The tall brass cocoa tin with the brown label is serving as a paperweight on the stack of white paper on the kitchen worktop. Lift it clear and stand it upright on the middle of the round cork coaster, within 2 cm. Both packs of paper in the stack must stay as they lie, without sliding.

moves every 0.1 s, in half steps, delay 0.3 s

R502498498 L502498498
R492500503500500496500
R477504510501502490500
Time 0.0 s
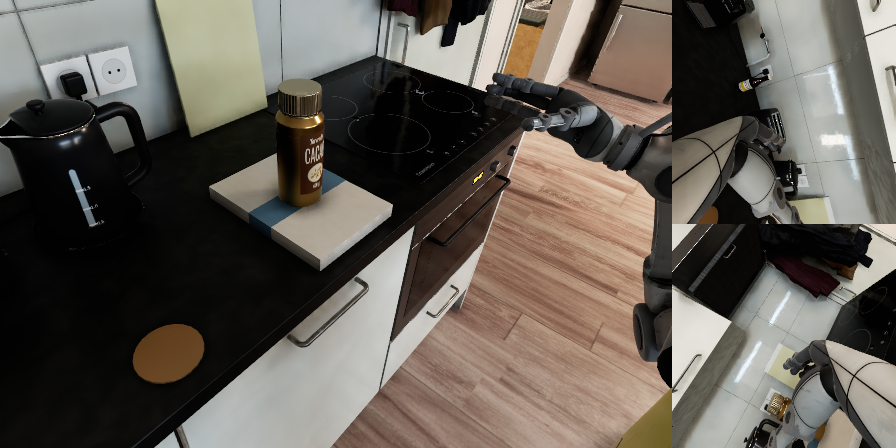C540 R565563397402484491490501600104t509490633i525612635m507613635r489613631e651650366 L429546286504483598591459489104t509510633i525388635m506387635r489387631e453608176

R456506520502502484500
R439508530502502476500
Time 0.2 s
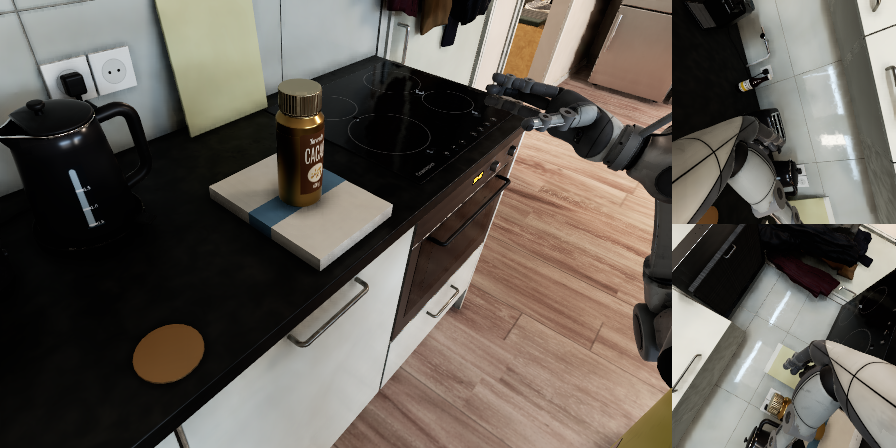C540 R564563397402485491490501600104t509490633i525612635m507613635r489613631e651650366 L429546286504483598591459489104t509510633i525388635m506387635r489387631e453608176

R423510536501502470500
R415512538502504464500
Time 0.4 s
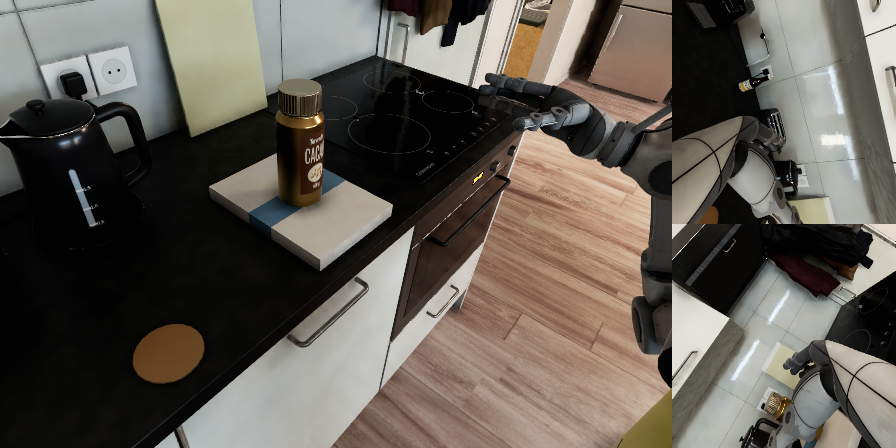C540 R561564398401489491491501600104t509490633i525612635m507613635r489613631e651648368 L429546286504483598591459489104t509510633i525388635m506387635r489387631e453608176

R410512541502506462500e466400600
R410510541502506462500e453396595
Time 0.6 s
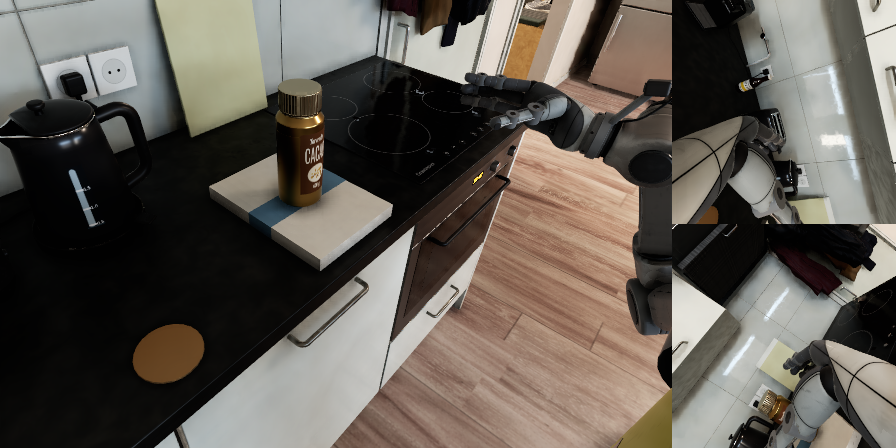C540 R554566402400498491491501600104t509490633i525612635m507613635r489613631e650643375 L429546286504483598591459489104t509510633i525388635m506387635r489387631e453608176

R410508543502506462500e446392588
R412508541502504460500e437392578
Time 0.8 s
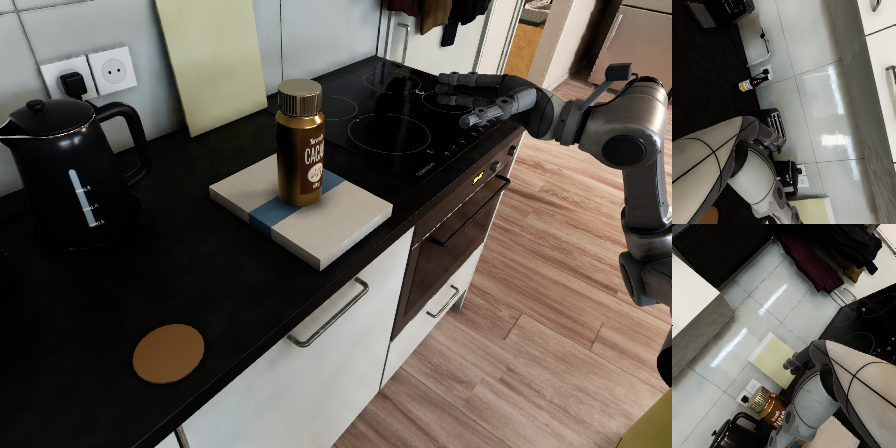C540 R544568406401511492493501600104t509490633i525612635m507613635r489613631e648634385 L429546286504483598591459490104t509510633i525388635m506387635r489387631e453608176

R414506541502504462500e426400568
R417504538502506464500e417414556
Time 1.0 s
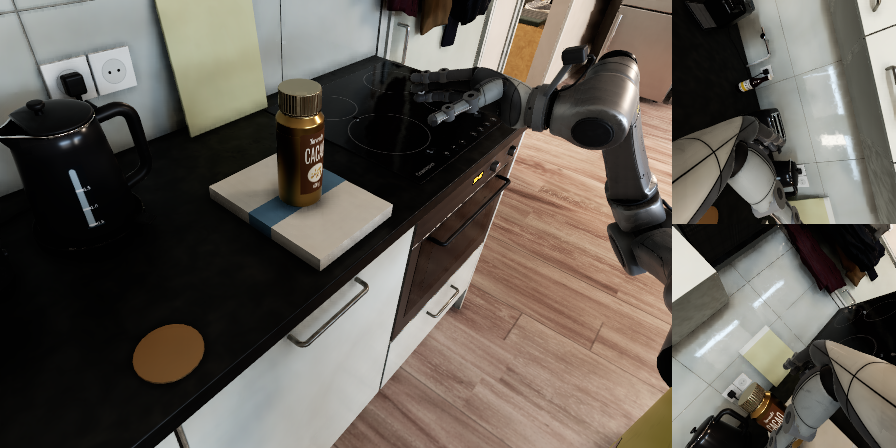C540 R534570411403524494494502600104t509490633i525612635m507613635r489613631e643624395 L429546286504483598591459490104t509510633i525388635m506387635r489387631e453608176

R429502533503504468500e420430542
R440502526503504474500e425448530
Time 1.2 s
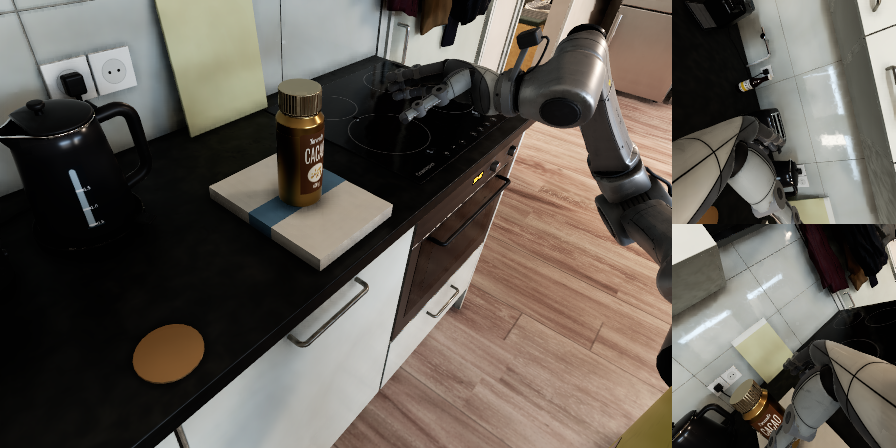C540 R525571415408538495495502600104t509490633i525612635m507613635r489613631e637613403 L429546286504483598591459490104t509510633i525388635m506387635r489387631e453608176

R456502520502502480500
R469500513501502486500
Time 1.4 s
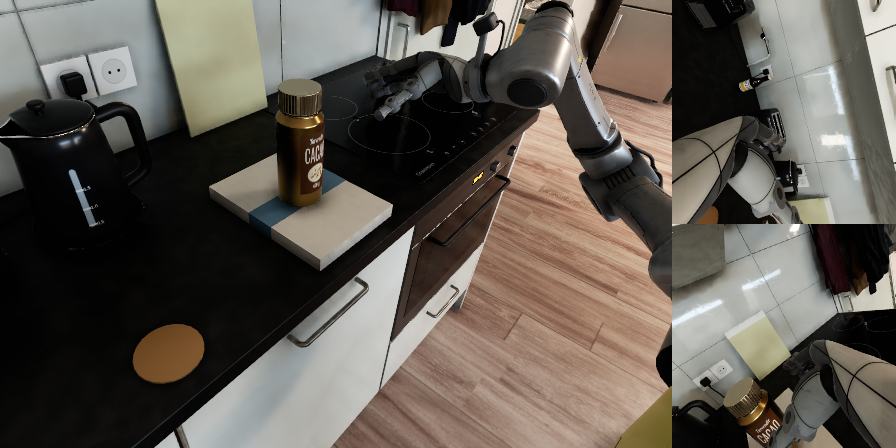C540 R516572419413549497498501600104t509490633i525612635m507613635r489613631e629605409 L429546286504483598591459490104t509510633i525388635m506387635r489387631e453608176

R485498508501502492500
L504498500
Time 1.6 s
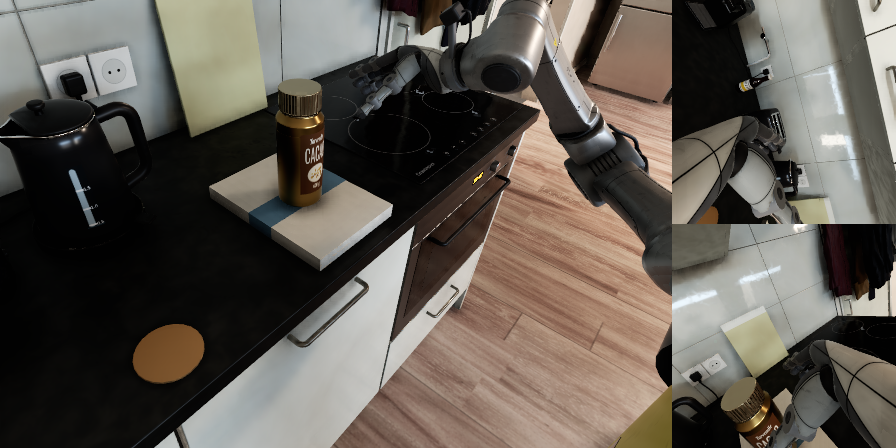C540 R510573422418557499499500600104t509490633i525612635m507613635r489613631e621599412 L429547286504483598591459490104t509510633i525388635m506387635r489387631e453608176

hold
hold
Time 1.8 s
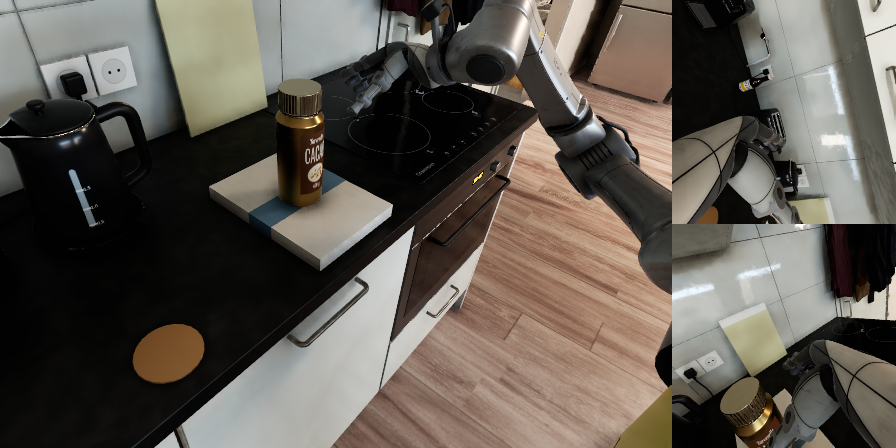C540 R507574423420560499499500600104t509490633i525612635m507613635r489613631e617596413 L429546286504483598591459490104t509510633i525388635m506387635r489387631e453608176

hold
hold
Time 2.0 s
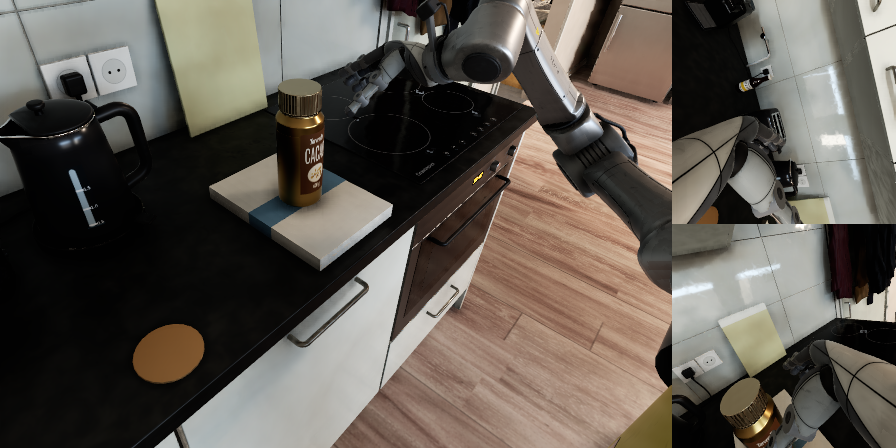C540 R507573423421561500499500600104t509490633i525612635m507613635r489613631e615595414 L429546286504483598591459489104t509510633i525388635m506387635r489387631e453608176

R502498498
hold
R504498498
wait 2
R500500500
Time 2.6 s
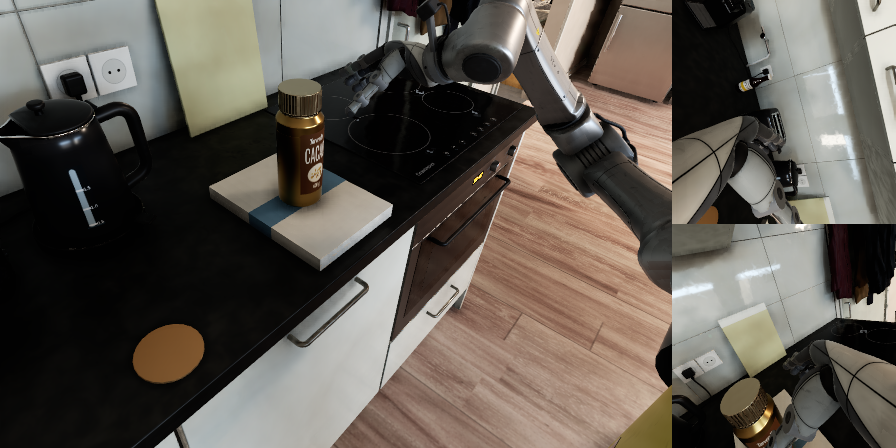C540 R507573423421561500499500600104t509490633i525612635m507613635r489613631e615595414 L429546286504483598591459489104t509510633i525388635m506387635r489387631e453608176

R490508499t500503501i500497501m500496500r500496500
R478520500t500506502m500498500
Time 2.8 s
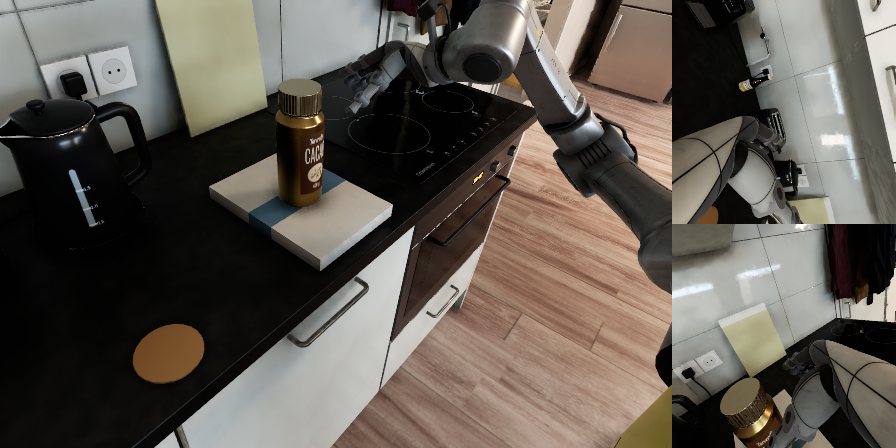C540 R507573423421561500499500600104t509490633i525612635m507613635r489613631e616595414 L429546286504483598591459489104t509510633i525388635m506387635r489387631e453608176

R464534500t500501500i500499500r500499500
R452544499t500501500m500499500r500499500
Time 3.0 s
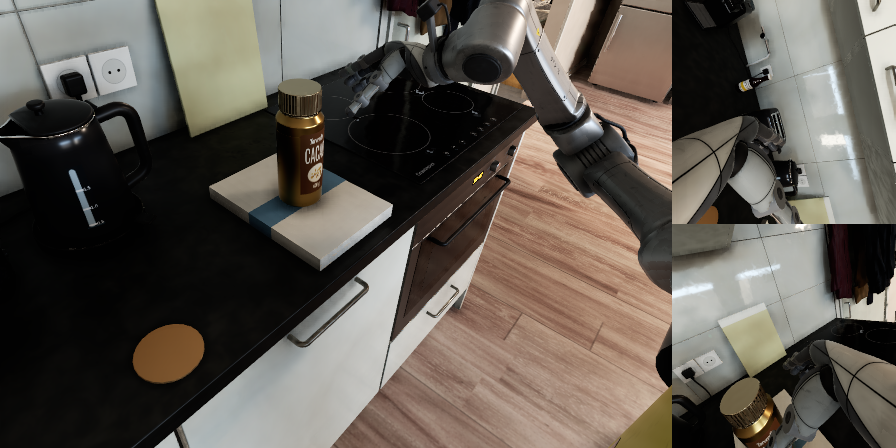C540 R507574423421561500499500600104t509490633i525612635m507613635r489613631e615595414 L429546286504483598591459489104t509510633i525388635m506387635r489387631e453608176

R448548499t500508502i500497501m500496500
R450546499t500501500i500504499m500499500r500499500
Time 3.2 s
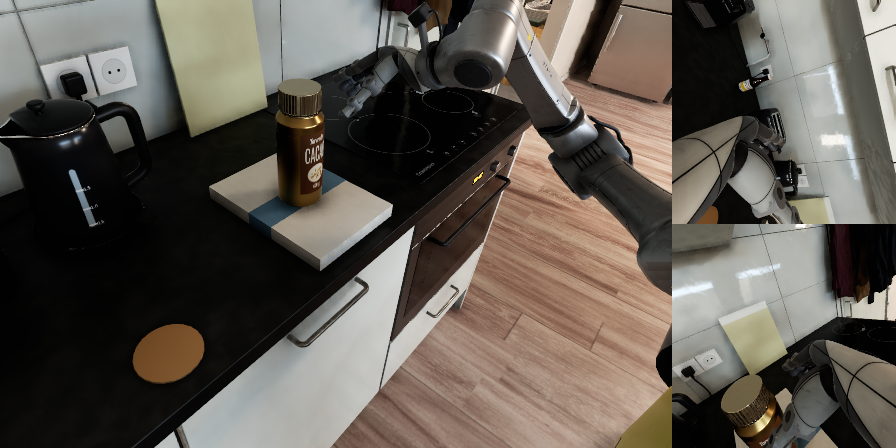C540 R504576423421561500499500600100t509494634i525610636m506610635r489610631e614596414 L429546286504483598591459489104t509510633i525388635m506387635r489387631e453608176

R456538498i500504499e461530494
R466530499t499504500i500501499m500499500e467526493
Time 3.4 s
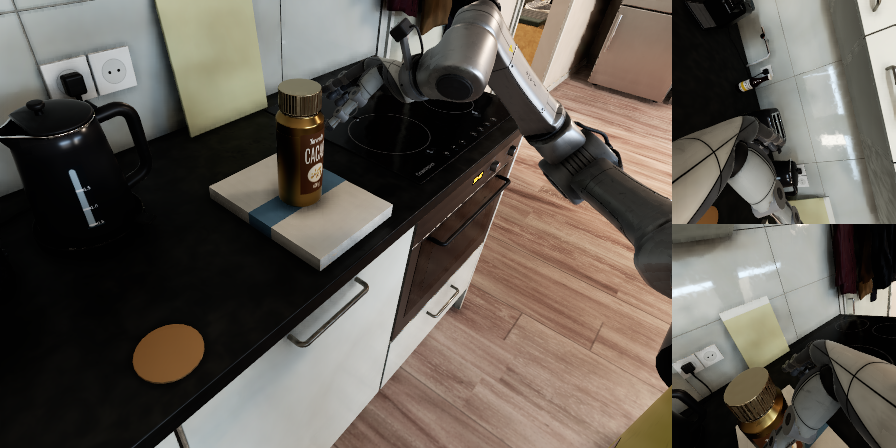C540 R498582423421561499499500600099t509493634i525607637m506610635r489610631e610599413 L429546286504483598591459489104t509510633i525388635m506387635r489387631e453608176

R476522498t500512501i500495501m500496500
R486514499t500515502i500493502m500495501
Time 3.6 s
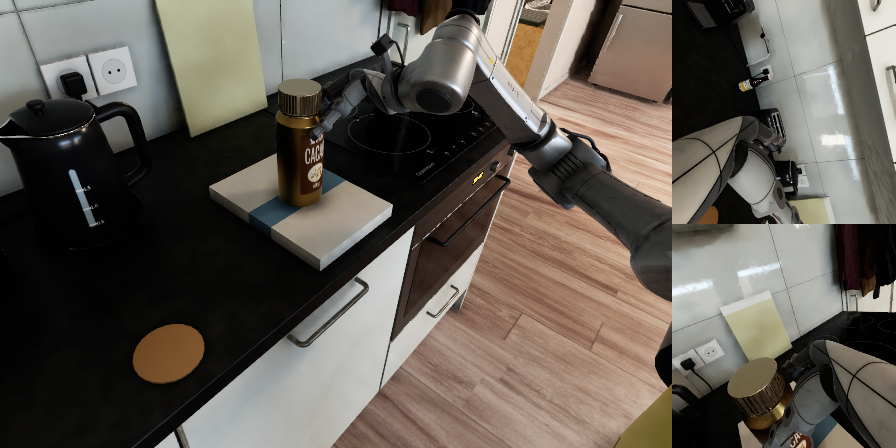C540 R493587423421561499499500600097t510496635i525609636m506608635r489609631e607602413 L429546286504483598591459489104t509510633i525388635m506387635r489387631e453608176

R494508499t499492498i500502499m500502500
Rt498487498
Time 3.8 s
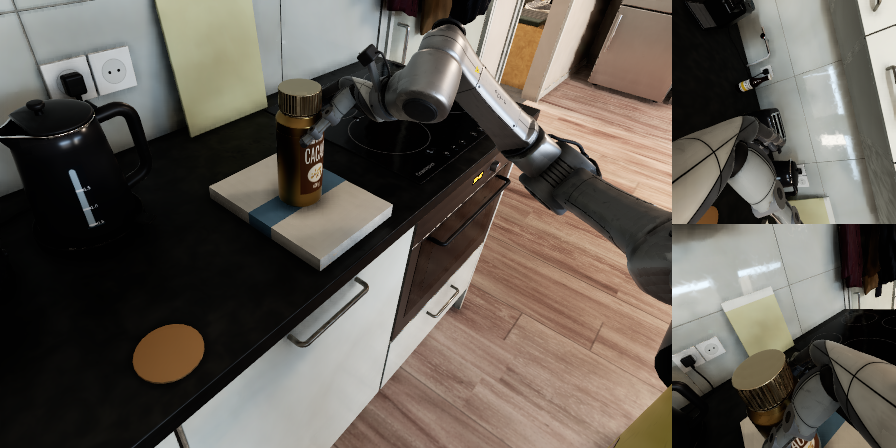C540 R489589423421561500499500600093t510499635i525608636m506608635r489609631e603604412 L429546286504483598591459489104t509510633i525388635m506387635r489387631e453608176

Rt498486497i500506498
Rt499496499i501508497
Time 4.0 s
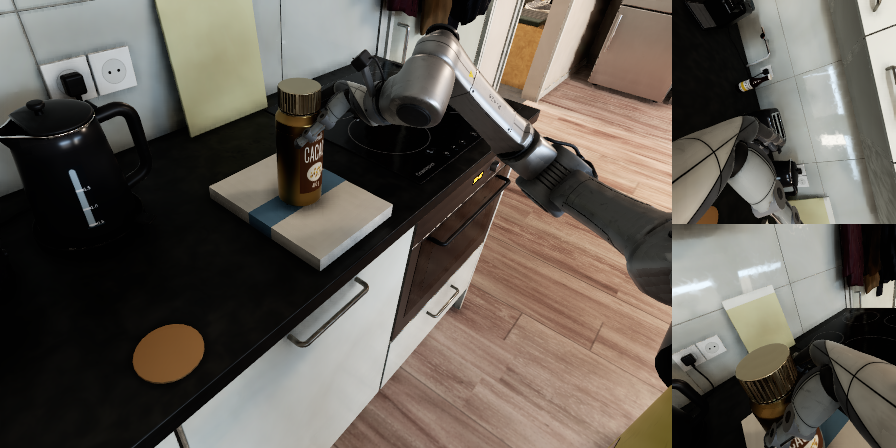C540 R488591423421561499499500600085t511505636i525606637m506605636r489609631e602606412 L429546286504483598591459489104t509510633i525388635m506387635r489387631e453608176

Rt500502500m500498500r500498500
Rt501506501i500505499m500495500r500495500
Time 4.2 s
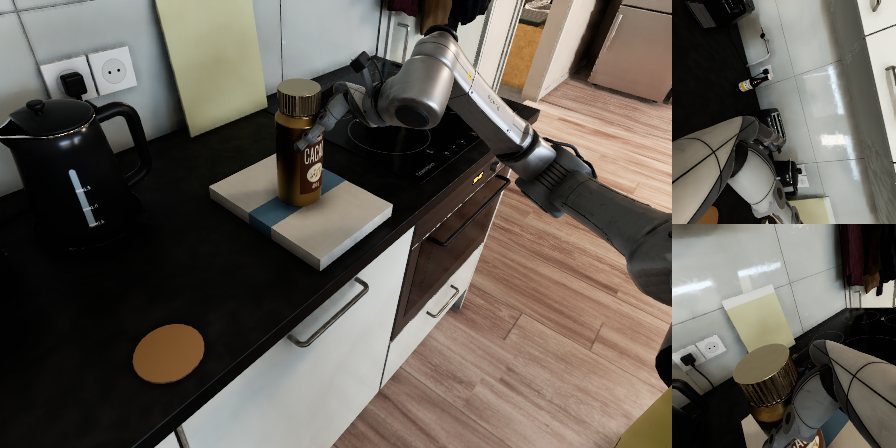C540 R488591423421561500499500600098t509493634i524606637m506608635r489609631e602606412 L429546286504483598591459489104t509510633i525388635m506387635r489387631e453608176

Rt501505500m500495500r500495500
Rt501504500m500495500r500495500
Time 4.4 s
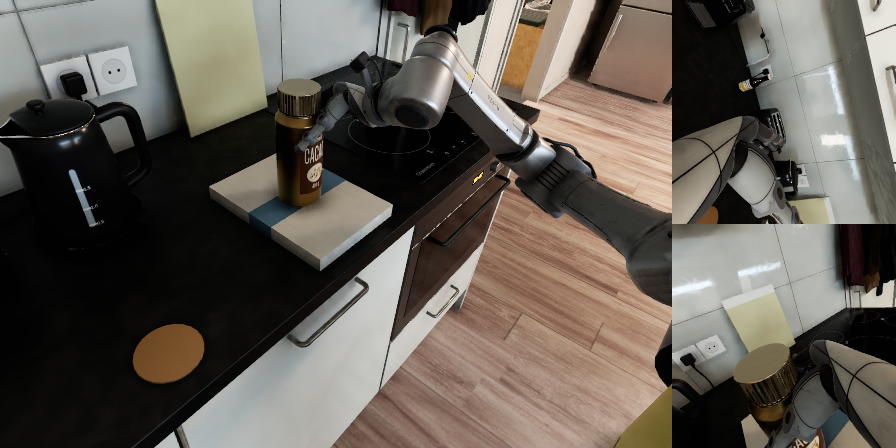C540 R487591423421561500499500600102t509491633i525608636m506609635r489609631e602606412 L429546286504483598591459489104t509510633i525388635m506387635r489387631e453608176

Rt501504500m500495500r500495500
Rt501504500m500495500r500495500
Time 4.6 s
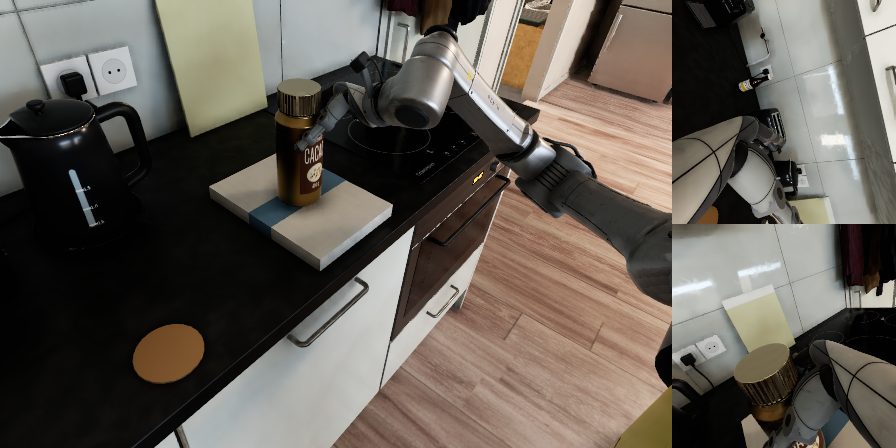C540 R488591423421561500499500600097t510495634i525611635m506605635r489606631e602606412 L429546286504483598591459489104t509510633i525388635m506387635r489387631e453608176

Rt501504500m500495500r500495500
Rt501504500m500495500r500495500
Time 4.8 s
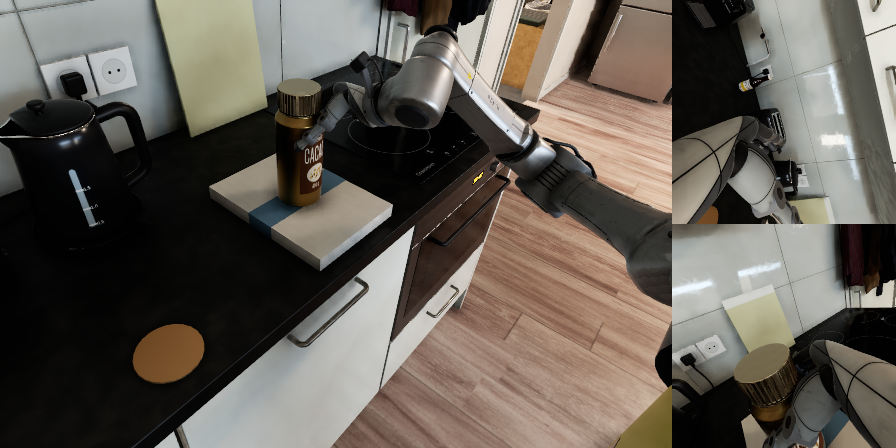C540 R488591423421561500499500600094t510498634i525613635m506602635r489603631e602606412 L429546286504483598591459489104t509510633i525388635m506387635r489387631e453608176

R502498500t500501500i500497501m500499500r500501500
Rt500512501i500490503m500497500r500502500
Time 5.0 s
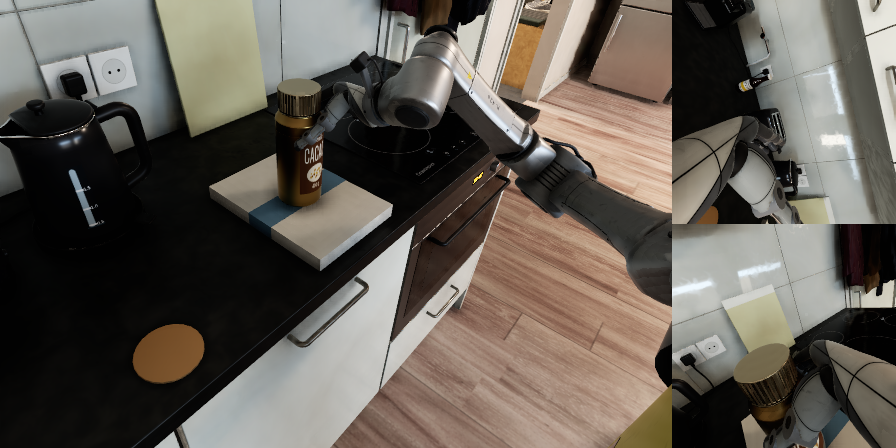C540 R488591423421561500499500600090t510501634i525613635m506599635r489599631e602606412 L429546286504483598591459489104t509510633i525388635m506387635r489387631e453608176

Rt501525500i499484504m500493500
Rt502534498i499481503m500490499
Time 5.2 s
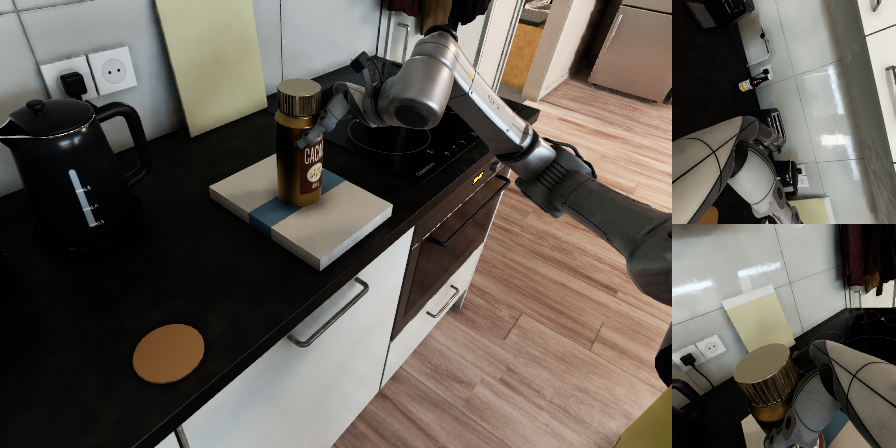C540 R488591423421561500499500600088t511501634i525613635m506598635r489596631e602606412 L429546286504483598591459489104t509510633i525388635m506387635r489387631e453608176

R502496500t501531498m500487499
R502484500t501531497i500488501
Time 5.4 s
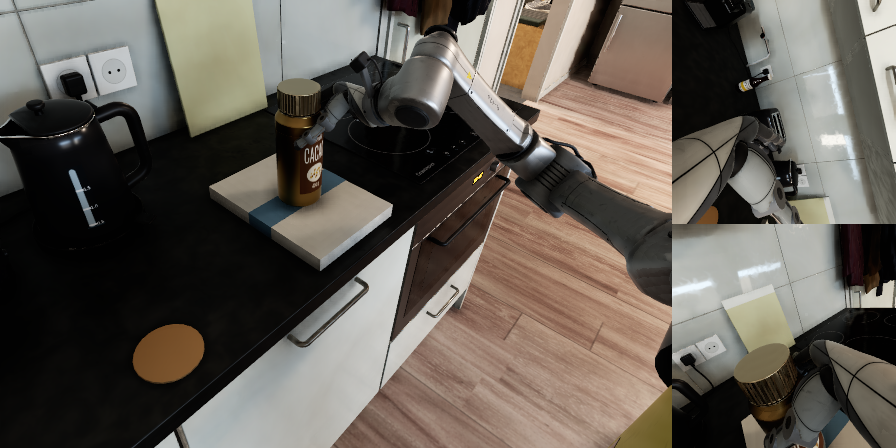C540 R487591423421561500499500600083t511503634i525606637m506599635r489599631e601606412 L429546286504483598591459489104t509510633i525388635m506387635r489387631e453608176

R504470500t501531497m500486499
R504454500t501531497i500491501
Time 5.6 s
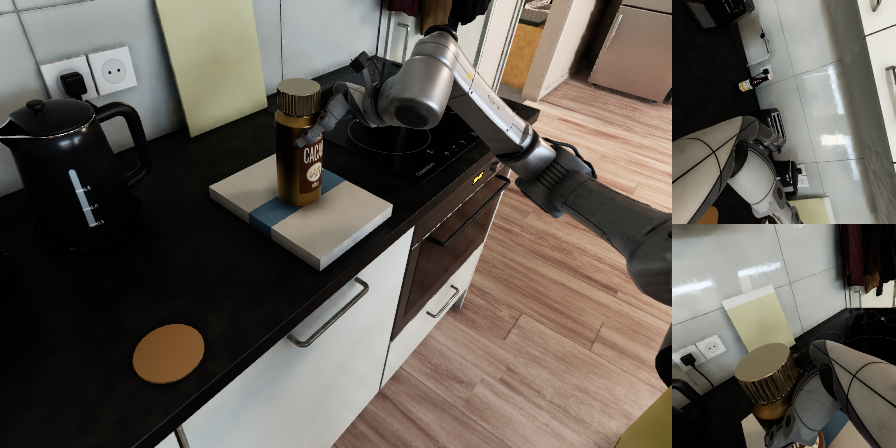C540 R487591423421561500499500600079t511505634i524602638m506599635r489599631e601606412 L429546286504483598591459489104t509510633i525388635m506387635r489387631e453608176

R504446498t500530497
R504452498t500530497
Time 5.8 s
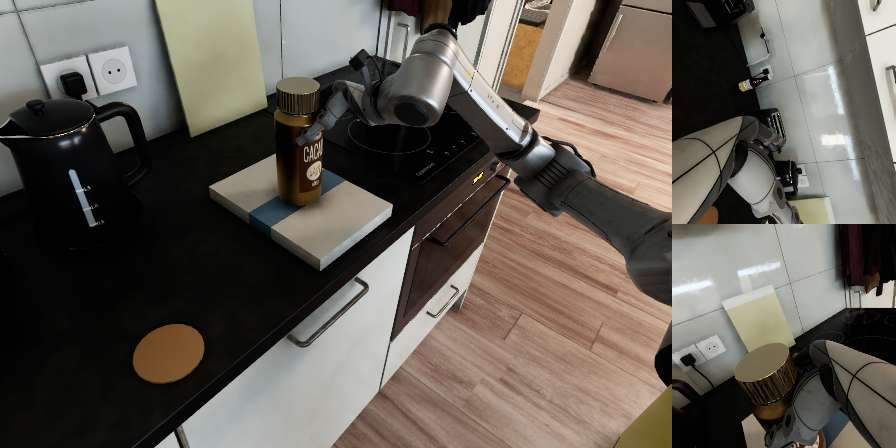C540 R487590423421561500499500600078t511506635i524600638m506599635r489599631e601605412 L429547286504483598591459489104t509510633i525388635m506387635r489387631e453608176

R504466498t500530497
R504482498t500530497
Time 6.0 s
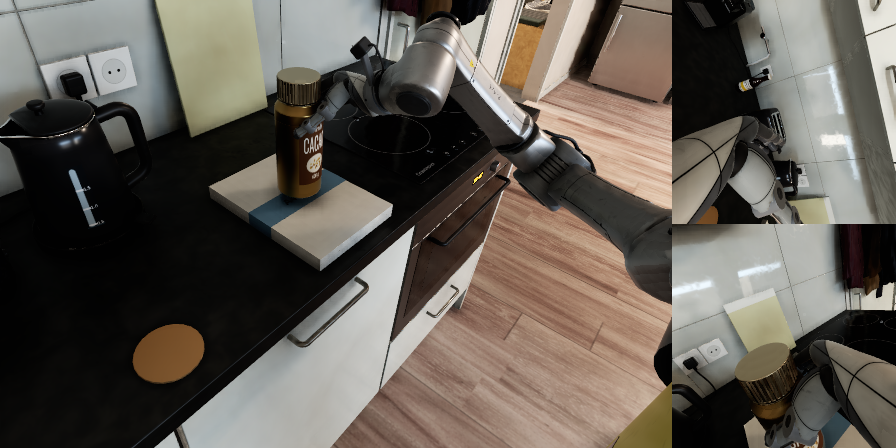C540 R487585424421561500499500600078t511506635i524600637m506600635r489599631e600603413 L429546286504483598591459489104t509510633i525388635m506387635r489387631e453608176

Rt500530497
Rt500530497
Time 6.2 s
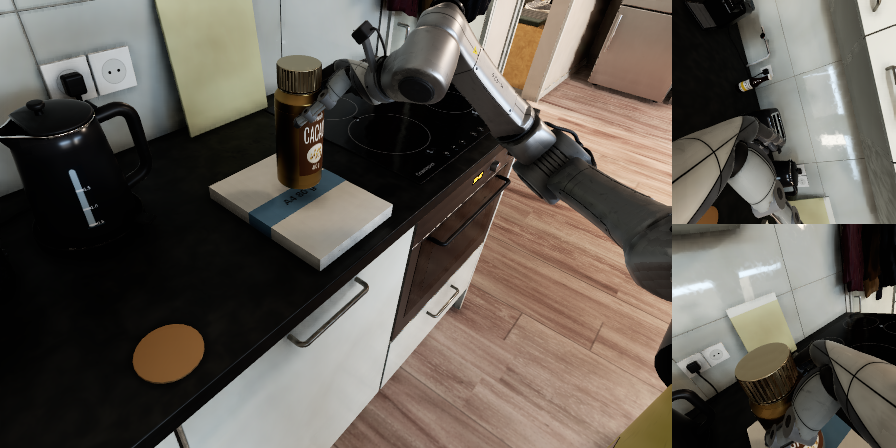C540 R488581423421561500499500600078t511506635i524601637m506600636r489599631e599600413 L429546286504483598591459489104t509510633i525388635m506387635r489387631e453608176

Rt500530497
R502496496t500530497
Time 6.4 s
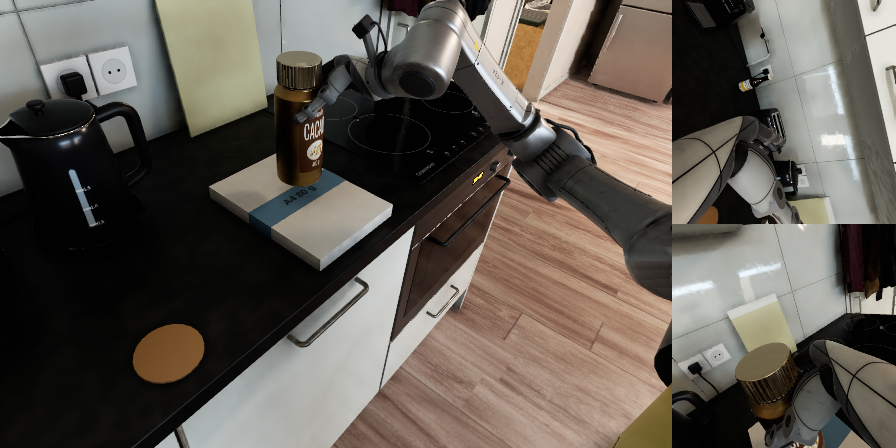C540 R488580423421561500499500600078t511506635i524601637m506600636r489599631e599598414 L429547286504483598591459489104t509510633i525388635m506387635r489387631e453608176

R494494482500498500500t499530497e484508498
R487494465500494500500t499530497
R476494444500492500500t499530497
R469494429500490500500t499530497
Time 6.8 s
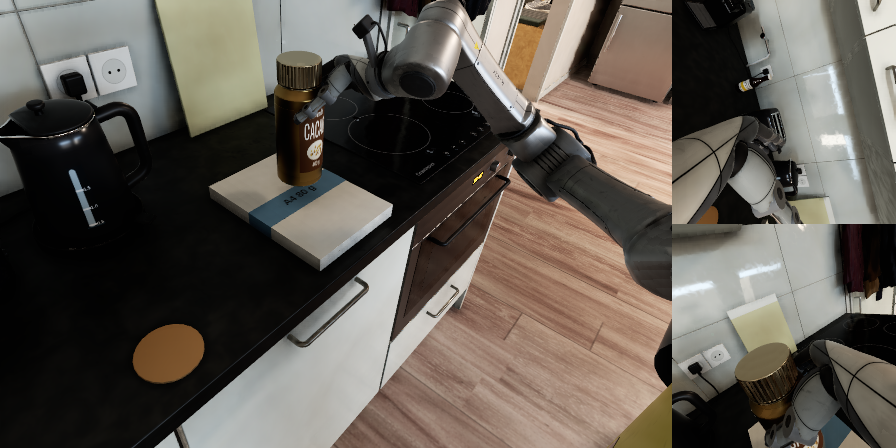C540 R488580423421561500499500600078t511506635i524601637m506600636r489599631e598598414 L429546286504483598591459489104t509510633i525388635m506387635r489387631e453608176

R463492413500488500500t499530497
R459494406500486500500t499530497e433504489
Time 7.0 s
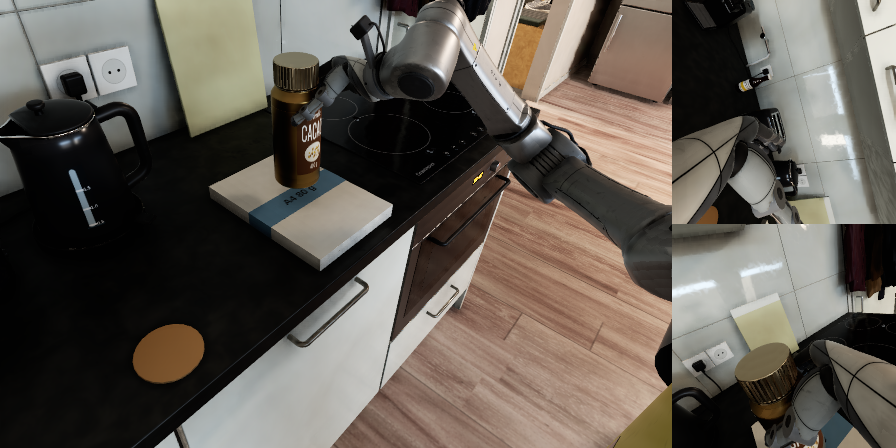C540 R486580420421561498498500600078t511506635i524601637m506600636r489599631e596599413 L429546286504483598591459489104t509510633i525388635m506387635r489387631e453608176

R456494402500486500500t499530497
R456496402500486500500t499530497
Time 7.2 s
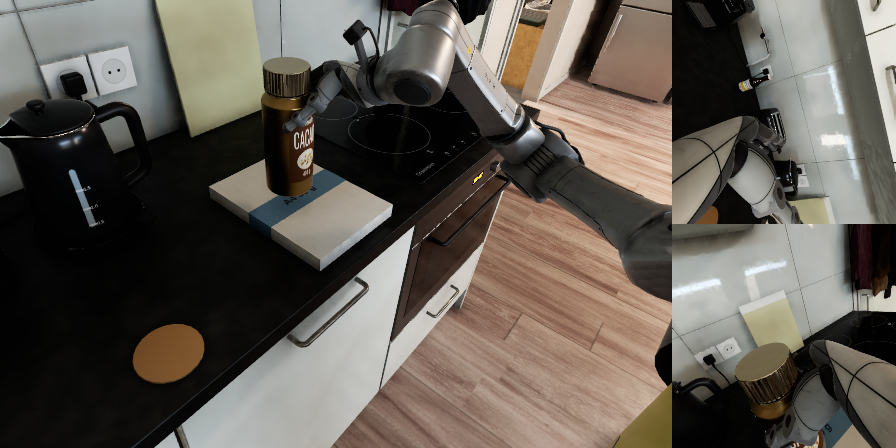C540 R483580413421561496494500600078t511506635i524601637m506600636r489599631e592599413 L429546286504483598591459489104t509510633i525388635m506387635r489387631e453608176

R458498402500486500500t499530497
R458500402500486500500t498530497e434486482 L504498498
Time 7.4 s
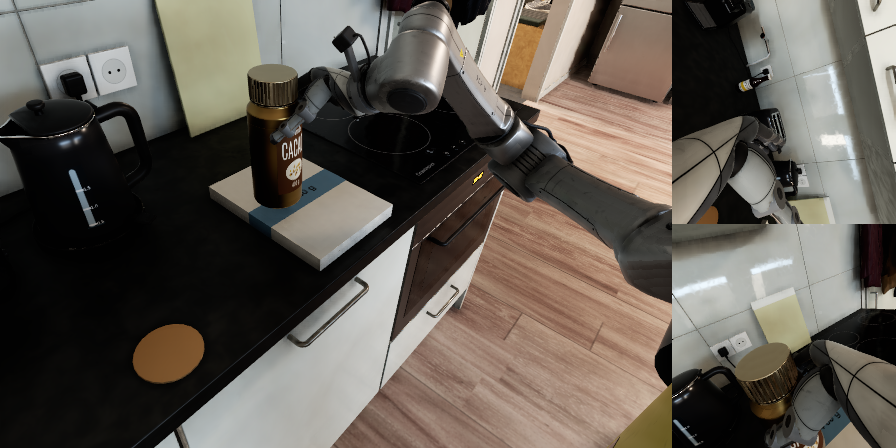C540 R478579403421561492490500599078t511506635i524601637m506600636r489599631e585599412 L429546286504483598591459489104t509510633i525388635m506387635r489387631e453608176

R456500402500486500500t498530497e436478482
R458502404498486500500t498530497e438484478
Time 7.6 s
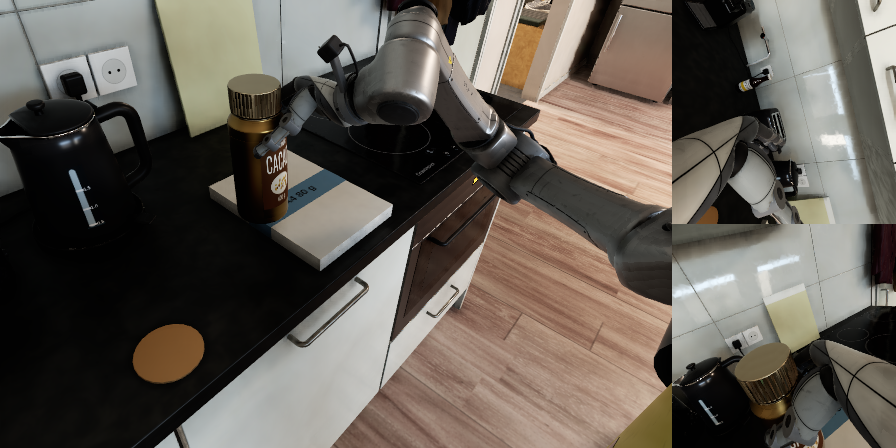C540 R473579392422561488485500599078t511506635i524601637m506600636r489599631e578598410 L429547286504483598591459489104t509510633i525388635m506387635r489387631e453608176

R458506404498486500500t498530497i501491501e435492472
R458510404500486502500t498530497e441480476
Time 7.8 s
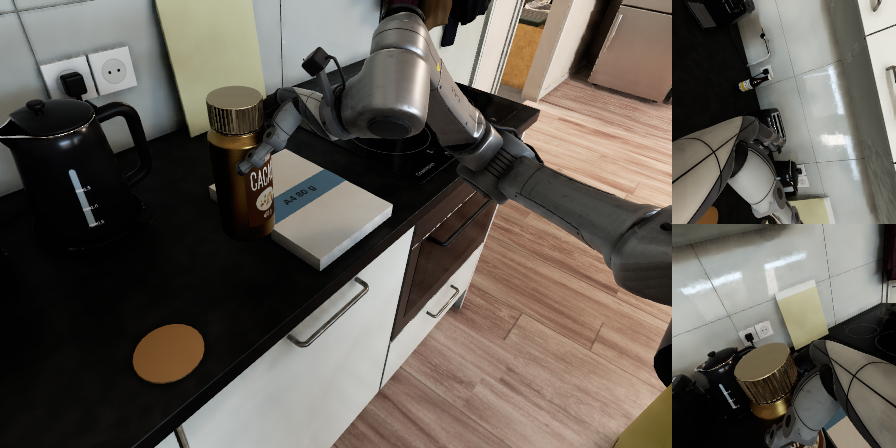C540 R468580382423561484480500598078t511506635i524601637m506600636r489599631e571597408 L429547286504483598591459489104t509510633i525388635m506387635r489387631e453608176

R459516406500486502500t498530497e445480475
R463518409500486500500t498530496e442498465
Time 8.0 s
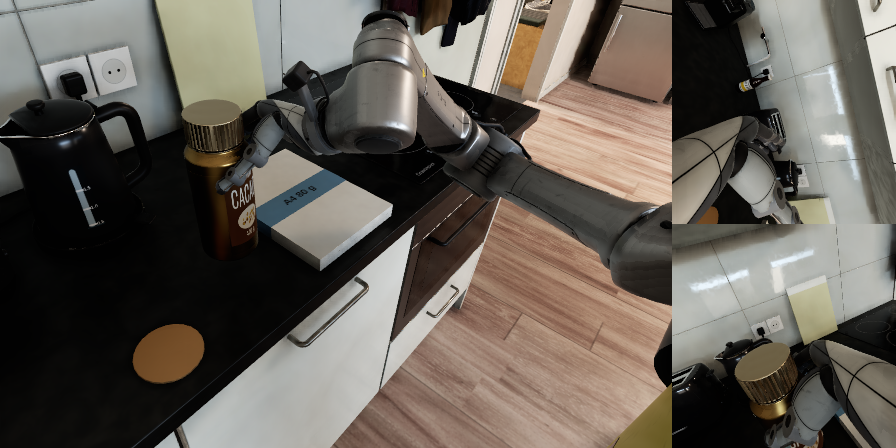C540 R464580372423561481475500597078t511506635i524601637m506600636r489599631e564595406 L429547286504483598591459489104t509510633i525388635m506387635r489387631e453608176

R468524417500488500500t498530496e446512463
R473528428500490500500t498529496
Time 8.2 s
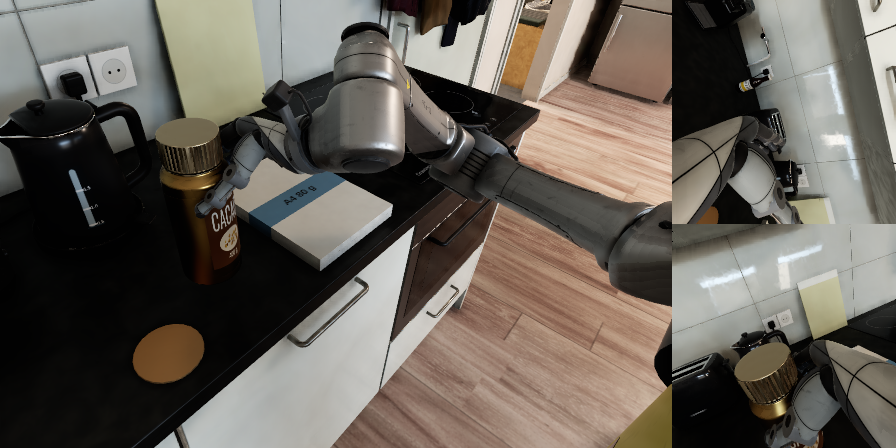C540 R459582361424561477471500596078t511506635i525600637m507600636r489599631e557593403 L429547286504483598591459489104t509510633i525388635m506387635r489387631e453608176

R481532448500492500500t498530497
R489534465498494500500t498529497
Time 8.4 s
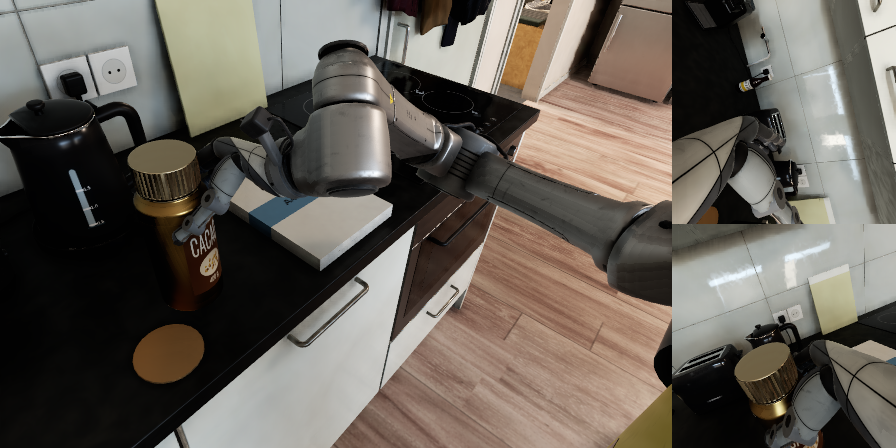C540 R454584351426561473466500594078t511506634i525600637m507600636r489599631e551592399 L429547286504483598591459489104t509510633i525388635m506387635r489387631e453608176

R496530480t498530497
R501522492500498502500t498530497
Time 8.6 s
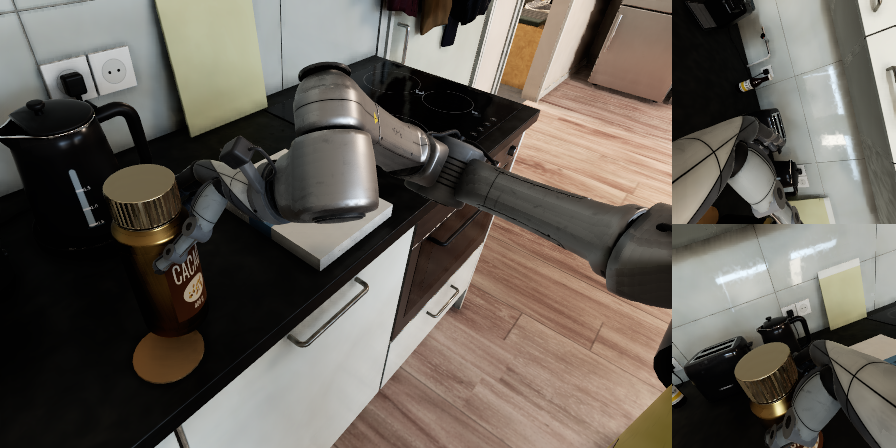C540 R451588343427561471463500593078t511506634i525600637m507600636r489599631e546594396 L429547286504483598591459489104t509510633i525388635m506387635r489387631e453608176

R504510498t498530497
Rt497530497
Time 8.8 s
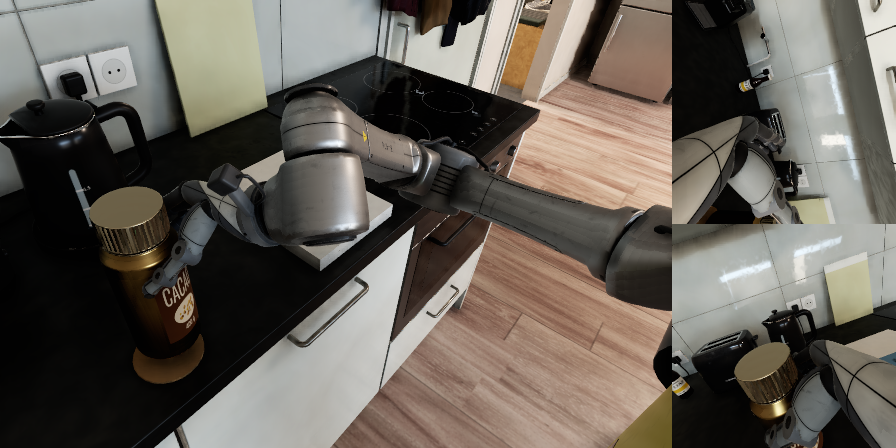C540 R449592339427561469461500592078t511506634i525600637m507600636r489599631e544596394 L429547286504483598591459489104t509510633i525388635m506387635r489387631e453608176

Rt497530497
Rt497530497
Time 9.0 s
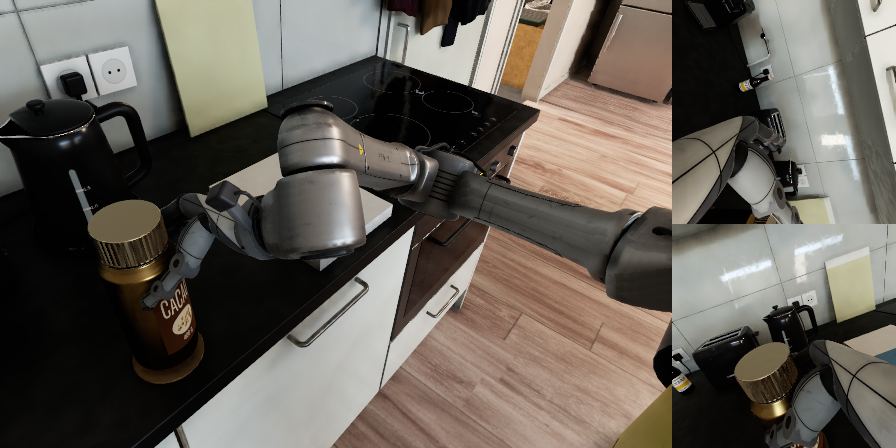C540 R449595338427561468460500592078t511506634i525600637m507600636r489599631e544598393 L429547286504483598591459489104t509510633i525388635m506387635r489387631e453608176

Rt497530497
Rt497530497
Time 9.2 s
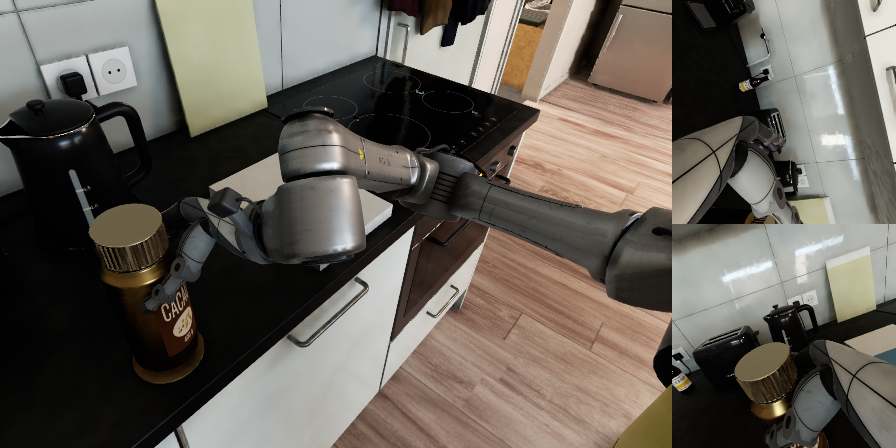C540 R449595338427561468460500592078t511506634i525600637m507600636r489599631e545598393 L429547286504483598591459489104t509510633i525388635m506387635r489387631e453608176

Rt497530497
R506494501t497530497
Rt497530497
Rt497530497
Rt497530497
Rt497530497
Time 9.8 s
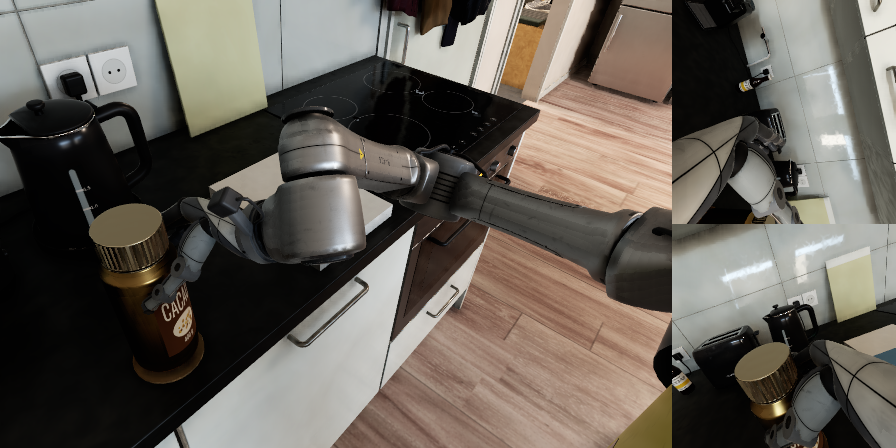C540 R449595338427561468460500592078t511506634i525600637m507600636r489599631e545598394 L429547286504483598591459489104t509510633i525388635m506387635r489387631e453608176

R504498500t497530497
R504502500t497530497
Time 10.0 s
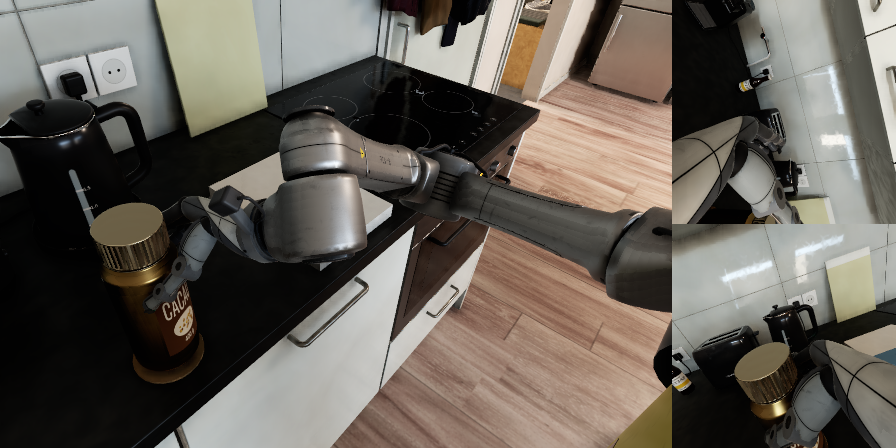C540 R449595338427561468460500592078t511506634i525600637m507600636r489599631e545598394 L429547286504483598591459489104t509510633i525388635m506387635r489387631e453608176

R504506500t497530497
R504508500t497530497
R504508500t497530497
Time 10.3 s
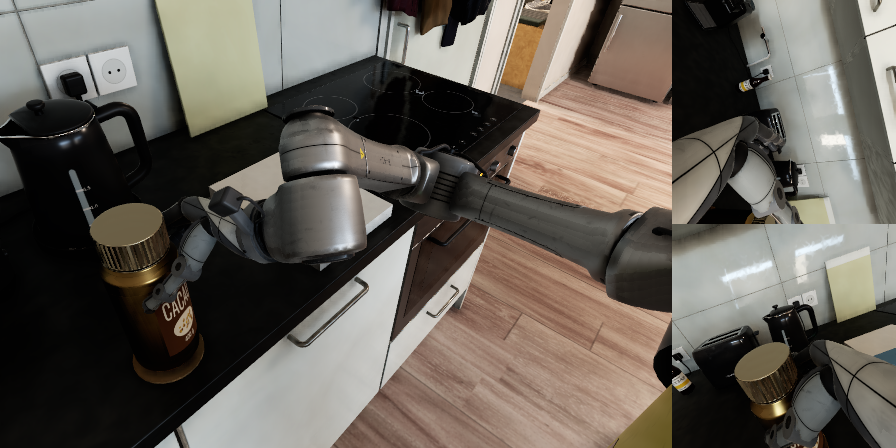C540 R449595338427561468460500592078t511506634i525600637m507600636r489599631e545598394 L429547286504483598591459489104t509510633i525388635m506387635r489387631e453608176

R504508500t497530497
R504510500t497530497
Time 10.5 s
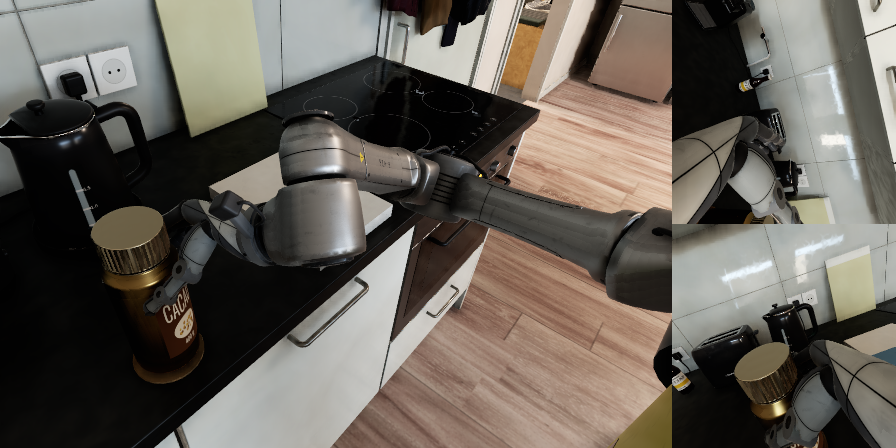C540 R449597338427561468460500592078t511506634i525600637m507600636r489599631e545599394 L429547286504483598591459489104t509510633i525388635m506387635r489387631e453608176

R502496500t497529497
R502494502t497529497i499491501
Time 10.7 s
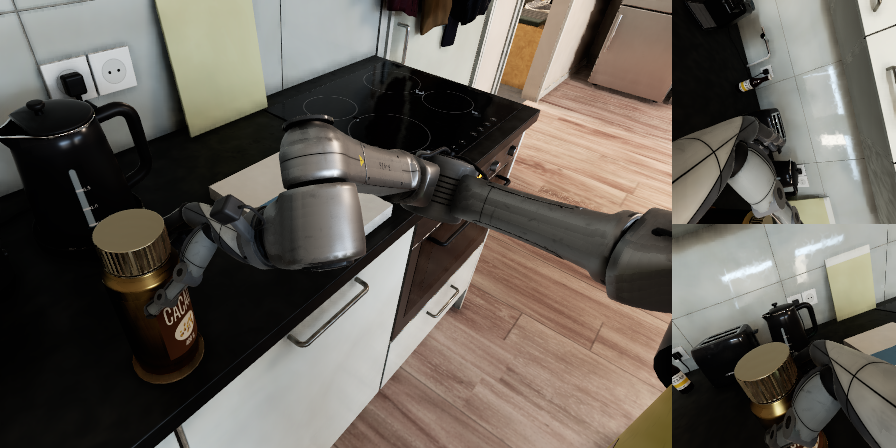C540 R449597338427561468460500592078t511506634i525600637m507600636r489599631e545599394 L429547286504483598591459489104t509510633i525388635m506387635r489387631e453608176

Rt497529497
R504496500t497529497
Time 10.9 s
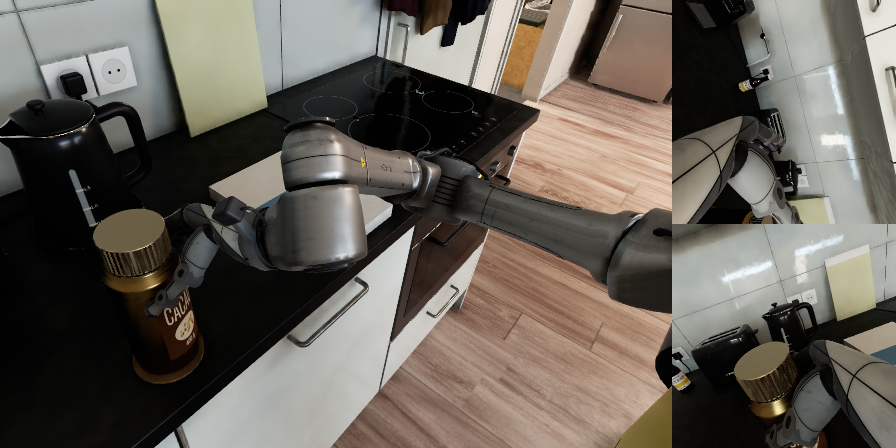C540 R449597338427560468460500592078t511506634i526601637m507600635r489599631e546600394 L429546286504483598591459489104t509510633i525388635m506387635r489387631e453608176

Rt497529497
Rt497529497
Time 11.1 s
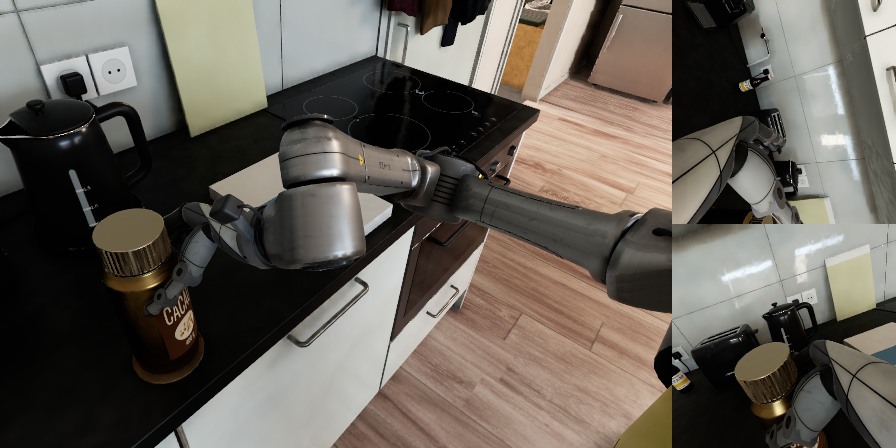C540 R449597338427561468460500592078t511506634i525601637m507600635r489599631e545599394 L429547286504483598591459489104t509510633i525388635m506387635r489387631e453608176

R504498500t498516500i500495501m500492500
Rt500501500i500499500m500499500
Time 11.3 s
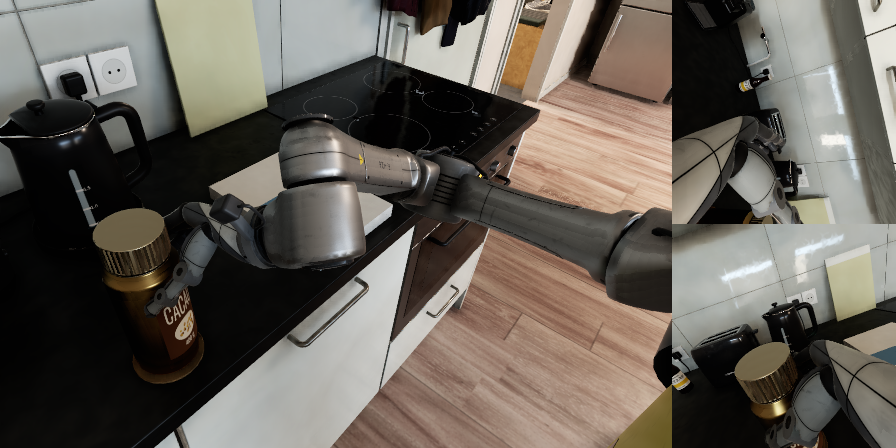C540 R449597338427561468460500592078t511506634i525601637m507600635r489599631e545599394 L429547286504483598591459489104t509510633i525388635m506387635r489387631e453608176

Rt500499500i500501500m500501500
Rr500501500
Ri500501500m500501500r500502500
Rt500499500m500501500r500503500
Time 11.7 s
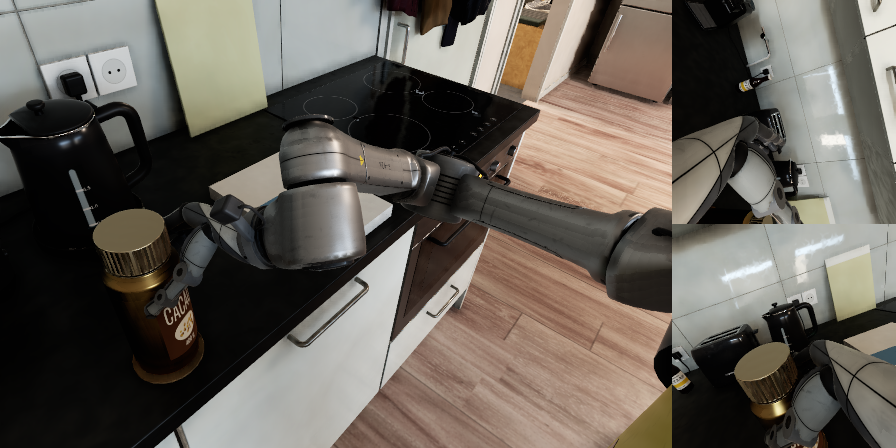C540 R449597338427561468460500592080t511505634i525601637m507600636r489599631e545599394 L429547286504483598591459489104t509510633i525388635m506387635r489387631e453608176

Rt499496500i500502500m500505500r500505500
Rt498489499i500506499m500508500r500509500
Rt498487499i500508498m500509500r500509500
R502498500r500508500
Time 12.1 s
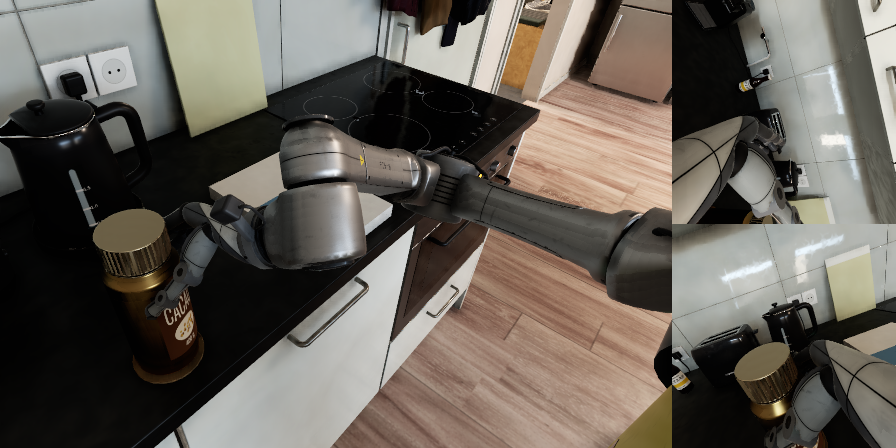C540 R449597338427561468460500592083t511503634i525603637m507602635r489601631e545599394 L429547286504483598591459489104t509510633i525388635m506387635r489387631e453608176

hold
Rm499501500
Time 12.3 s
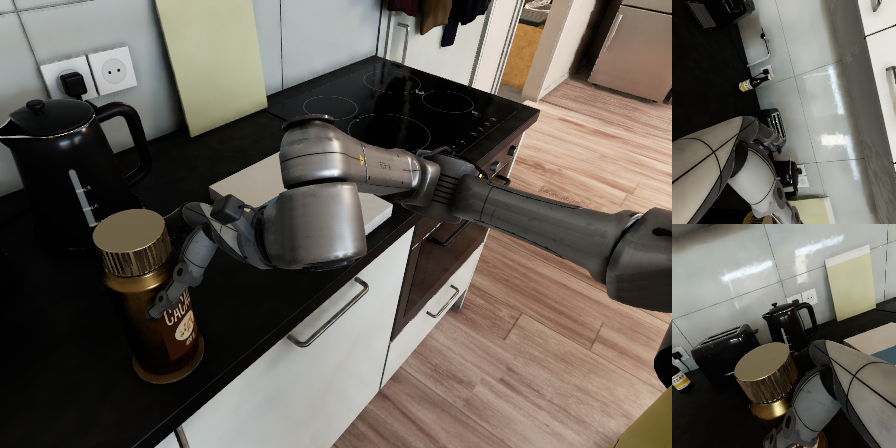C540 R449597338427561468460500592092t510499634i525606637m507607636r489605631e545599394 L429547286504483598591459489104t509510633i525388635m506387635r489387631e453608176

R510496503
R523490510
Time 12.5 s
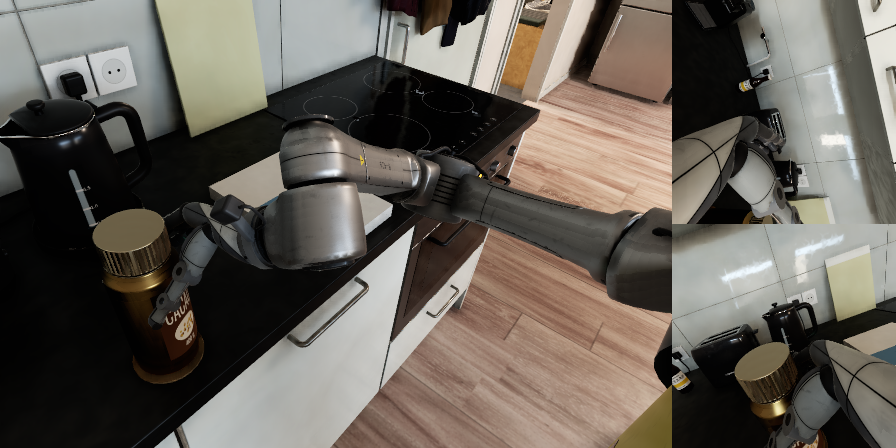C540 R449597338427561468460500592104t509490633i525611635m507612636r489611631e545599394 L429547286504483598591459489104t509510633i525388635m506387635r489387631e453608176

R542482516
R559474524
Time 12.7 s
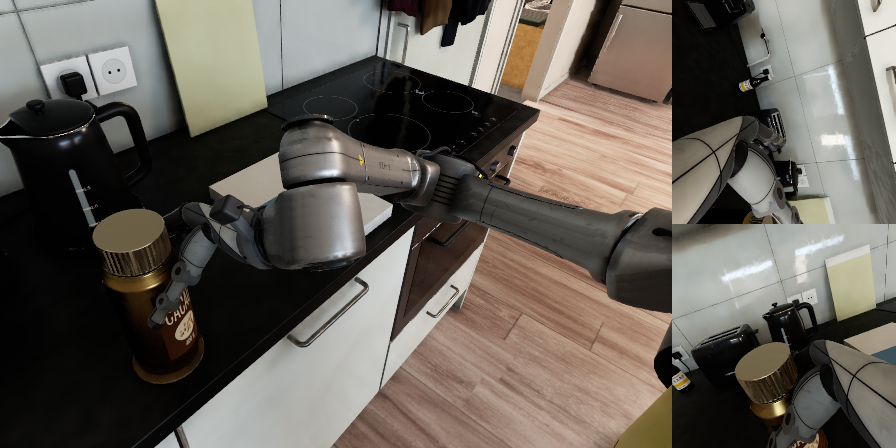C540 R449597338427561468460500592104t509489633i525612635m507612636r489613631e545599394 L429547286504483598591459489104t509510633i525388635m506387635r489387631e453608176

R573466529
R586462536t500501500e556486535
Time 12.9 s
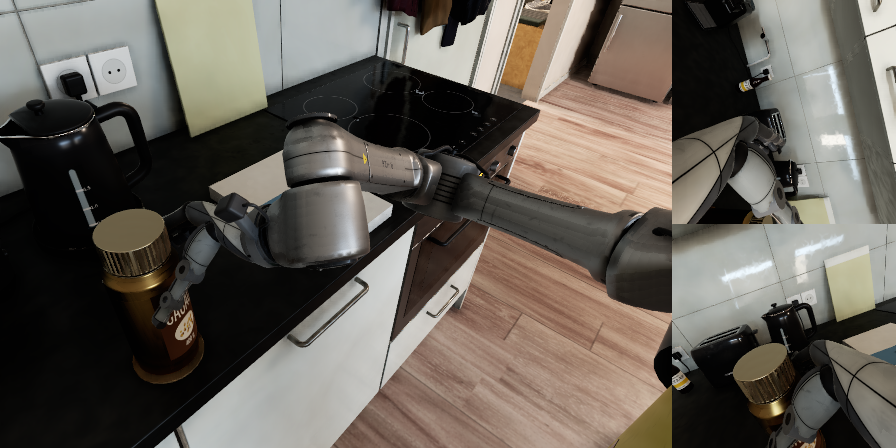C540 R450597338427561468460500592104t509489633i525612635m506612636r489613631e547599395 L429547286504483598591459489104t509510633i525388635m506387635r489387631e453608176

R588460538e560486534
R582464534
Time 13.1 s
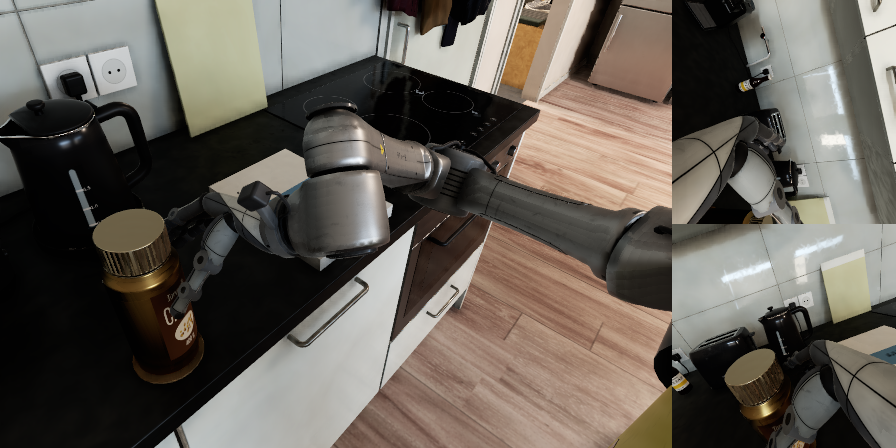C540 R458593342427561469460500592104t509489633i525612635m506612636r489613631e553596400 L429547286504483598591459489104t509510633i525388635m506387635r489387631e453608176

R567470528
R550478519
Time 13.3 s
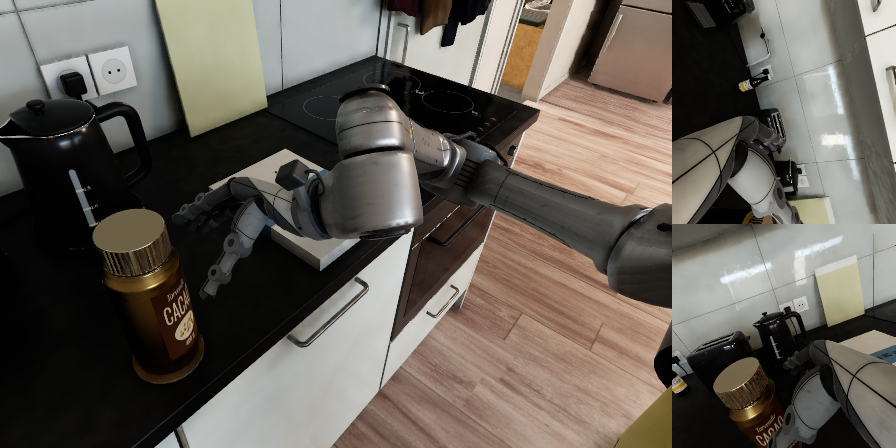C540 R464590344427561469460500592104t509490633i525612635m506612636r489613631e556596402 L429547286504483598591459489104t509510633i525388635m506387635r489387631e453608176

R531486511
hold
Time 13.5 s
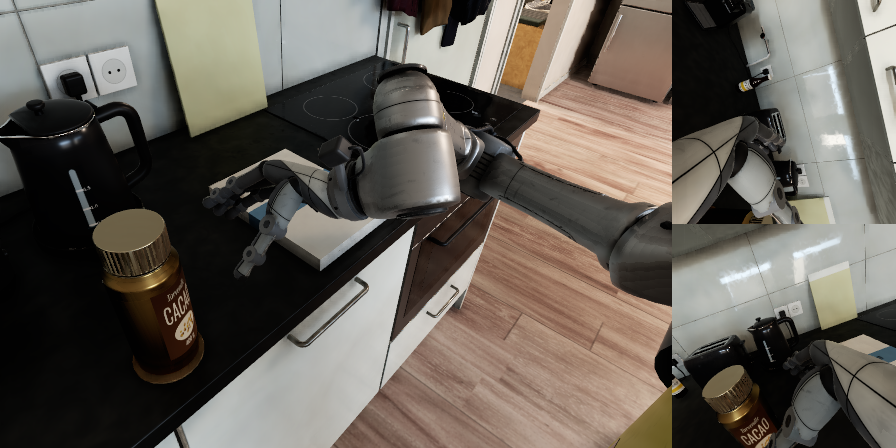C540 R473587348427561469460499592104t509490633i525612635m506612636r489613631e562594405 L429547286504483598591459489104t509510633i525388635m506387635r489387631e453608176

hold
hold
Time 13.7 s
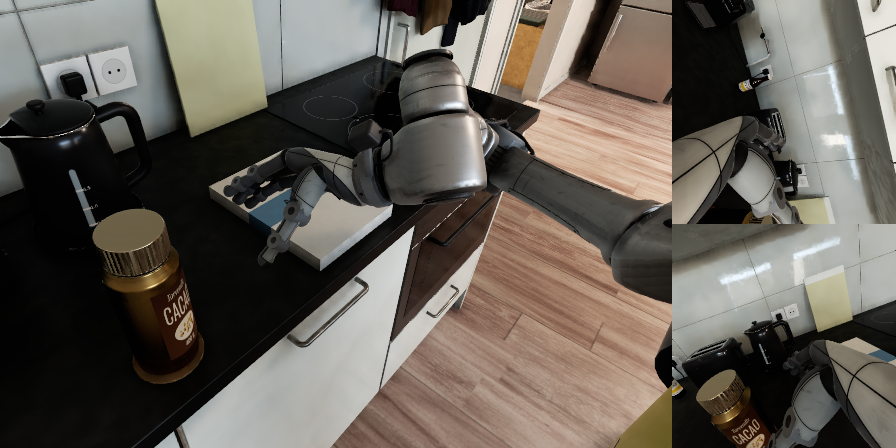C540 R478584350427561469460499592104t509490633i525612635m506612636r489613631e567592408 L429546286504483598591459489104t509510633i525388635m506387635r489387631e453608176

hold
R504498502
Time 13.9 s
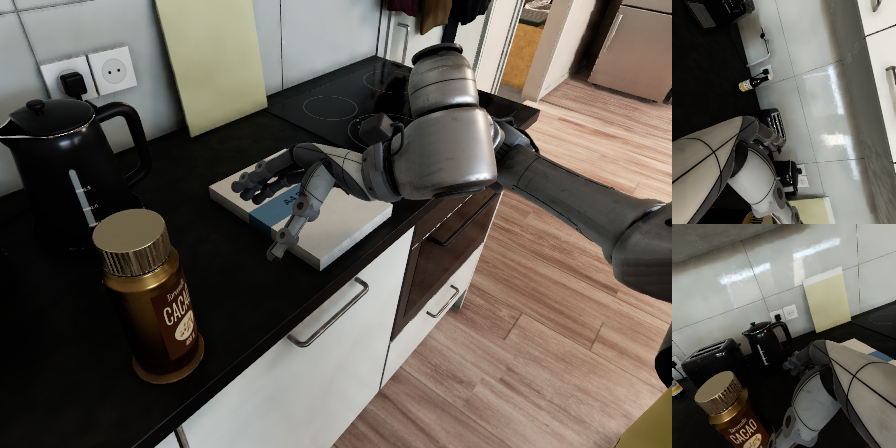C540 R480584351427561469460500592104t509490633i525612635m506612636r489613631e568592408 L429547286504483598591459489104t509510633i525388635m506387635r489387631e453608176

hold
hold
hold
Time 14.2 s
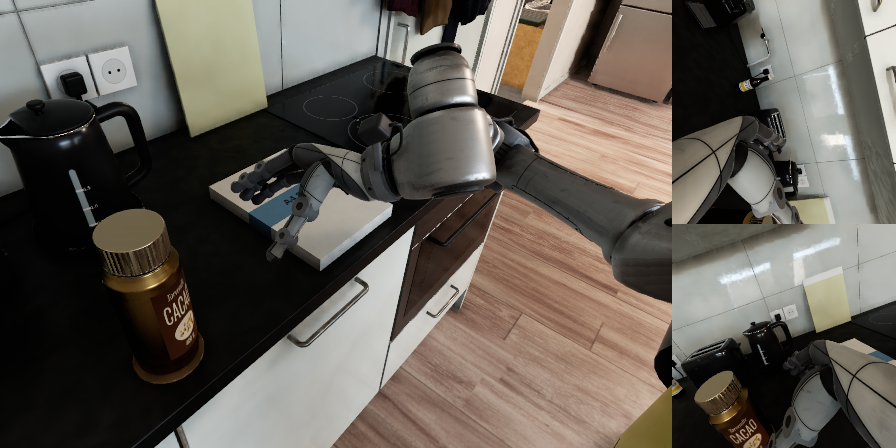C540 R480584351427561468460500592104t509490633i525612635m506612636r489613631e568592408 L429547286504483598591459489104t509510633i525388635m506387635r489387631e453608176

hold
hold
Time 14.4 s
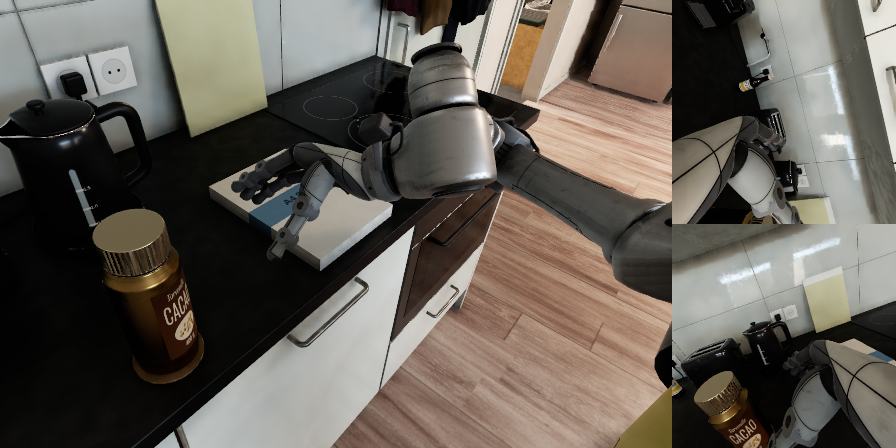C540 R480584351427561468460500592104t509490633i525612635m506612636r489613631e568592408 L429547286504483598591459489104t509510633i525388635m506387635r489387631e453608176

hold
hold
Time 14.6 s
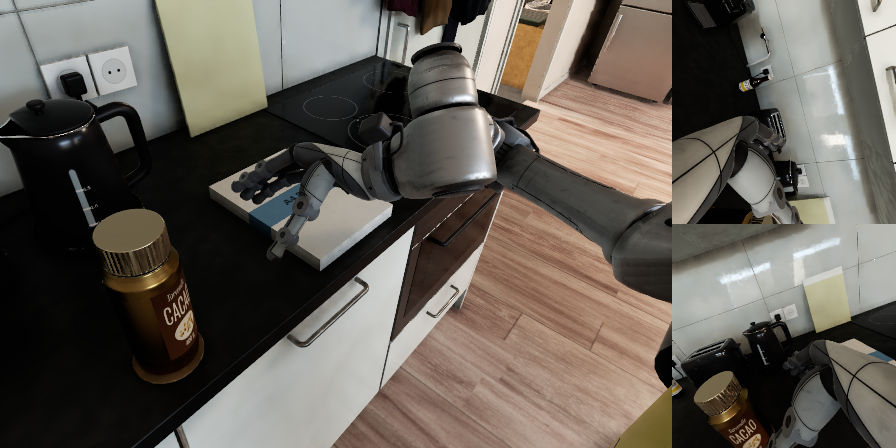C540 R480584351427561468460500592104t509490633i525612635m506612636r489613631e568592408 L429547286504483598591459489104t509510633i525388635m506387635r489387631e453608176

hold
hold
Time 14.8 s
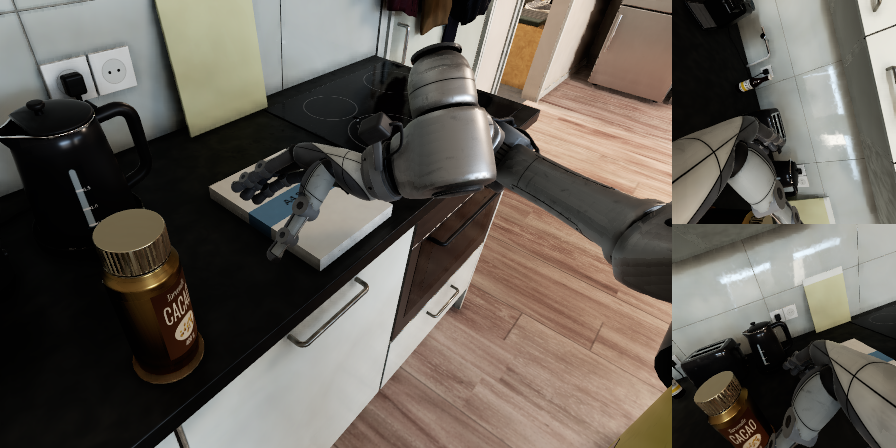C540 R480584351427561468460500592104t509490633i525612635m506612636r489613631e568592408 L429547286504483598591459489104t509510633i525388635m506387635r489387631e453608176

hold
hold
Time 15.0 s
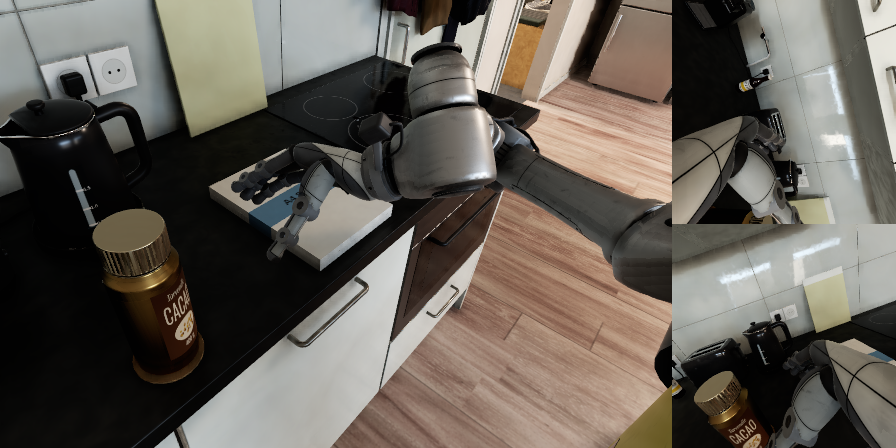C540 R480584351427561468460500592104t509490633i525612635m506612636r489613631e568592408 L429547286504483598591459489104t509510633i525388635m506387635r489387631e453608176

done
